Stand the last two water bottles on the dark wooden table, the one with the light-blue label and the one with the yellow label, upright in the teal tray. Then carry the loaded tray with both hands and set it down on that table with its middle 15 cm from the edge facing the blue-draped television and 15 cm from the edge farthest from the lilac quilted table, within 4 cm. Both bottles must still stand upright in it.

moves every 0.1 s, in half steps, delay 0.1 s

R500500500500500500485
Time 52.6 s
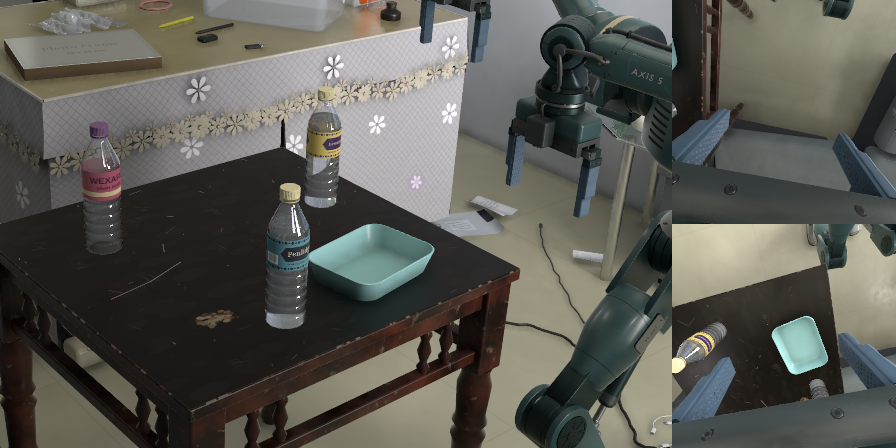C527 R553648695500600500564501423110e595610755 L578663586500600499564499423110e644621555

R492506507499500503500
R481512517498502505500
R460524537493504509500
R436538559487504517500e518556538
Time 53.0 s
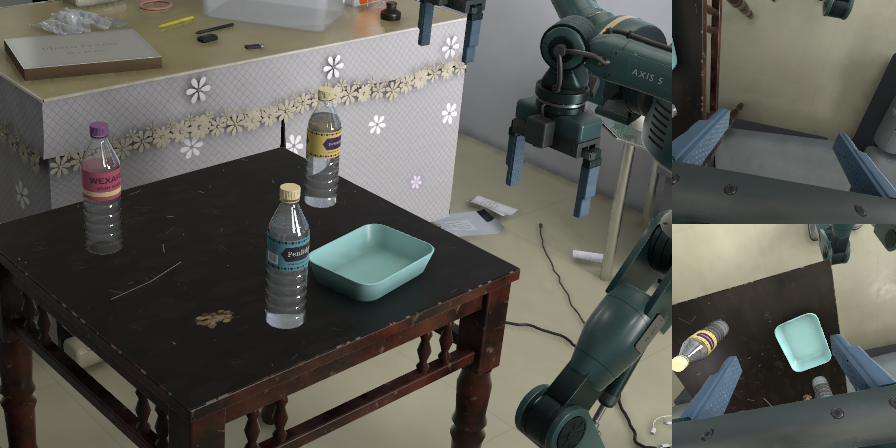C527 R549651699496600498563501422095e595614758 L578664586500600499564499423110e644621555

R422548572483506525500e536554540
R415548577481508530500e547548536
R413548577480510533500e549540529
R412548576478510535500
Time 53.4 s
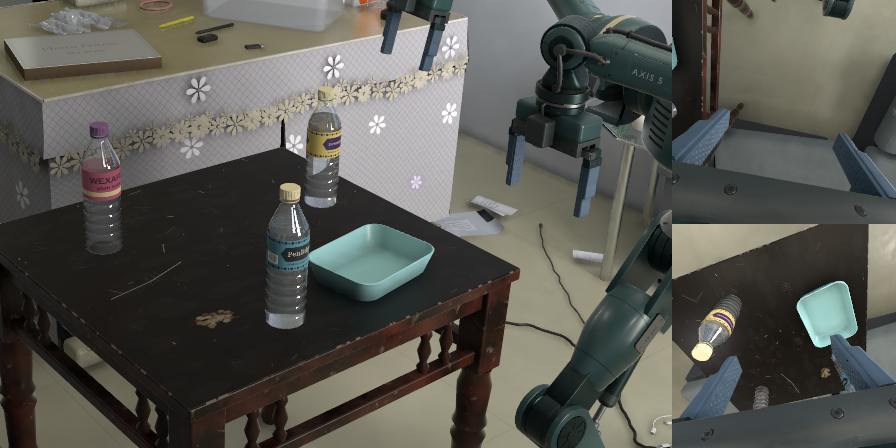C527 R533660712479597486559501420095e601623764 L578664586500600499564499423110e644621555

R412548576477510536500
R412548576477510538500
R417548572477512538500
R426546562478510533500
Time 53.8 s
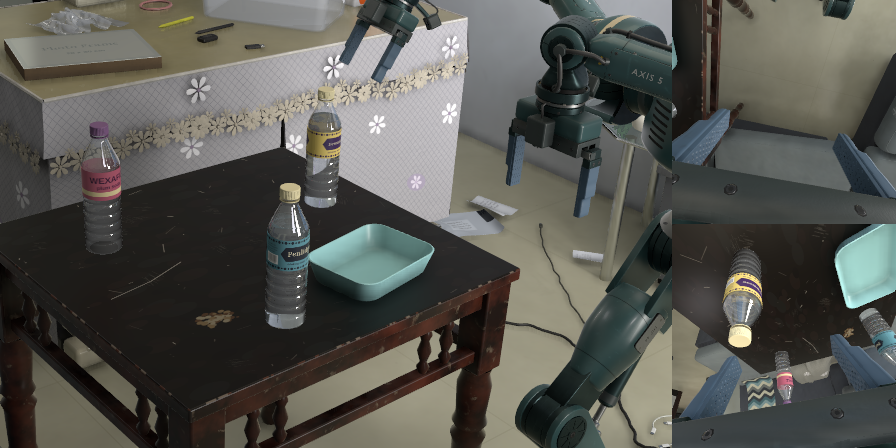C527 R513672729451582470552501415095e610635770 L578663586500600499564499423110e644621555

R443538548484508527500
R460528531490506519500
R478514516495504510500
hold
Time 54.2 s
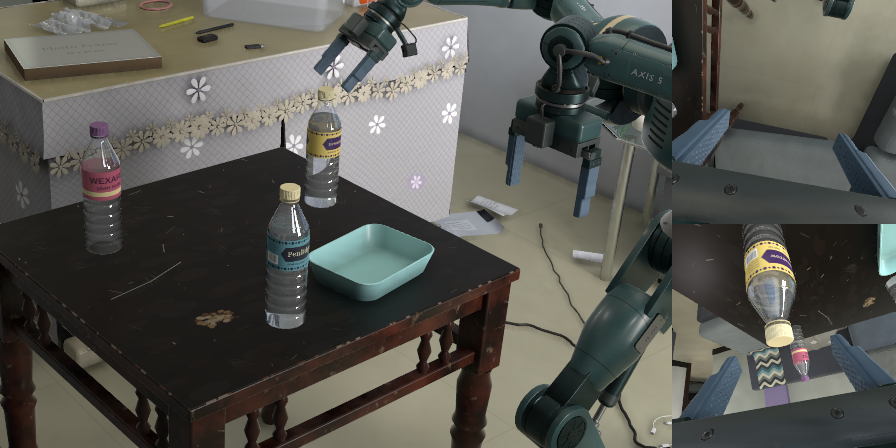C527 R503678736438571466549500413095e611641771 L578663586500600499564499423110e644621555

hold
R500502500500500500460
R494516496500500500460
R488530491500500500460
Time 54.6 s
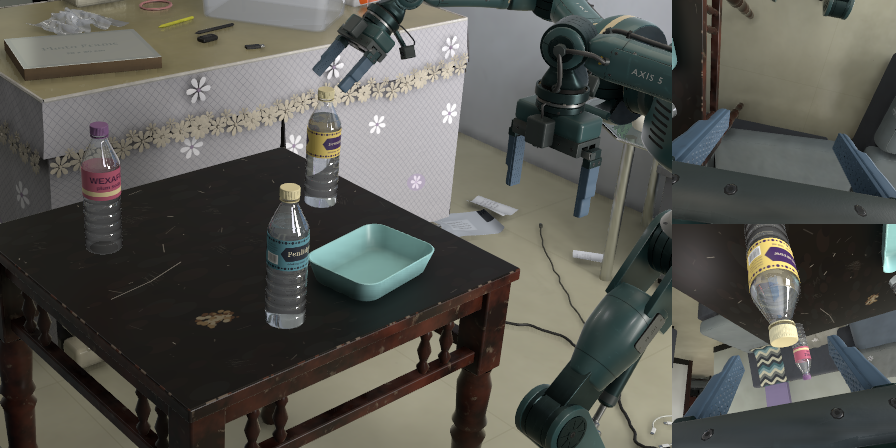C527 R503679736438571466549500413080e610641771 L578663586500600499564499423110e644621555

R486534490500500500460
R487530492500500500460
R491520493500500500460
R494512496500500500460
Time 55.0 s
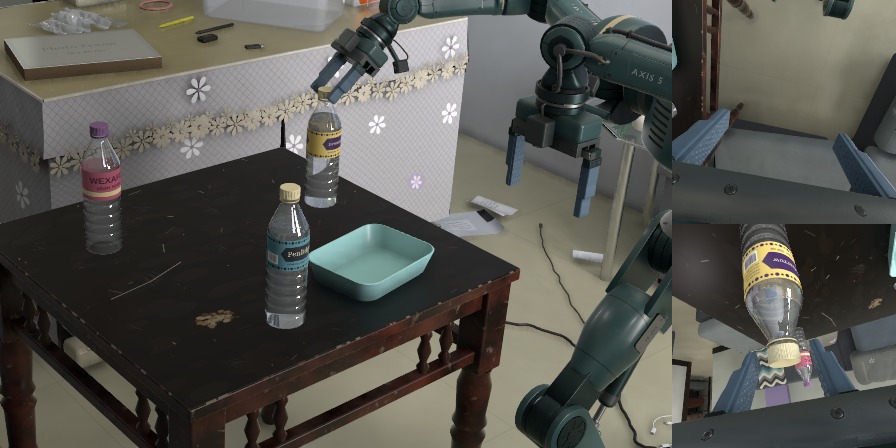C527 R500686734438571466549500413044e607642771 L578663586500600499564499423110e644621555

R497504499500500500460
R500502500500500500465
R500500500
hold
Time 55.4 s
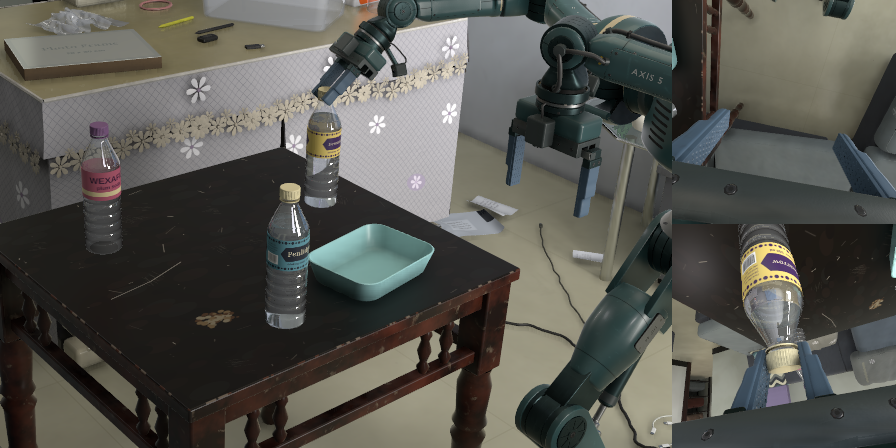C527 R500686734438571465549500413030e607642770 L578663586500600499564499423110e644621555

hold
R502494495500498500500
R507486485500496500500
R514472467500492500500
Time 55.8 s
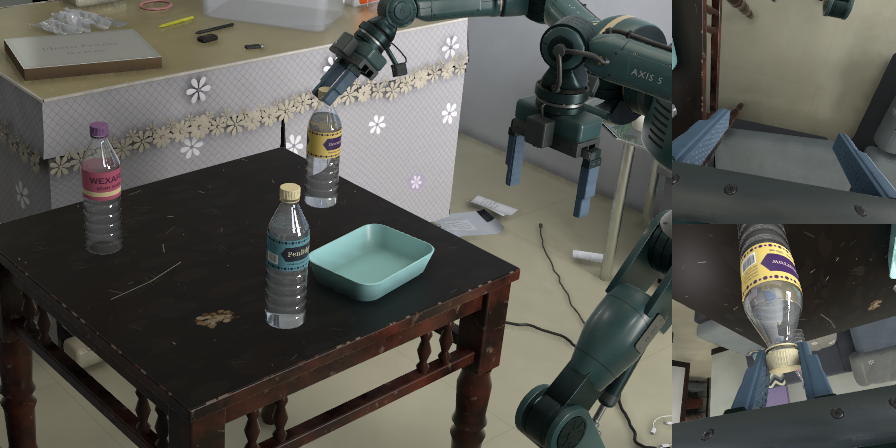C527 R501686733439571465550500414030e607642770 L578664586501600499564499423110e644621555

R523458452501486502500
R532452434498480501500
R537452423498476501500
R540456414498474501500
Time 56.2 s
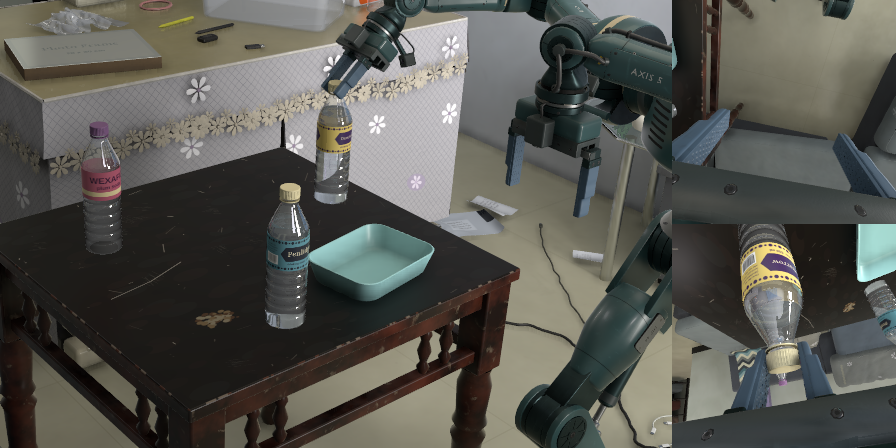C527 R507677719444571457561500421030e607641770 L578663586500600499564499423110e644621555

R541462411498472501500
R540470409500472500500
R540476409500474500500
R542482409498476501500
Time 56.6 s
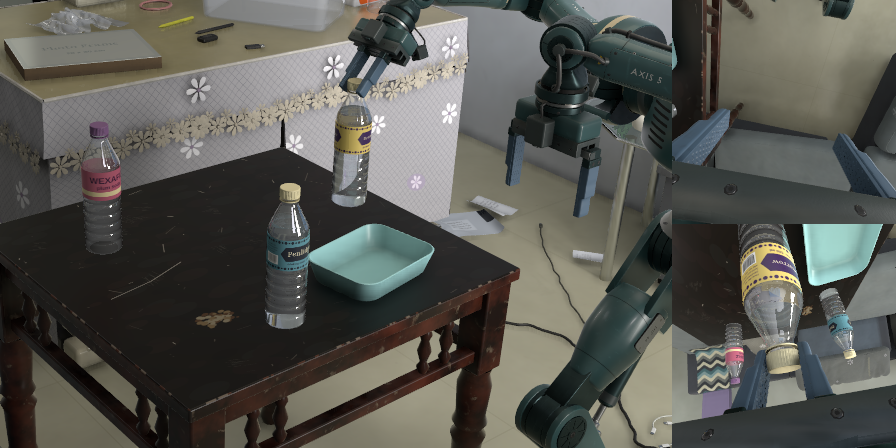C527 R515671700454571447576500435030e603641770 L578664586500600499564499423110e644621555

R544486408498476501500
R544492408500478500500
R543498411500482500500
R536500422498486501500e461508486
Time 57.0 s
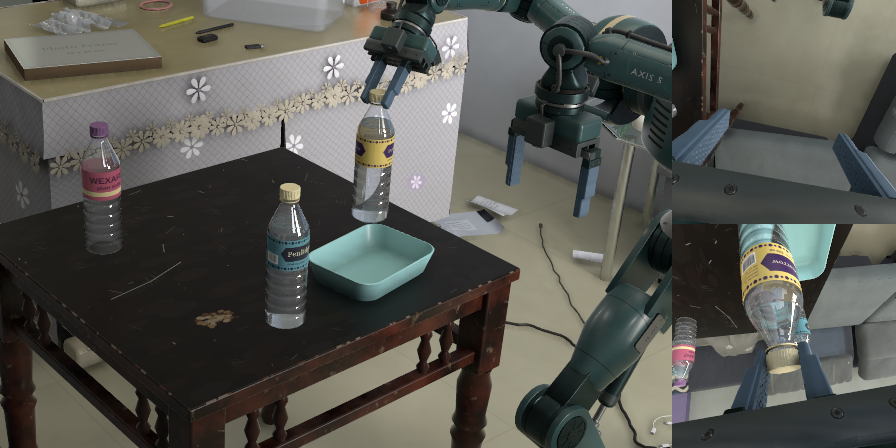C527 R525669680463571440585500448030e596641767 L578664586500600499564499423110e644621555

R530502434498488501500e464512487
R520500455
R514500474500496500500
R507498489
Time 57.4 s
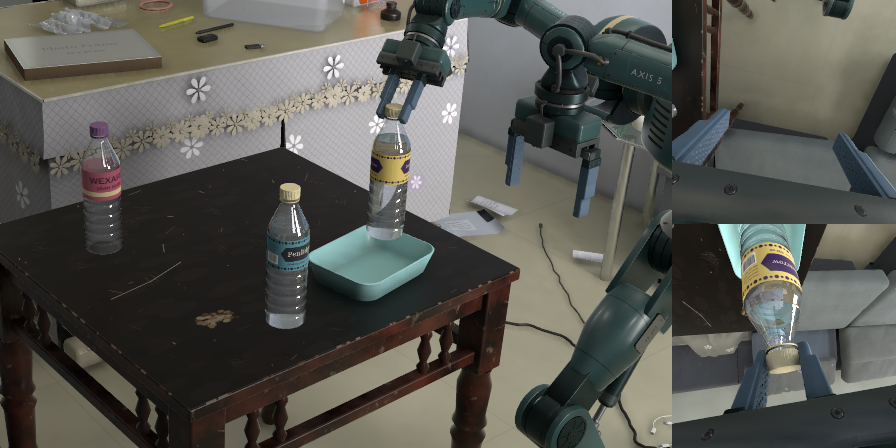C527 R530670669467571438588500453030e590643765 L578664586500600499564499423110e644621555

hold
hold
hold
R500518500
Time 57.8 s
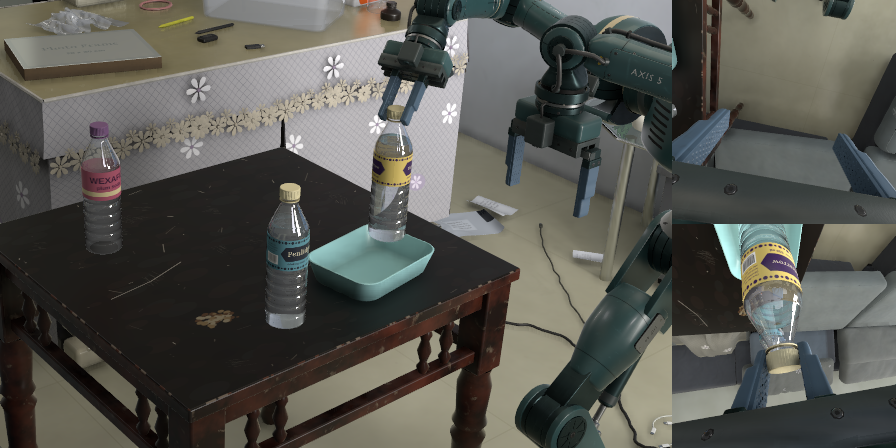C527 R530670669467571438588500453030e589643765 L578664586500600499564499423110e644621555

R500540500
R500550500
R500550500
R502542499
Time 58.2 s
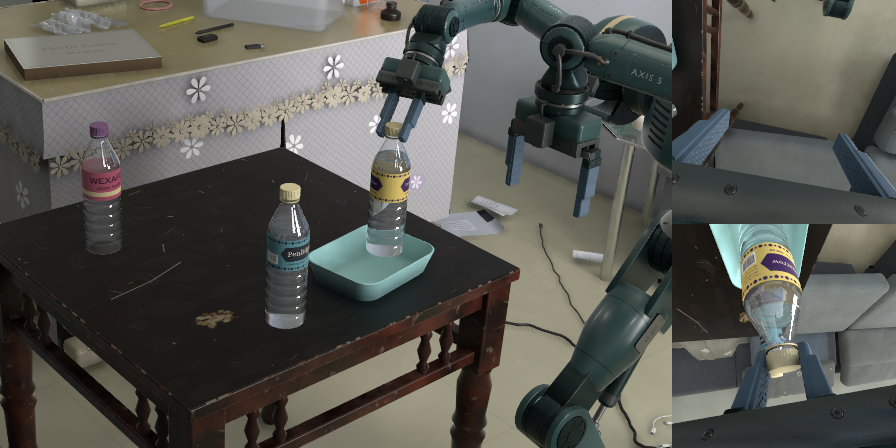C527 R530679669467571437588500453030e590642765 L578664586500600499564499423110e644621555

R503532501
R501518502
R500508500
R500504500
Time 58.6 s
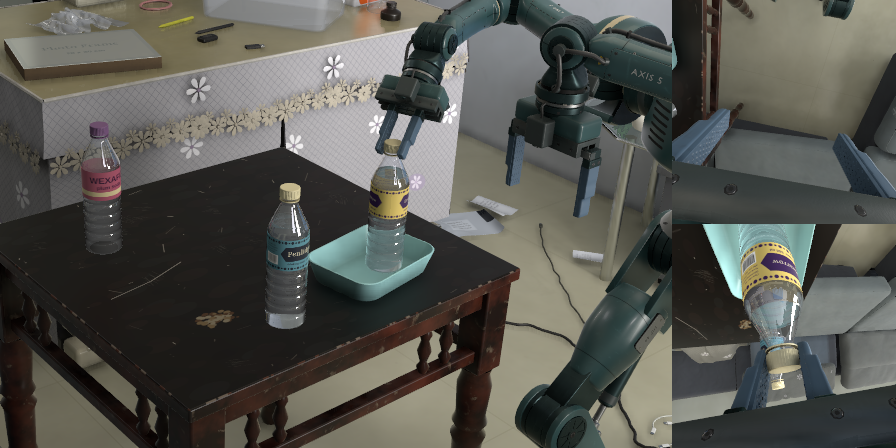C527 R530685669467571437588500453030e590641765 L578663586500600499564499423110e644621555

hold
hold
R500504500500500500540
R501504502500500500540
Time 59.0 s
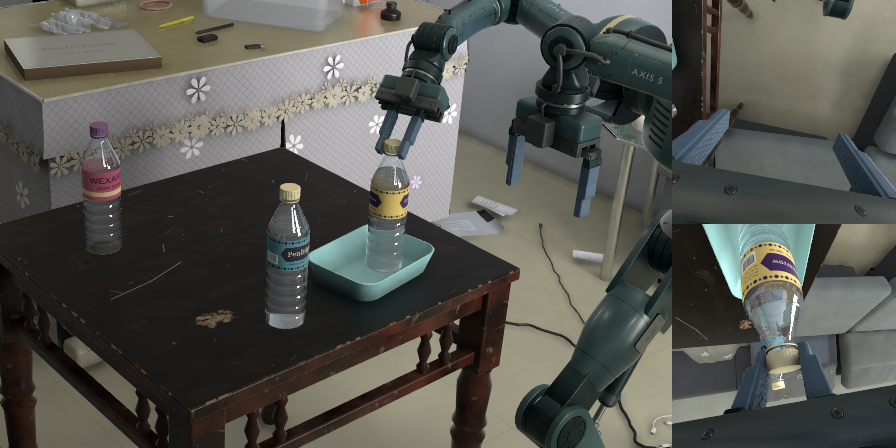C527 R530685669467570437588500453033e590641765 L578664586500600499564499423110e644621555

R501500502500500500540
R500494500500500500540
R493484492500500500540
R481476477500500500535
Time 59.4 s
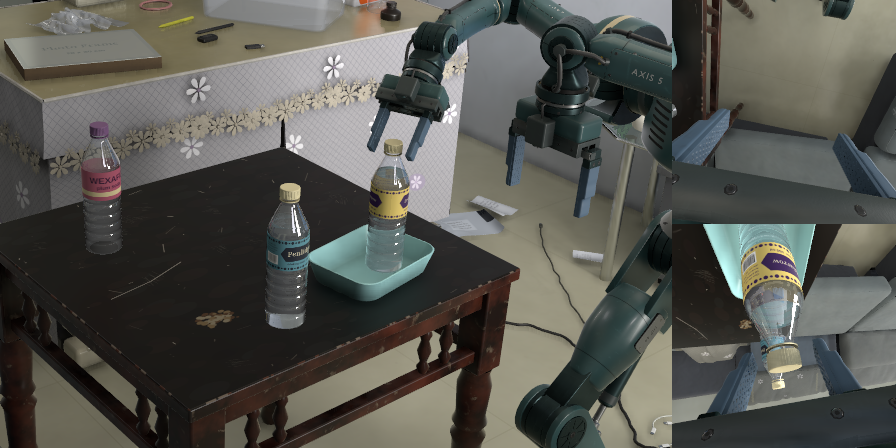C527 R529684668467571437588500453069e589642765 L578663586500600499564499423110e644621555

R457468451
R434464428500498500500
R419470414
R412480408500498500500
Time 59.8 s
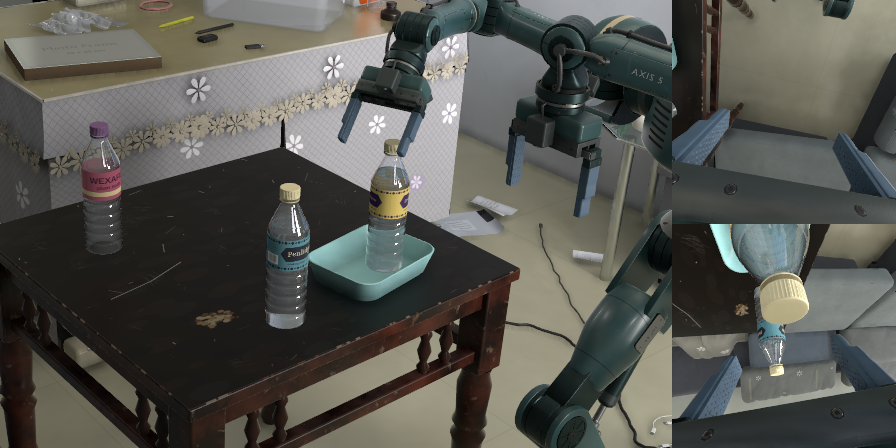C527 R516677655468571437589500454095e571649754 L578663586500600499564499423110e644621555

R412488406
R414496407500498500500e421532396
R420506412e436522397
R430510421e453516408
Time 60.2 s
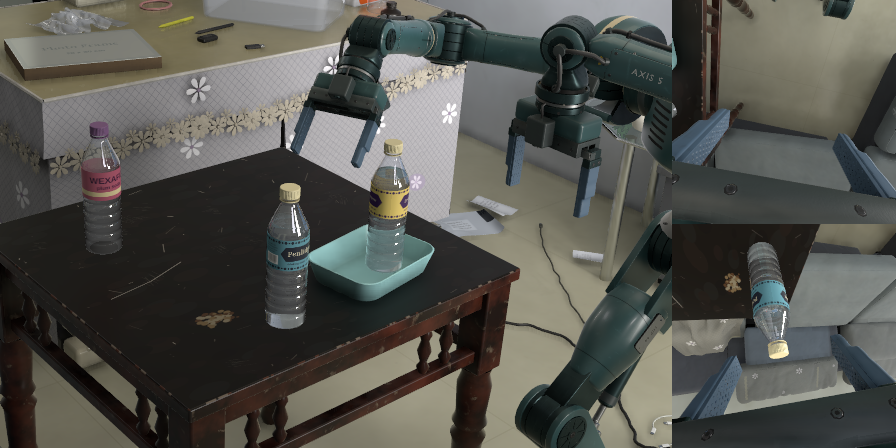C527 R498676635469571436590499456095e553656731 L578664586500600499564499423110e644621555

R450512441501500502500
R468510465
R486506486
R495502498
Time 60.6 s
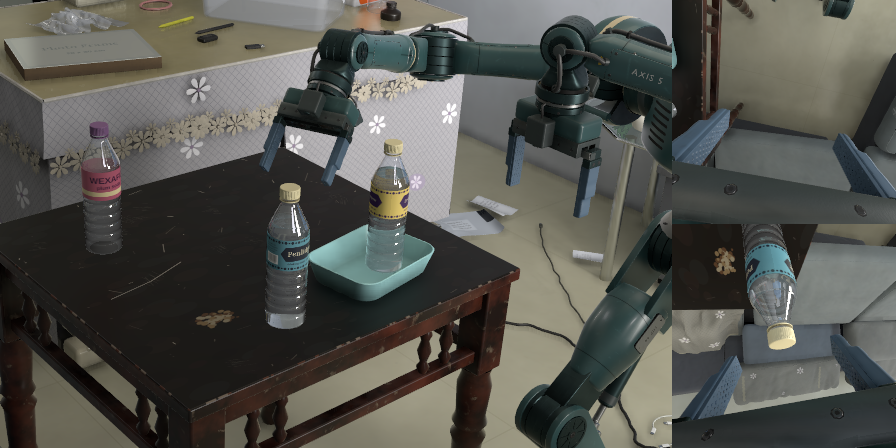C527 R491678625469571437590500456095e549658720 L578664586500600499564499423110e644621555

hold
hold
hold
hold
R497516491500500500460
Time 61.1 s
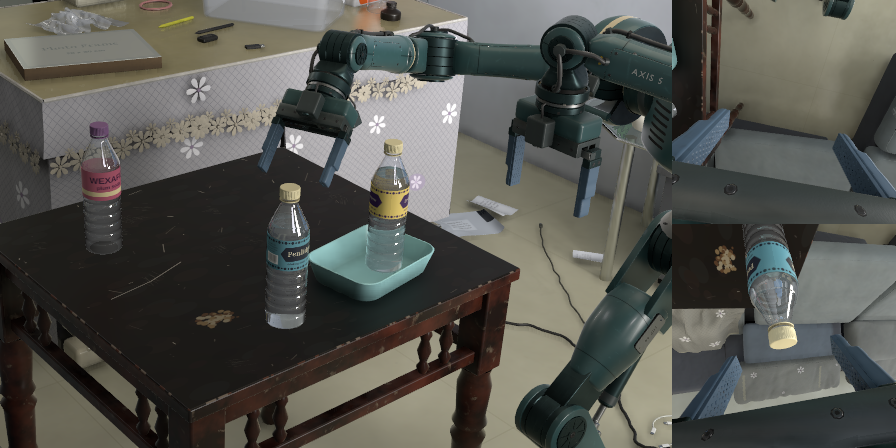C527 R490678626469571437590500456095e549658720 L578663586500600499564499423110e644621555

R491530482500500500460
R491534480500500500460
R492528484
R494520489
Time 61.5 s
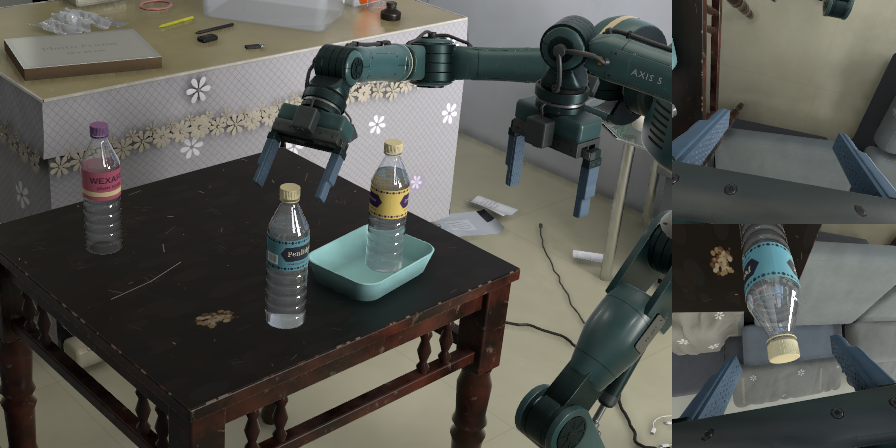C527 R489684622469571437590500456089e548660717 L578663586500600499564499423110e644621555

R497512492500500500460
R499506496500500500460
R500502500500500500460
R500500500500500500460
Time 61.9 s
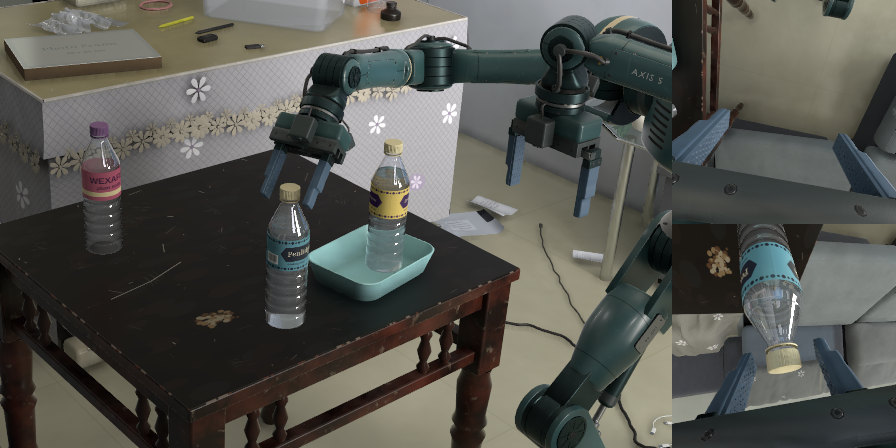C527 R488686621469571436590500456057e548661716 L578663586500600499564499423110e644621555

R500498500500500500460
R500498500500500500460
R500500500500500500465
R501498502
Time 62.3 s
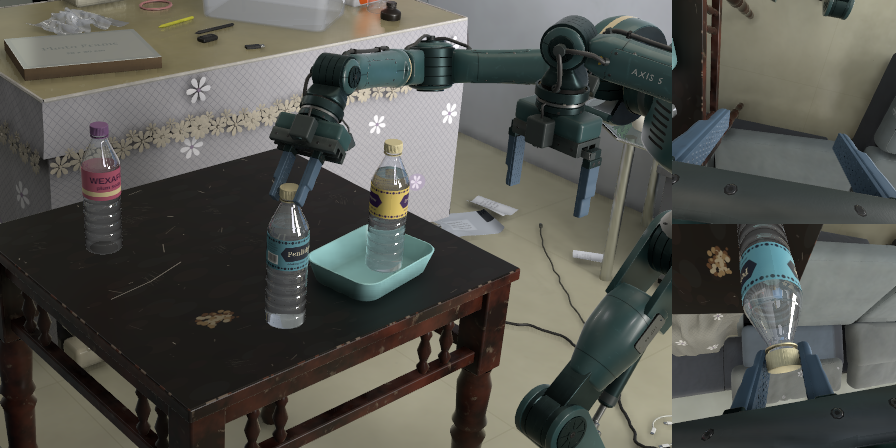C527 R488686621469571437590500456030e548661716 L578663586500600499564499423110e644621555

R503492503
R507482508
R517462517
R526446527499502503500
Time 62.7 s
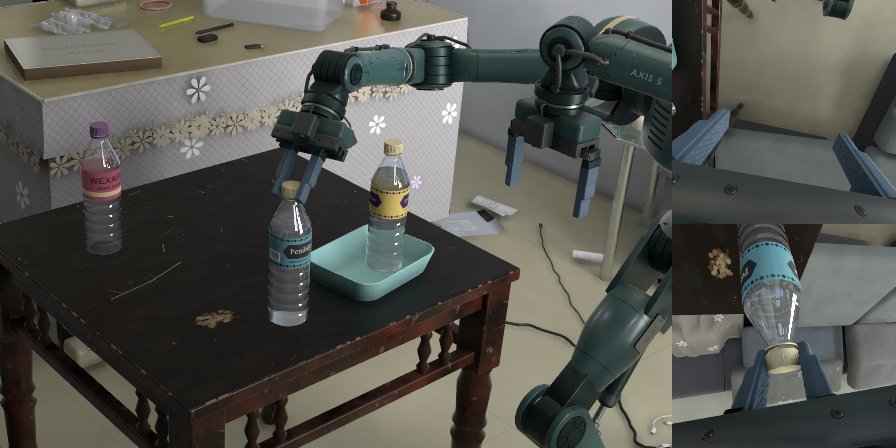C527 R490683623469571437590500456029e548660718 L578664586501600499564499423110e644621555

R538438542500506500500
R546438554500508500500
R554450564500508500500
R558464569500508500500
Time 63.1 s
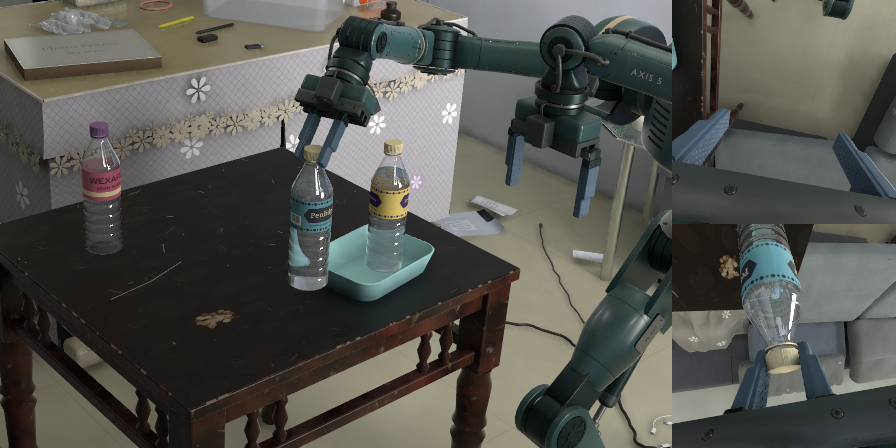C527 R498672632466571438587500452029e551657726 L578664586501600499564499423110e644621555

R559480570500508500500
R561490570500508500500
R556500563499508498500
R548502551
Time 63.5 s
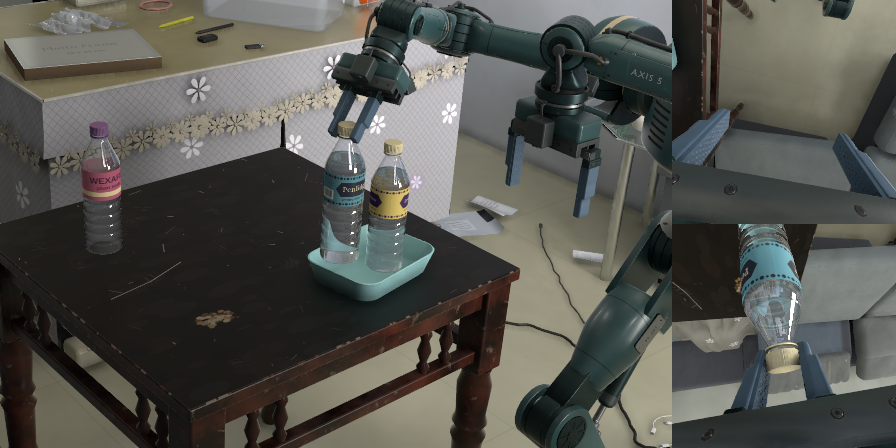C527 R511669647462571441584501446029e560653743 L578664586501600499564499423110e644621555

R534502535500502500500
R520500521
hold
R503498503
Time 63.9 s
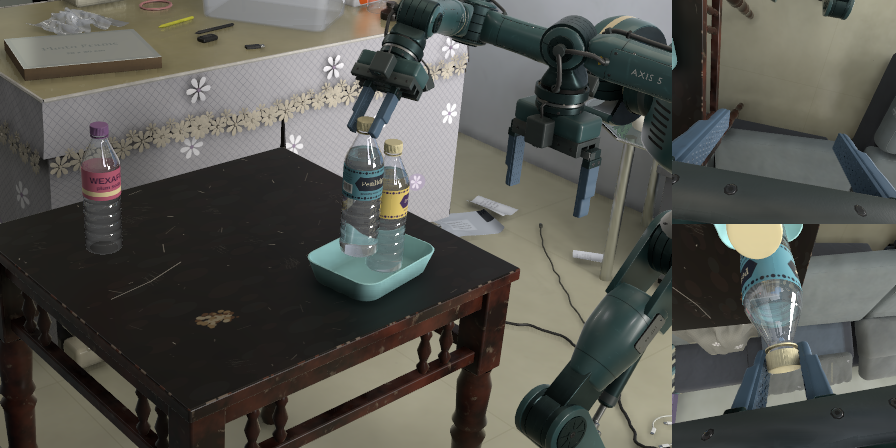C527 R517670653461571441583500444029e569649752 L578664586500600499564499423110e644621555

hold
hold
R500516500
R500538500
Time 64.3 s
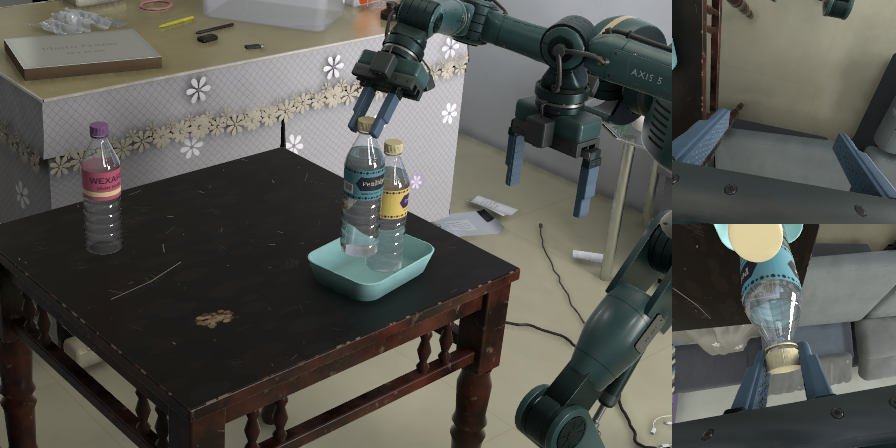C527 R517671654461571441583500445029e569649752 L578664586500600499564499423110e644621555

R500550500
R500550500
R500542500
R501532502
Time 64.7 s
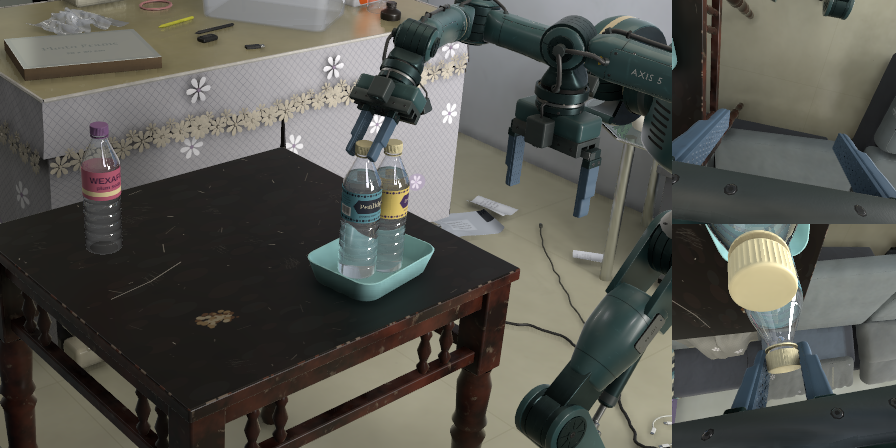C527 R517682653461571441583500445029e570649753 L578664586500600499564499423110e644621555

R501518502
R501508502500502500500
hold
hold
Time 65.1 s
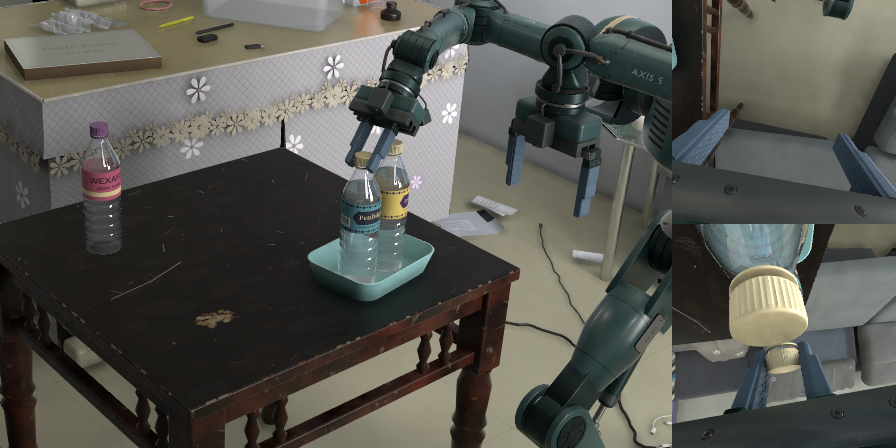C527 R517685654461571441583500444029e571649753 L578663586500600499564499423110e644621555

R500502500500500500523 L495510510501500502460
L489522523503498503460
R501500502 L479540541506498504460
R503494503 L469556556509498507460
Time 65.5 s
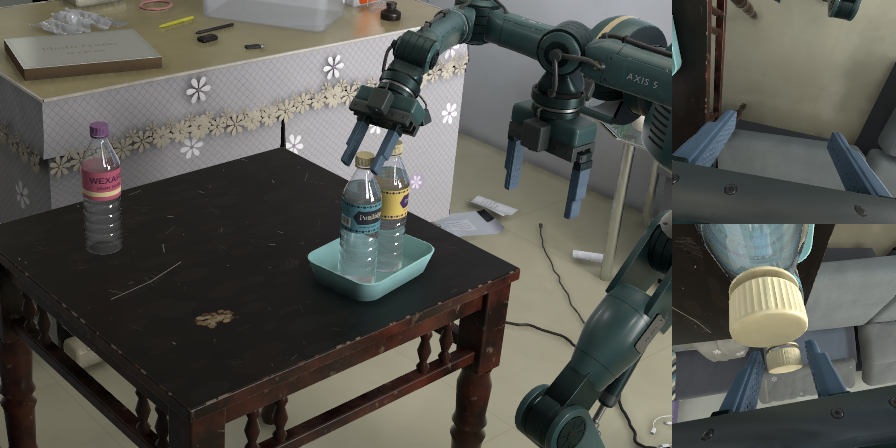C527 R517685654461571441583500444053e571649754 L575668591498600502565502424088e642624556

R507484508 L464564566510496511464
R509472518502498495500 L461566571511494513500e474534516
R503460539509498484500 L462566573513494512500e474534518
R493456560513498472500 L462568573514496514500e474538518
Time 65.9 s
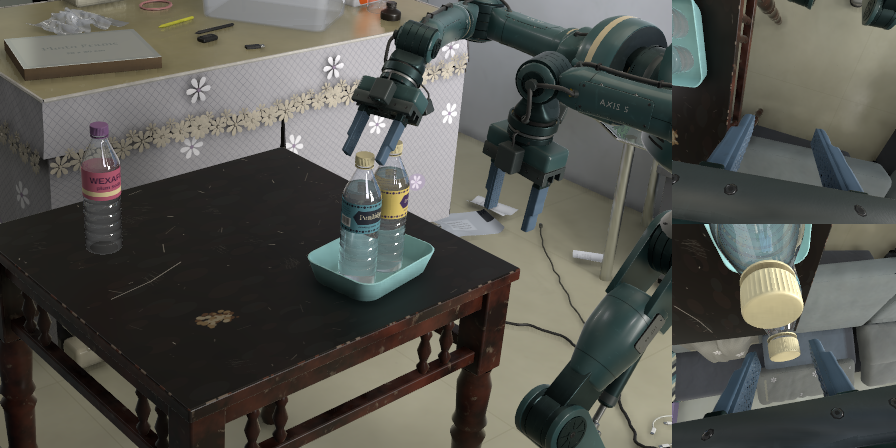C527 R518679658465575444583497444052e573648755 L567683606490599510567514427052e635631560

R479480567517496464500 L461566571516496516500e474544518
R468516566520496459500 L461566571516494516500e474544522
R464552555521496457500 L461566571516494516500
R469576543521496459500 L461564571516494516500
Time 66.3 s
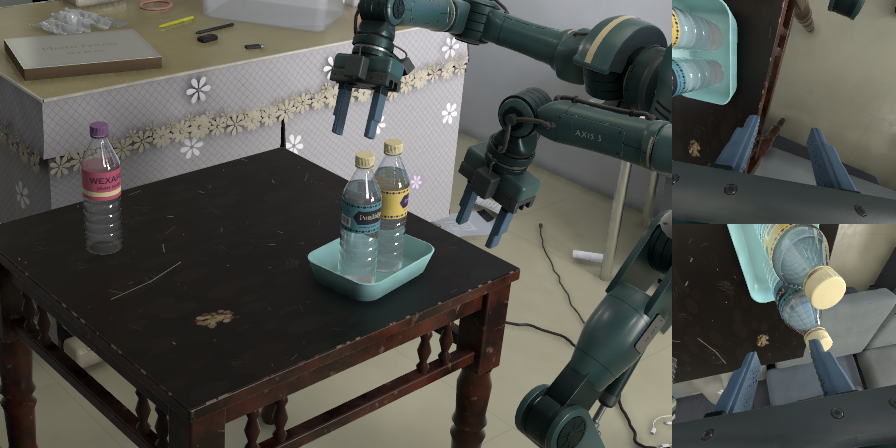C527 R512681672490588454581481445052e567650750 L559697622478595520567530432052e630641565

R476594530518496462500 L461564569517494517500
R482604521518498466500e461522456 L461566569517494517500
R490608514517498469500 L463566568517492517500
R496606506514498474500 L462564566517492517500
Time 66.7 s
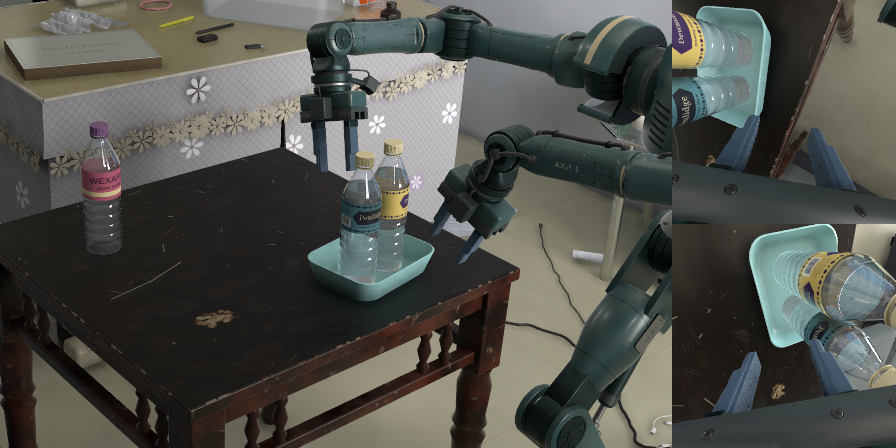C527 R508702677516593466576467444052e559656741 L550712637466589530566546440052e625653572

R503604501513498476500 L464560561517494517500e485546537
R506590498512498481500 L468554554514494516500e489542536
R505564496508498487500 L477538536511496513500
R505540496504500494500 L485524522507498508500
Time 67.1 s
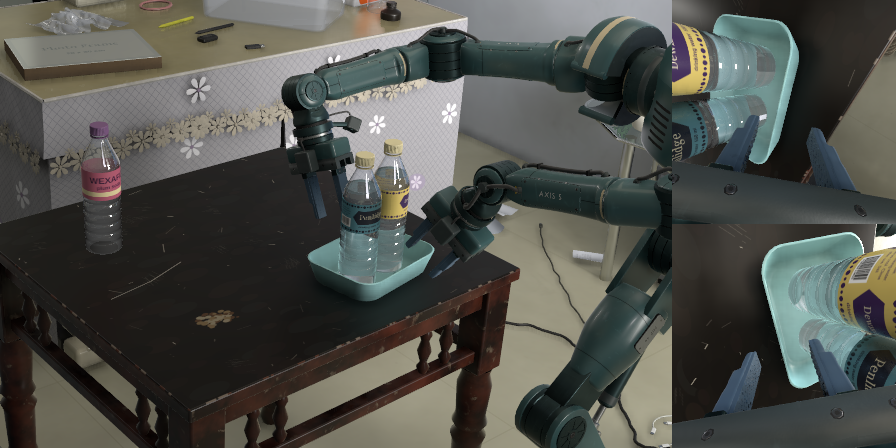C527 R508722677530592474571460442052e554663732 L543723648455581538562559448052e623662579

R504518499
L499504503
L499500498
hold
R499504498500500500478 L498502501500500500483
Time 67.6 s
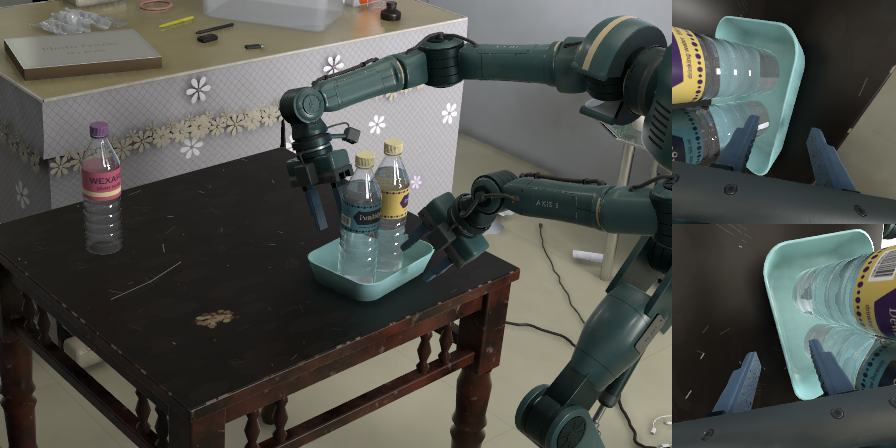C527 R509724677531592475571460441052e554663731 L542725650454580539561561449052e622664580

R502522495 L491516505
R507540491 L483532512
R511548488500498500500 L479540518
R514548486 L478538516
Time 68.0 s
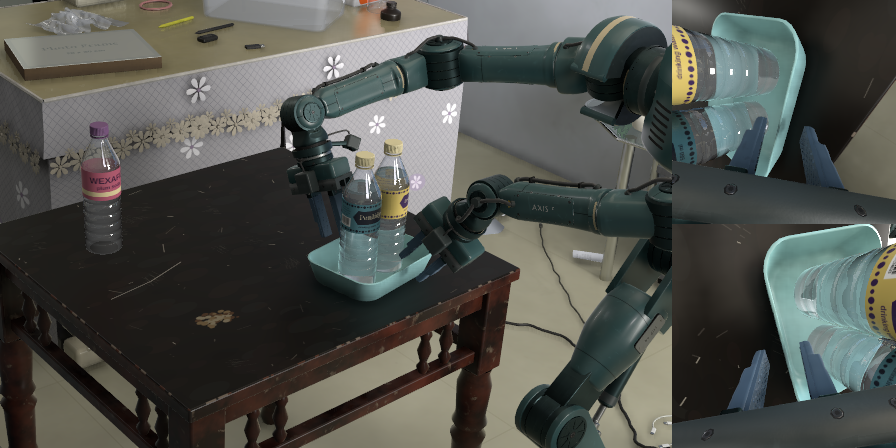C527 R510728676531592475571460441030e554665731 L540728651454580539561561449035e622667583

R511536490 L483528512
R507522495 L488516508
R503508497 L495506504
L498502501
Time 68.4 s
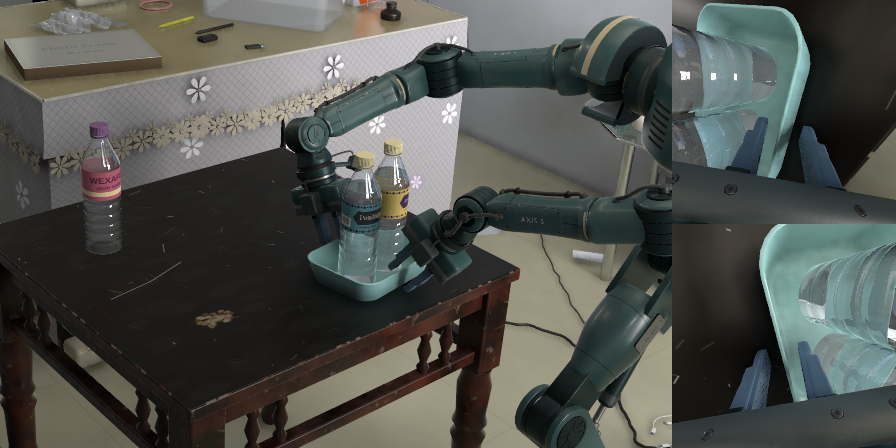C527 R512736673531592475571460442030e554668730 L537734654454580539561560449035e621672591

R500500500
hold
R500500500500500500470 L500500500501500502473
hold
hold
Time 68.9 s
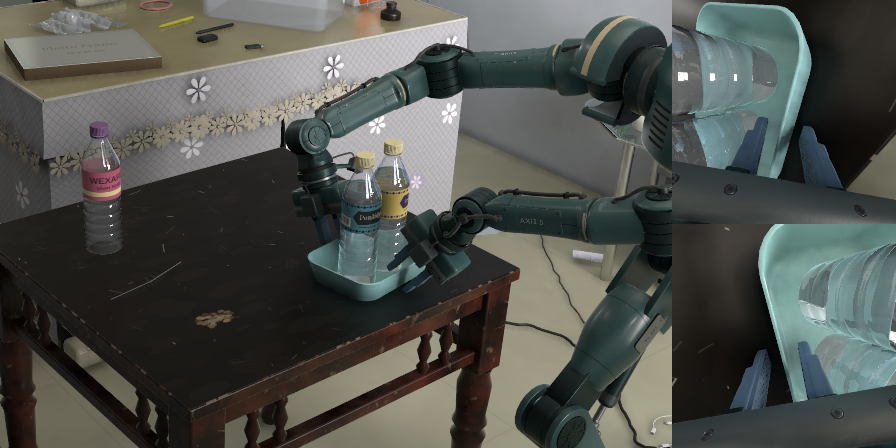C527 R512737673531592475571460442027e554668730 L536735654453579539561561449035e621672591

hold
hold
hold
hold
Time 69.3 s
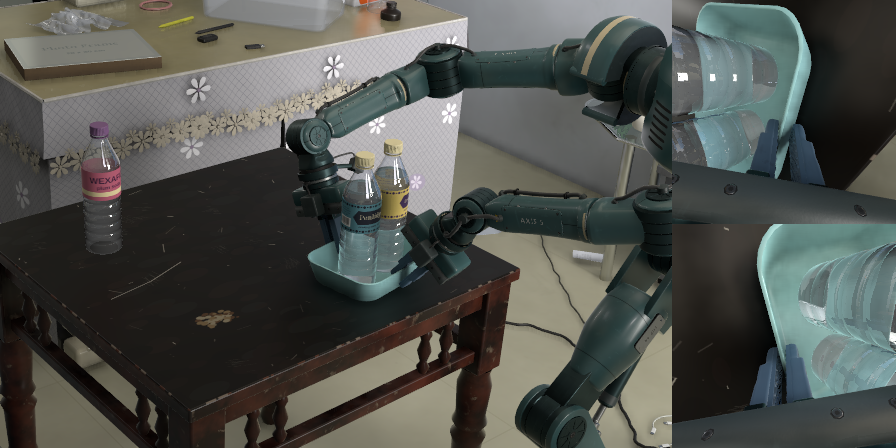C527 R512737673530592476572462442006e554668730 L536735654454580539561560449013e621672591

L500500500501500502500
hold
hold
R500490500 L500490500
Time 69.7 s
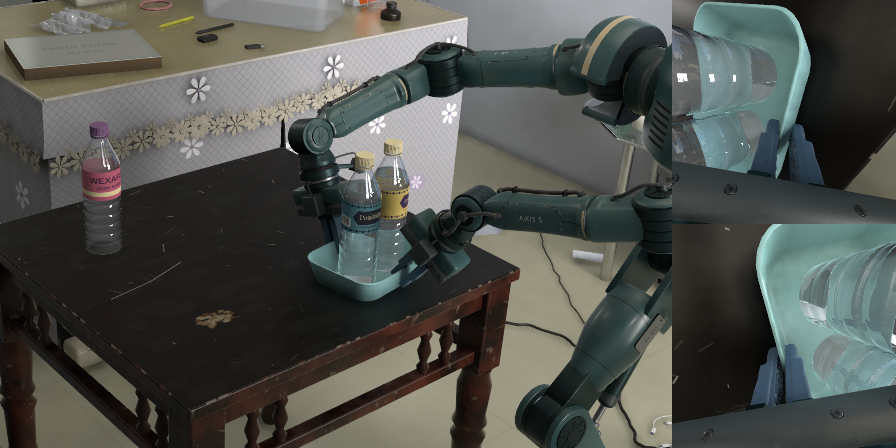C527 R512737673528593477572464441005e554667730 L537735654455581538562559448013e621672592

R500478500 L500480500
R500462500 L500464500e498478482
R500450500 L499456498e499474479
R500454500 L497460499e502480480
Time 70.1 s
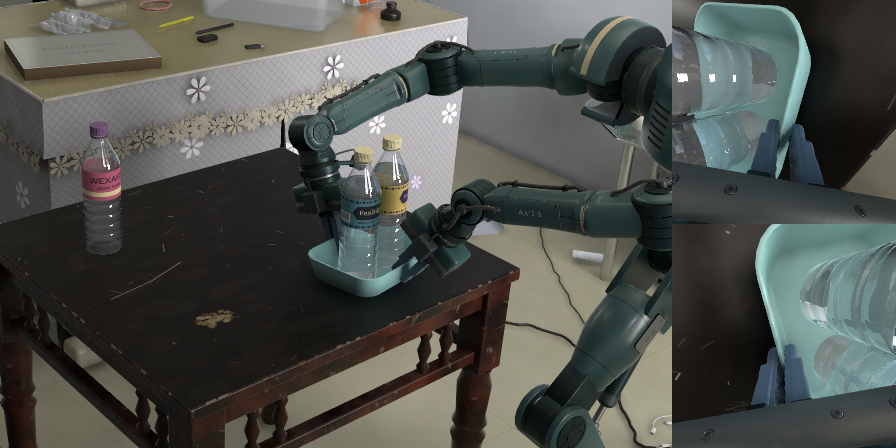C527 R512733673528593477572464441006e555665731 L537730654455581537563558448014e620668590

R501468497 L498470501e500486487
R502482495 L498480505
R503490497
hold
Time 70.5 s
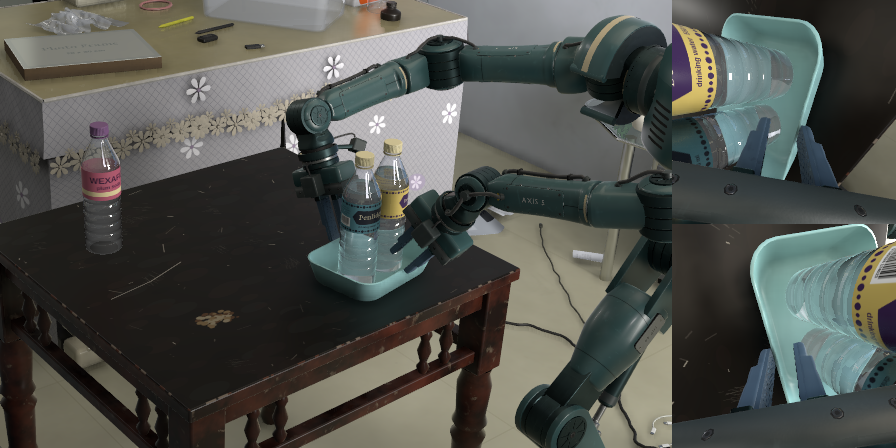C527 R512727674530592475571461442023e555664731 L537725654454580538561560449030e620666589

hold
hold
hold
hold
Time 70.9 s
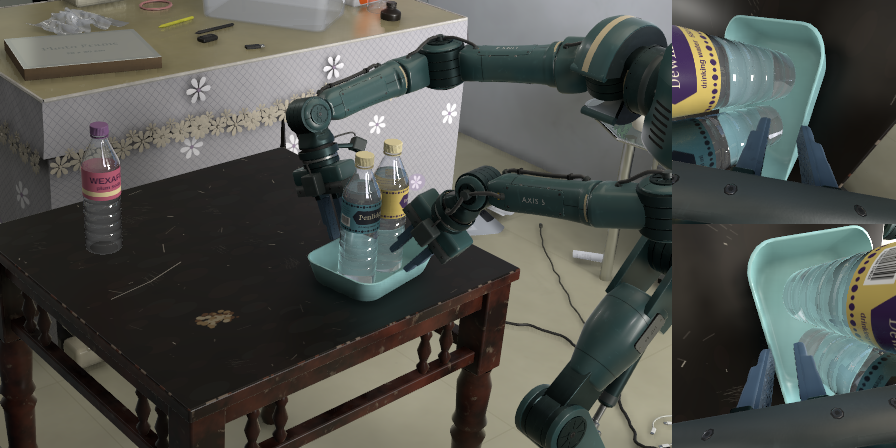C527 R512727673531592475571460442022e555664731 L537725654453579539561561449029e620666589

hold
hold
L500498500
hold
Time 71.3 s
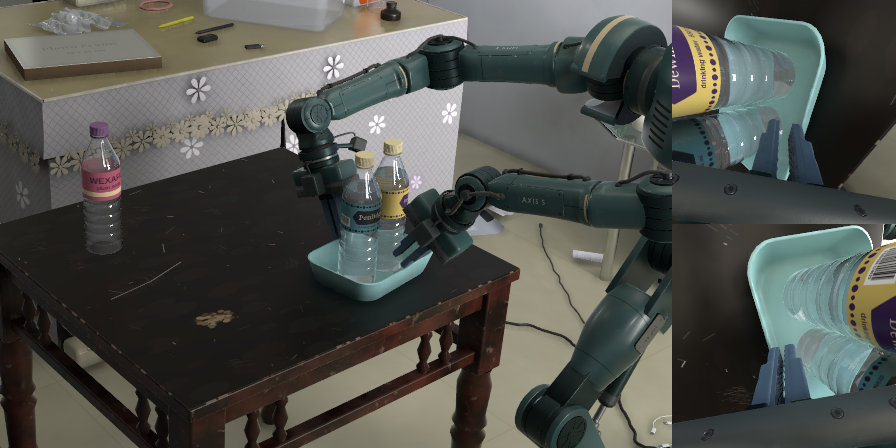C527 R512727673531592475571460442000e555664731 L537725654453579539561561449006e620666588

R500498500500500500530 L502498499500500500529
R496490501 L507496495
R491480505 L514492491
R485476512 L522490484
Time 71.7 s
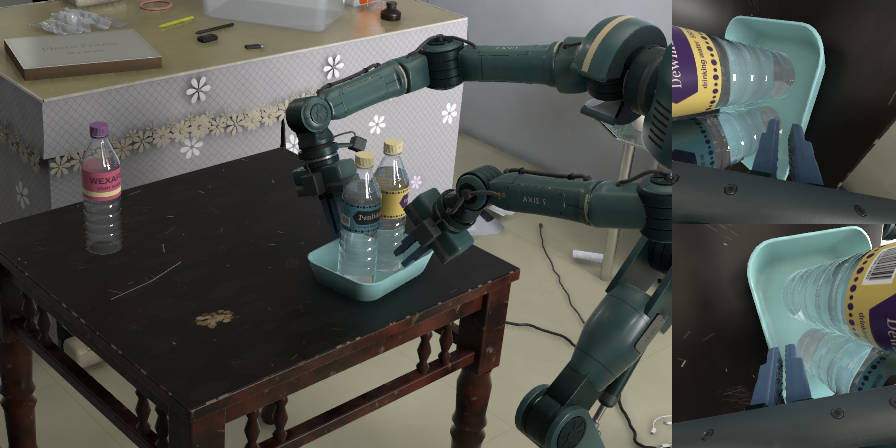C527 R511726674531592475571460442015e554664731 L538725653453579539561561449021e621665586

R481480517500502500500 L526494478
R488496513 L519502483
R498510507 L510508492
L504508499
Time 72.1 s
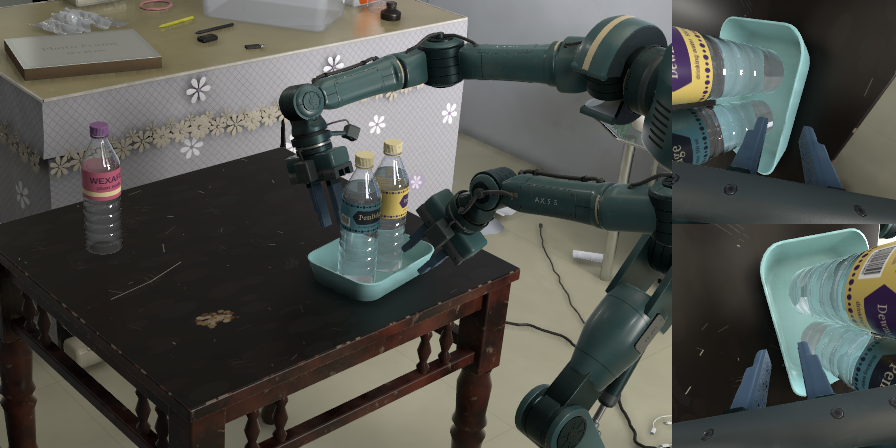C527 R509723676530592475571460442030e554663731 L542724650453579539561561449035e622664581

hold
R500500500
hold
R500506500 L499502503
R502524495500498500500 L492516507
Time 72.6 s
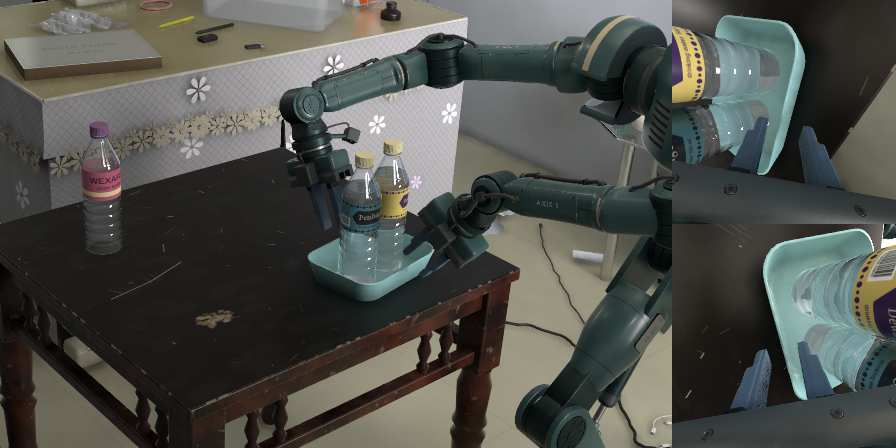C527 R509724677530592475571460442030e554664731 L542725650453579539561561449035e623664580

R507542489e497510491 L484532514
R512552485e500510494 L479540518
R514546486e498508494 L479536518
R511534490e501512496 L486526514
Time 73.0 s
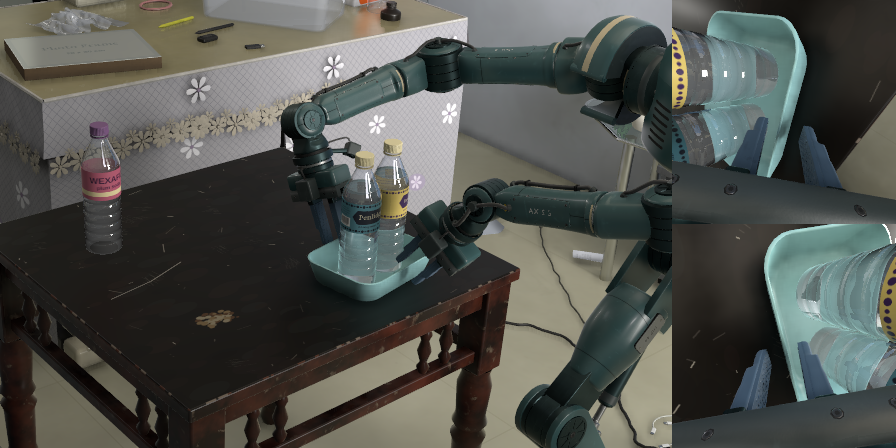C527 R511733674531592475571460442030e554666730 L539731653453580539561561449035e621670588

R506520494e499508496 L492516507
hold
L498502501
hold
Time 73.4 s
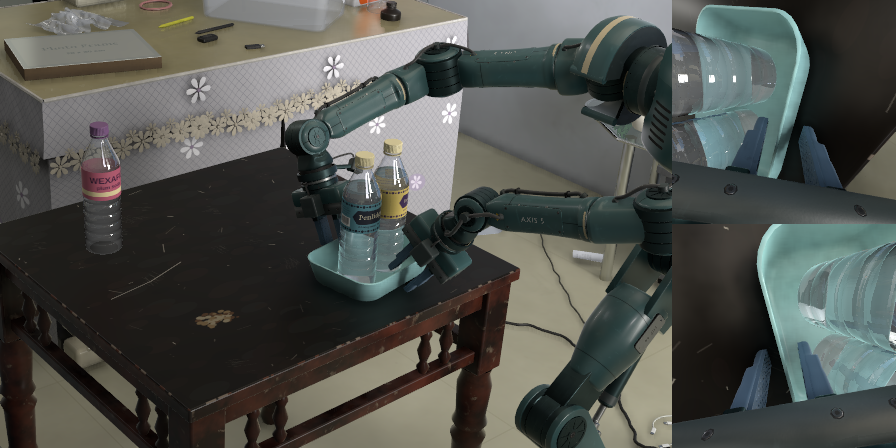C527 R512737673531592475571460442030e554667729 L537734654453580539561561449035e621671591

hold
R500500500500500500470 L500500500500500500473
hold
hold
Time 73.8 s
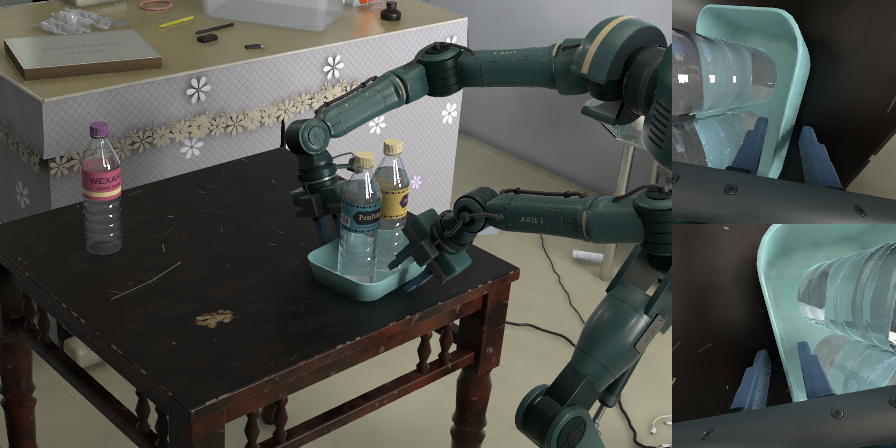C527 R512737673531592475571460442022e554667729 L537734654453579539561561449029e621672591

hold
hold
hold
hold
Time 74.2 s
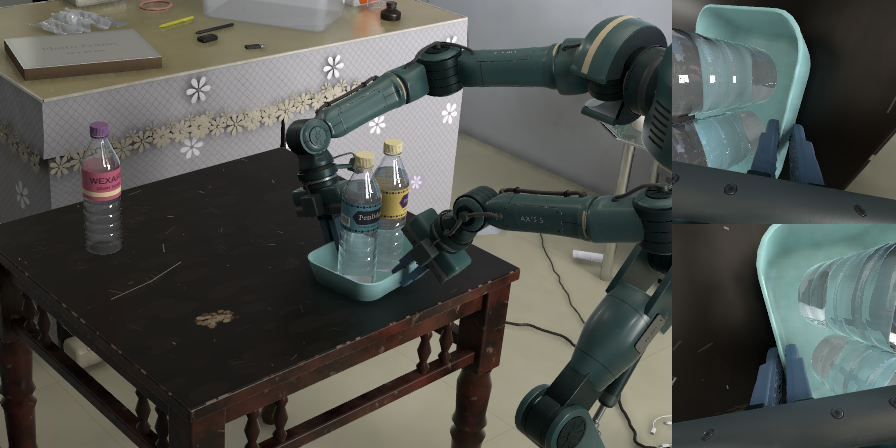C527 R512737673529593476572462442006e554667730 L537734654454580538562560449013e621671591

hold
R500490500 L500490500
R500480500 L500478500503500503504
R500462500 L500464500
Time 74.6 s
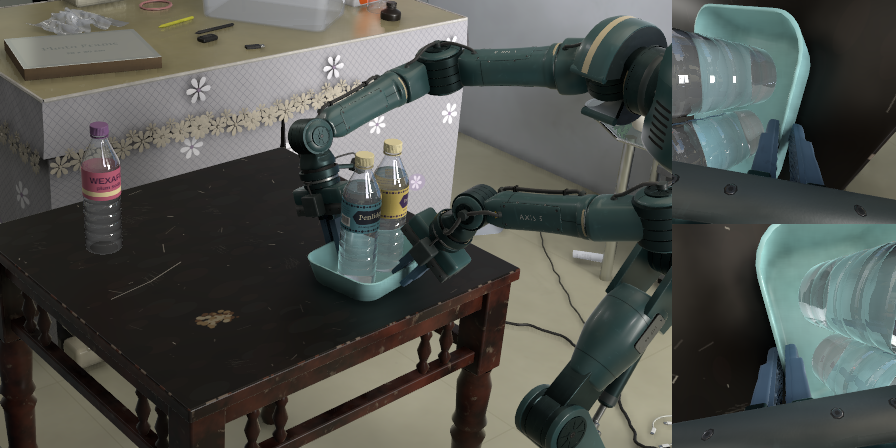C527 R512737673528593477572464441005e554666730 L537734654455581537563558448013e621670591

R500450500 L499456498e499474479
R499454498 L499462498
R500464500 L499472498
R502474499 L499482498
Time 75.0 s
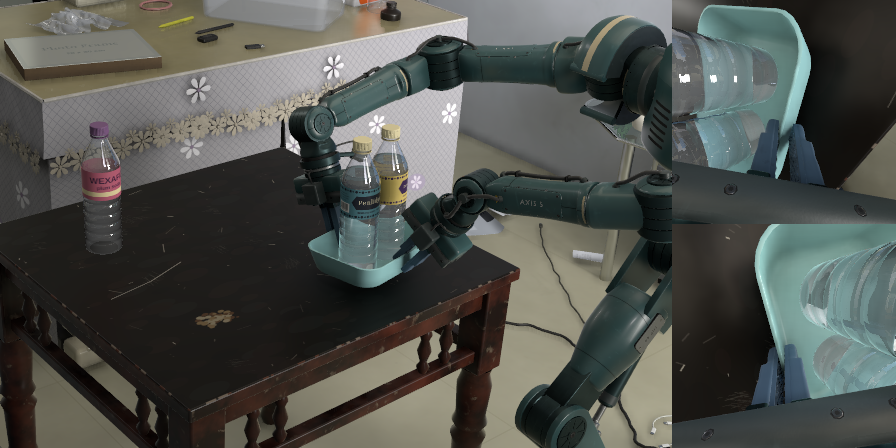C527 R512730673528593477572464441004e555664732 L537727654455581538563559449013e620666590

L499490498
hold
R499488498
L499496498
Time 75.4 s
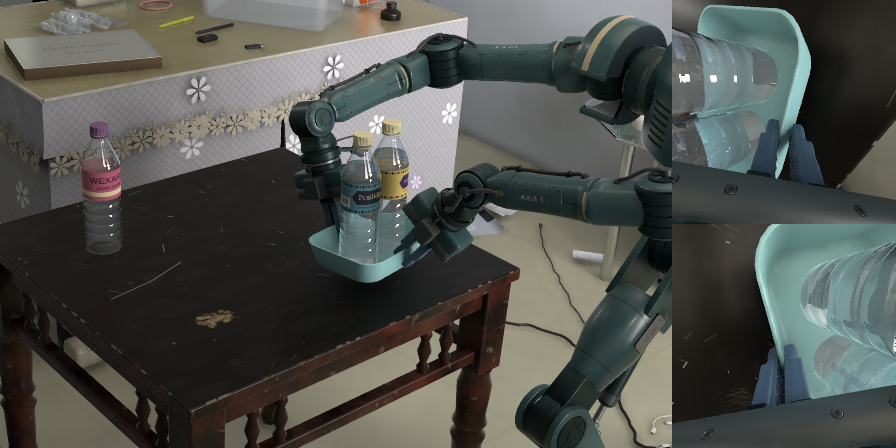C527 R512729674528593477572464441004e555664732 L537725654455581538562559448013e620665589

R503488503 L503496503
R510488511 L510496511
R521488522 L519496523
R528490532 L528498532
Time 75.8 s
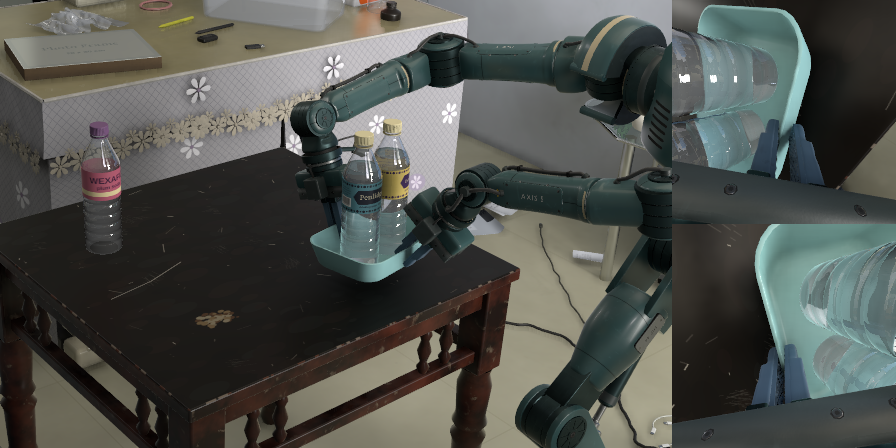C527 R513729675528593478572464441004e555663733 L538725655455581538563559449013e620665589

R537496544 L537504544
R541502551 L542510553
R541510549 L541518549
R533516539 L536524540e506530504
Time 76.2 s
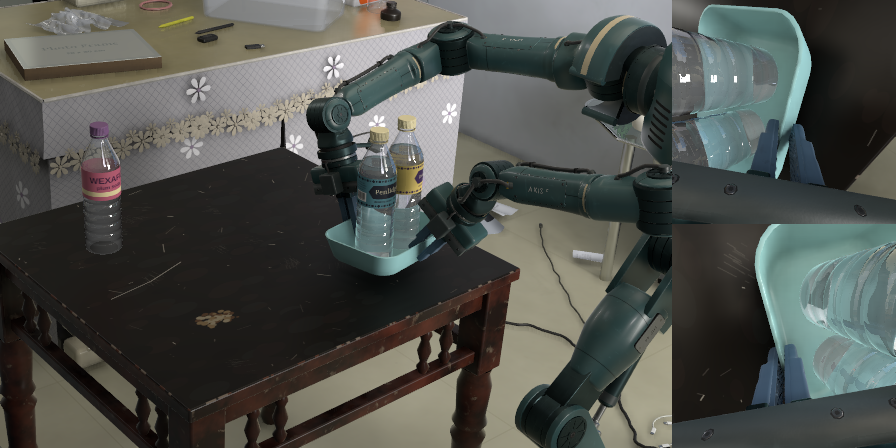C527 R521731685528593477572464441004e562658745 L546728666454581537562559449013e620665592

R523520528 L525528527e508540504
R515518518 L517526517e511542500
R507510508 L510520509e508530499
R503504503 L503512503e509522495
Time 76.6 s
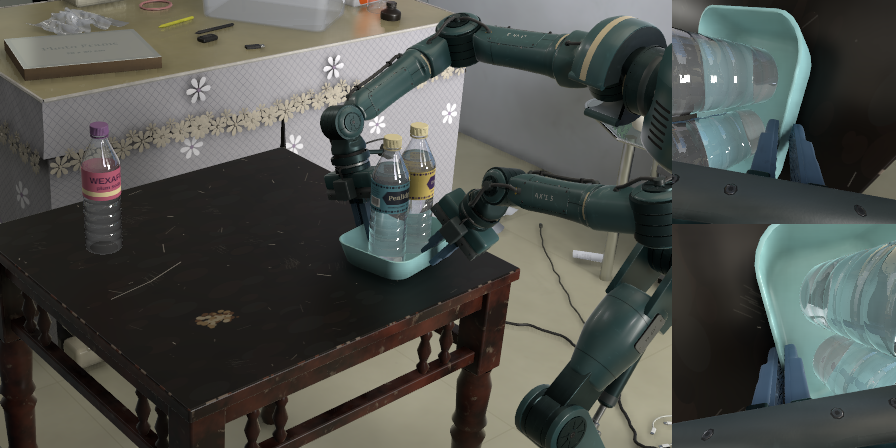C527 R526737690528593477572464441005e565657747 L551734671454581537562559449013e621672593

L503508501
hold
hold
R501504502495500493529 L503504501503502501526
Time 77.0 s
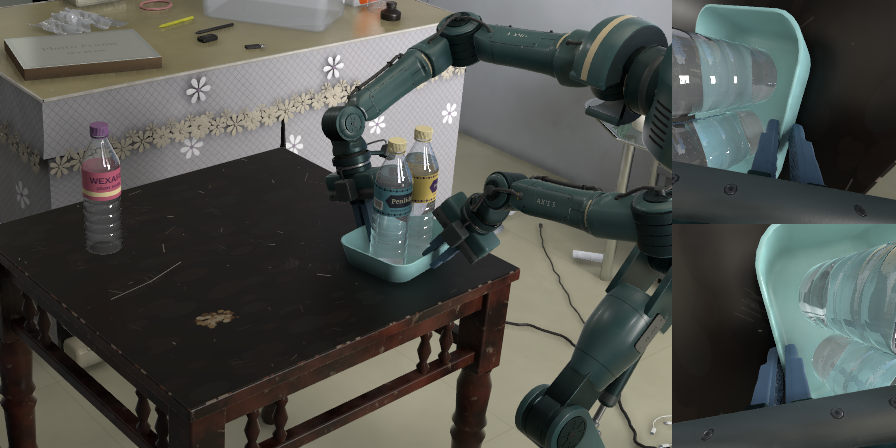C527 R526737690528593477573464441005e564658747 L551734671454580538562560449012e621674593

R499502503 L503502501
R499500503 L502500499
R500494500 L503494497
R497486503497500497500 L504488494
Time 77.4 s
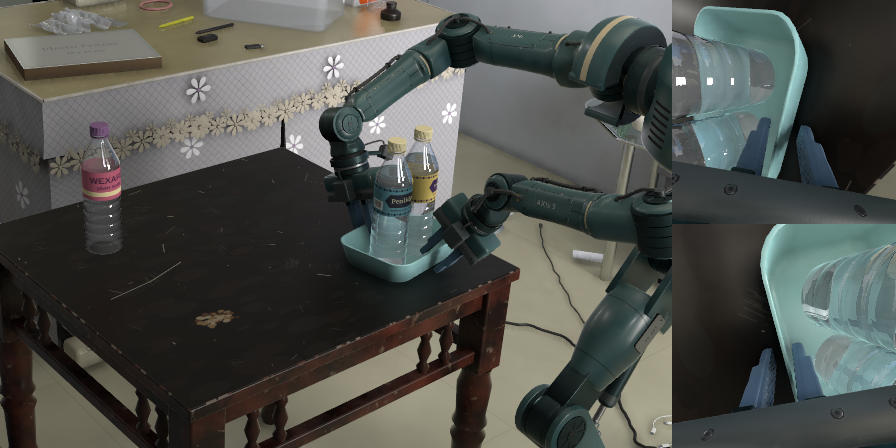C527 R526737691530592476572461442028e564658747 L551734671454580539561560449038e622674592

R489478506 L508482493
R483460512 L517470488
R481446519 L525458481
R481438519 L528452477
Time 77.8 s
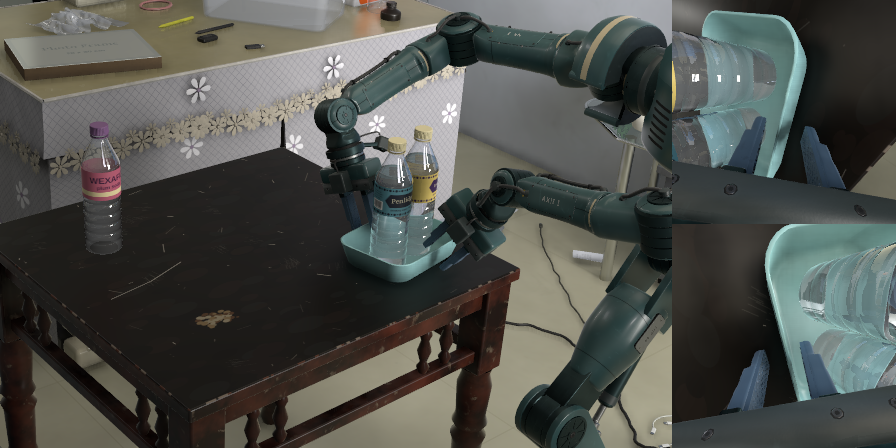C527 R523730693531592475571460442034e565656748 L554729669453579539561561449038e622671586

R482438515 L527454480e504470463
R486452509 L519466483
R493470505 L512480487
R496486501 L506492494
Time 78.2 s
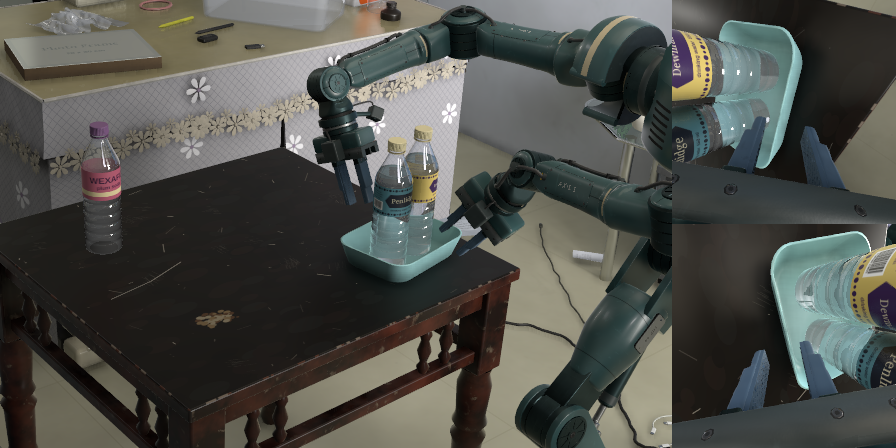C527 R520719696531592475571460442034e566654748 L559721665453579539561561449038e623666580

hold
hold
L500500500
hold
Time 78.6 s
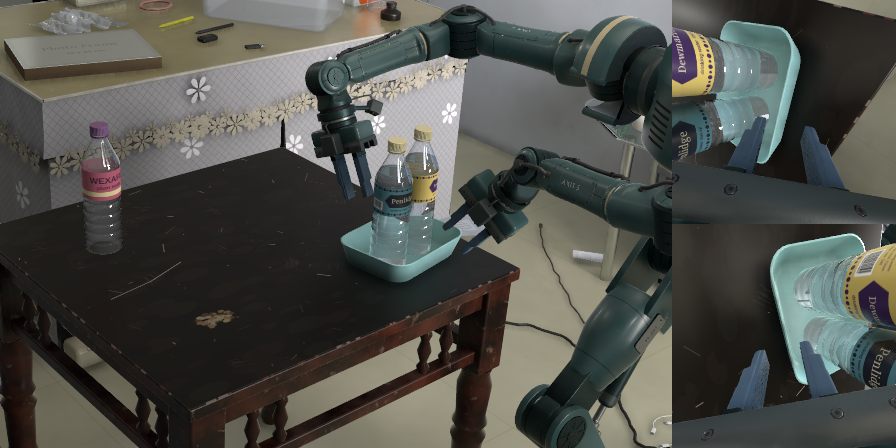C527 R519718696531592475571460442034e565654748 L560720664453579539561561449038e623666579

hold
hold
hold
hold
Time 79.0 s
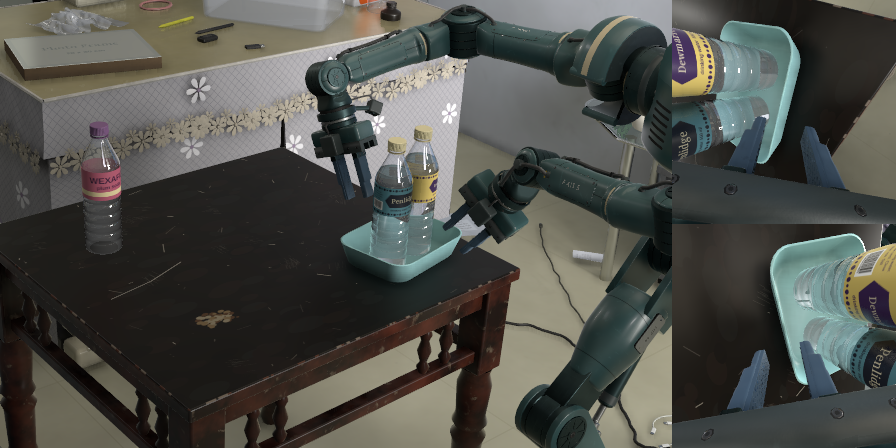C527 R520718696531592475571460442034e565654748 L560720664453579539561561449038e623666579

hold
hold
hold
hold
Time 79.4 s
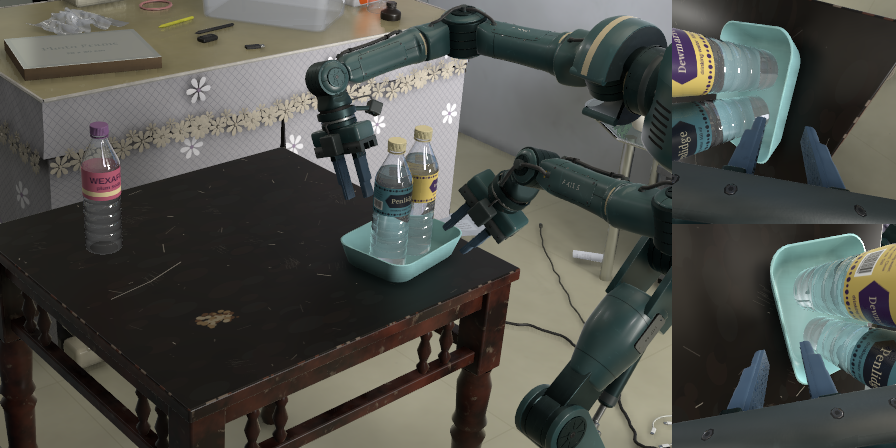C527 R520718696531592475571460442034e565654748 L560720664453579539561561449038e623666579

done
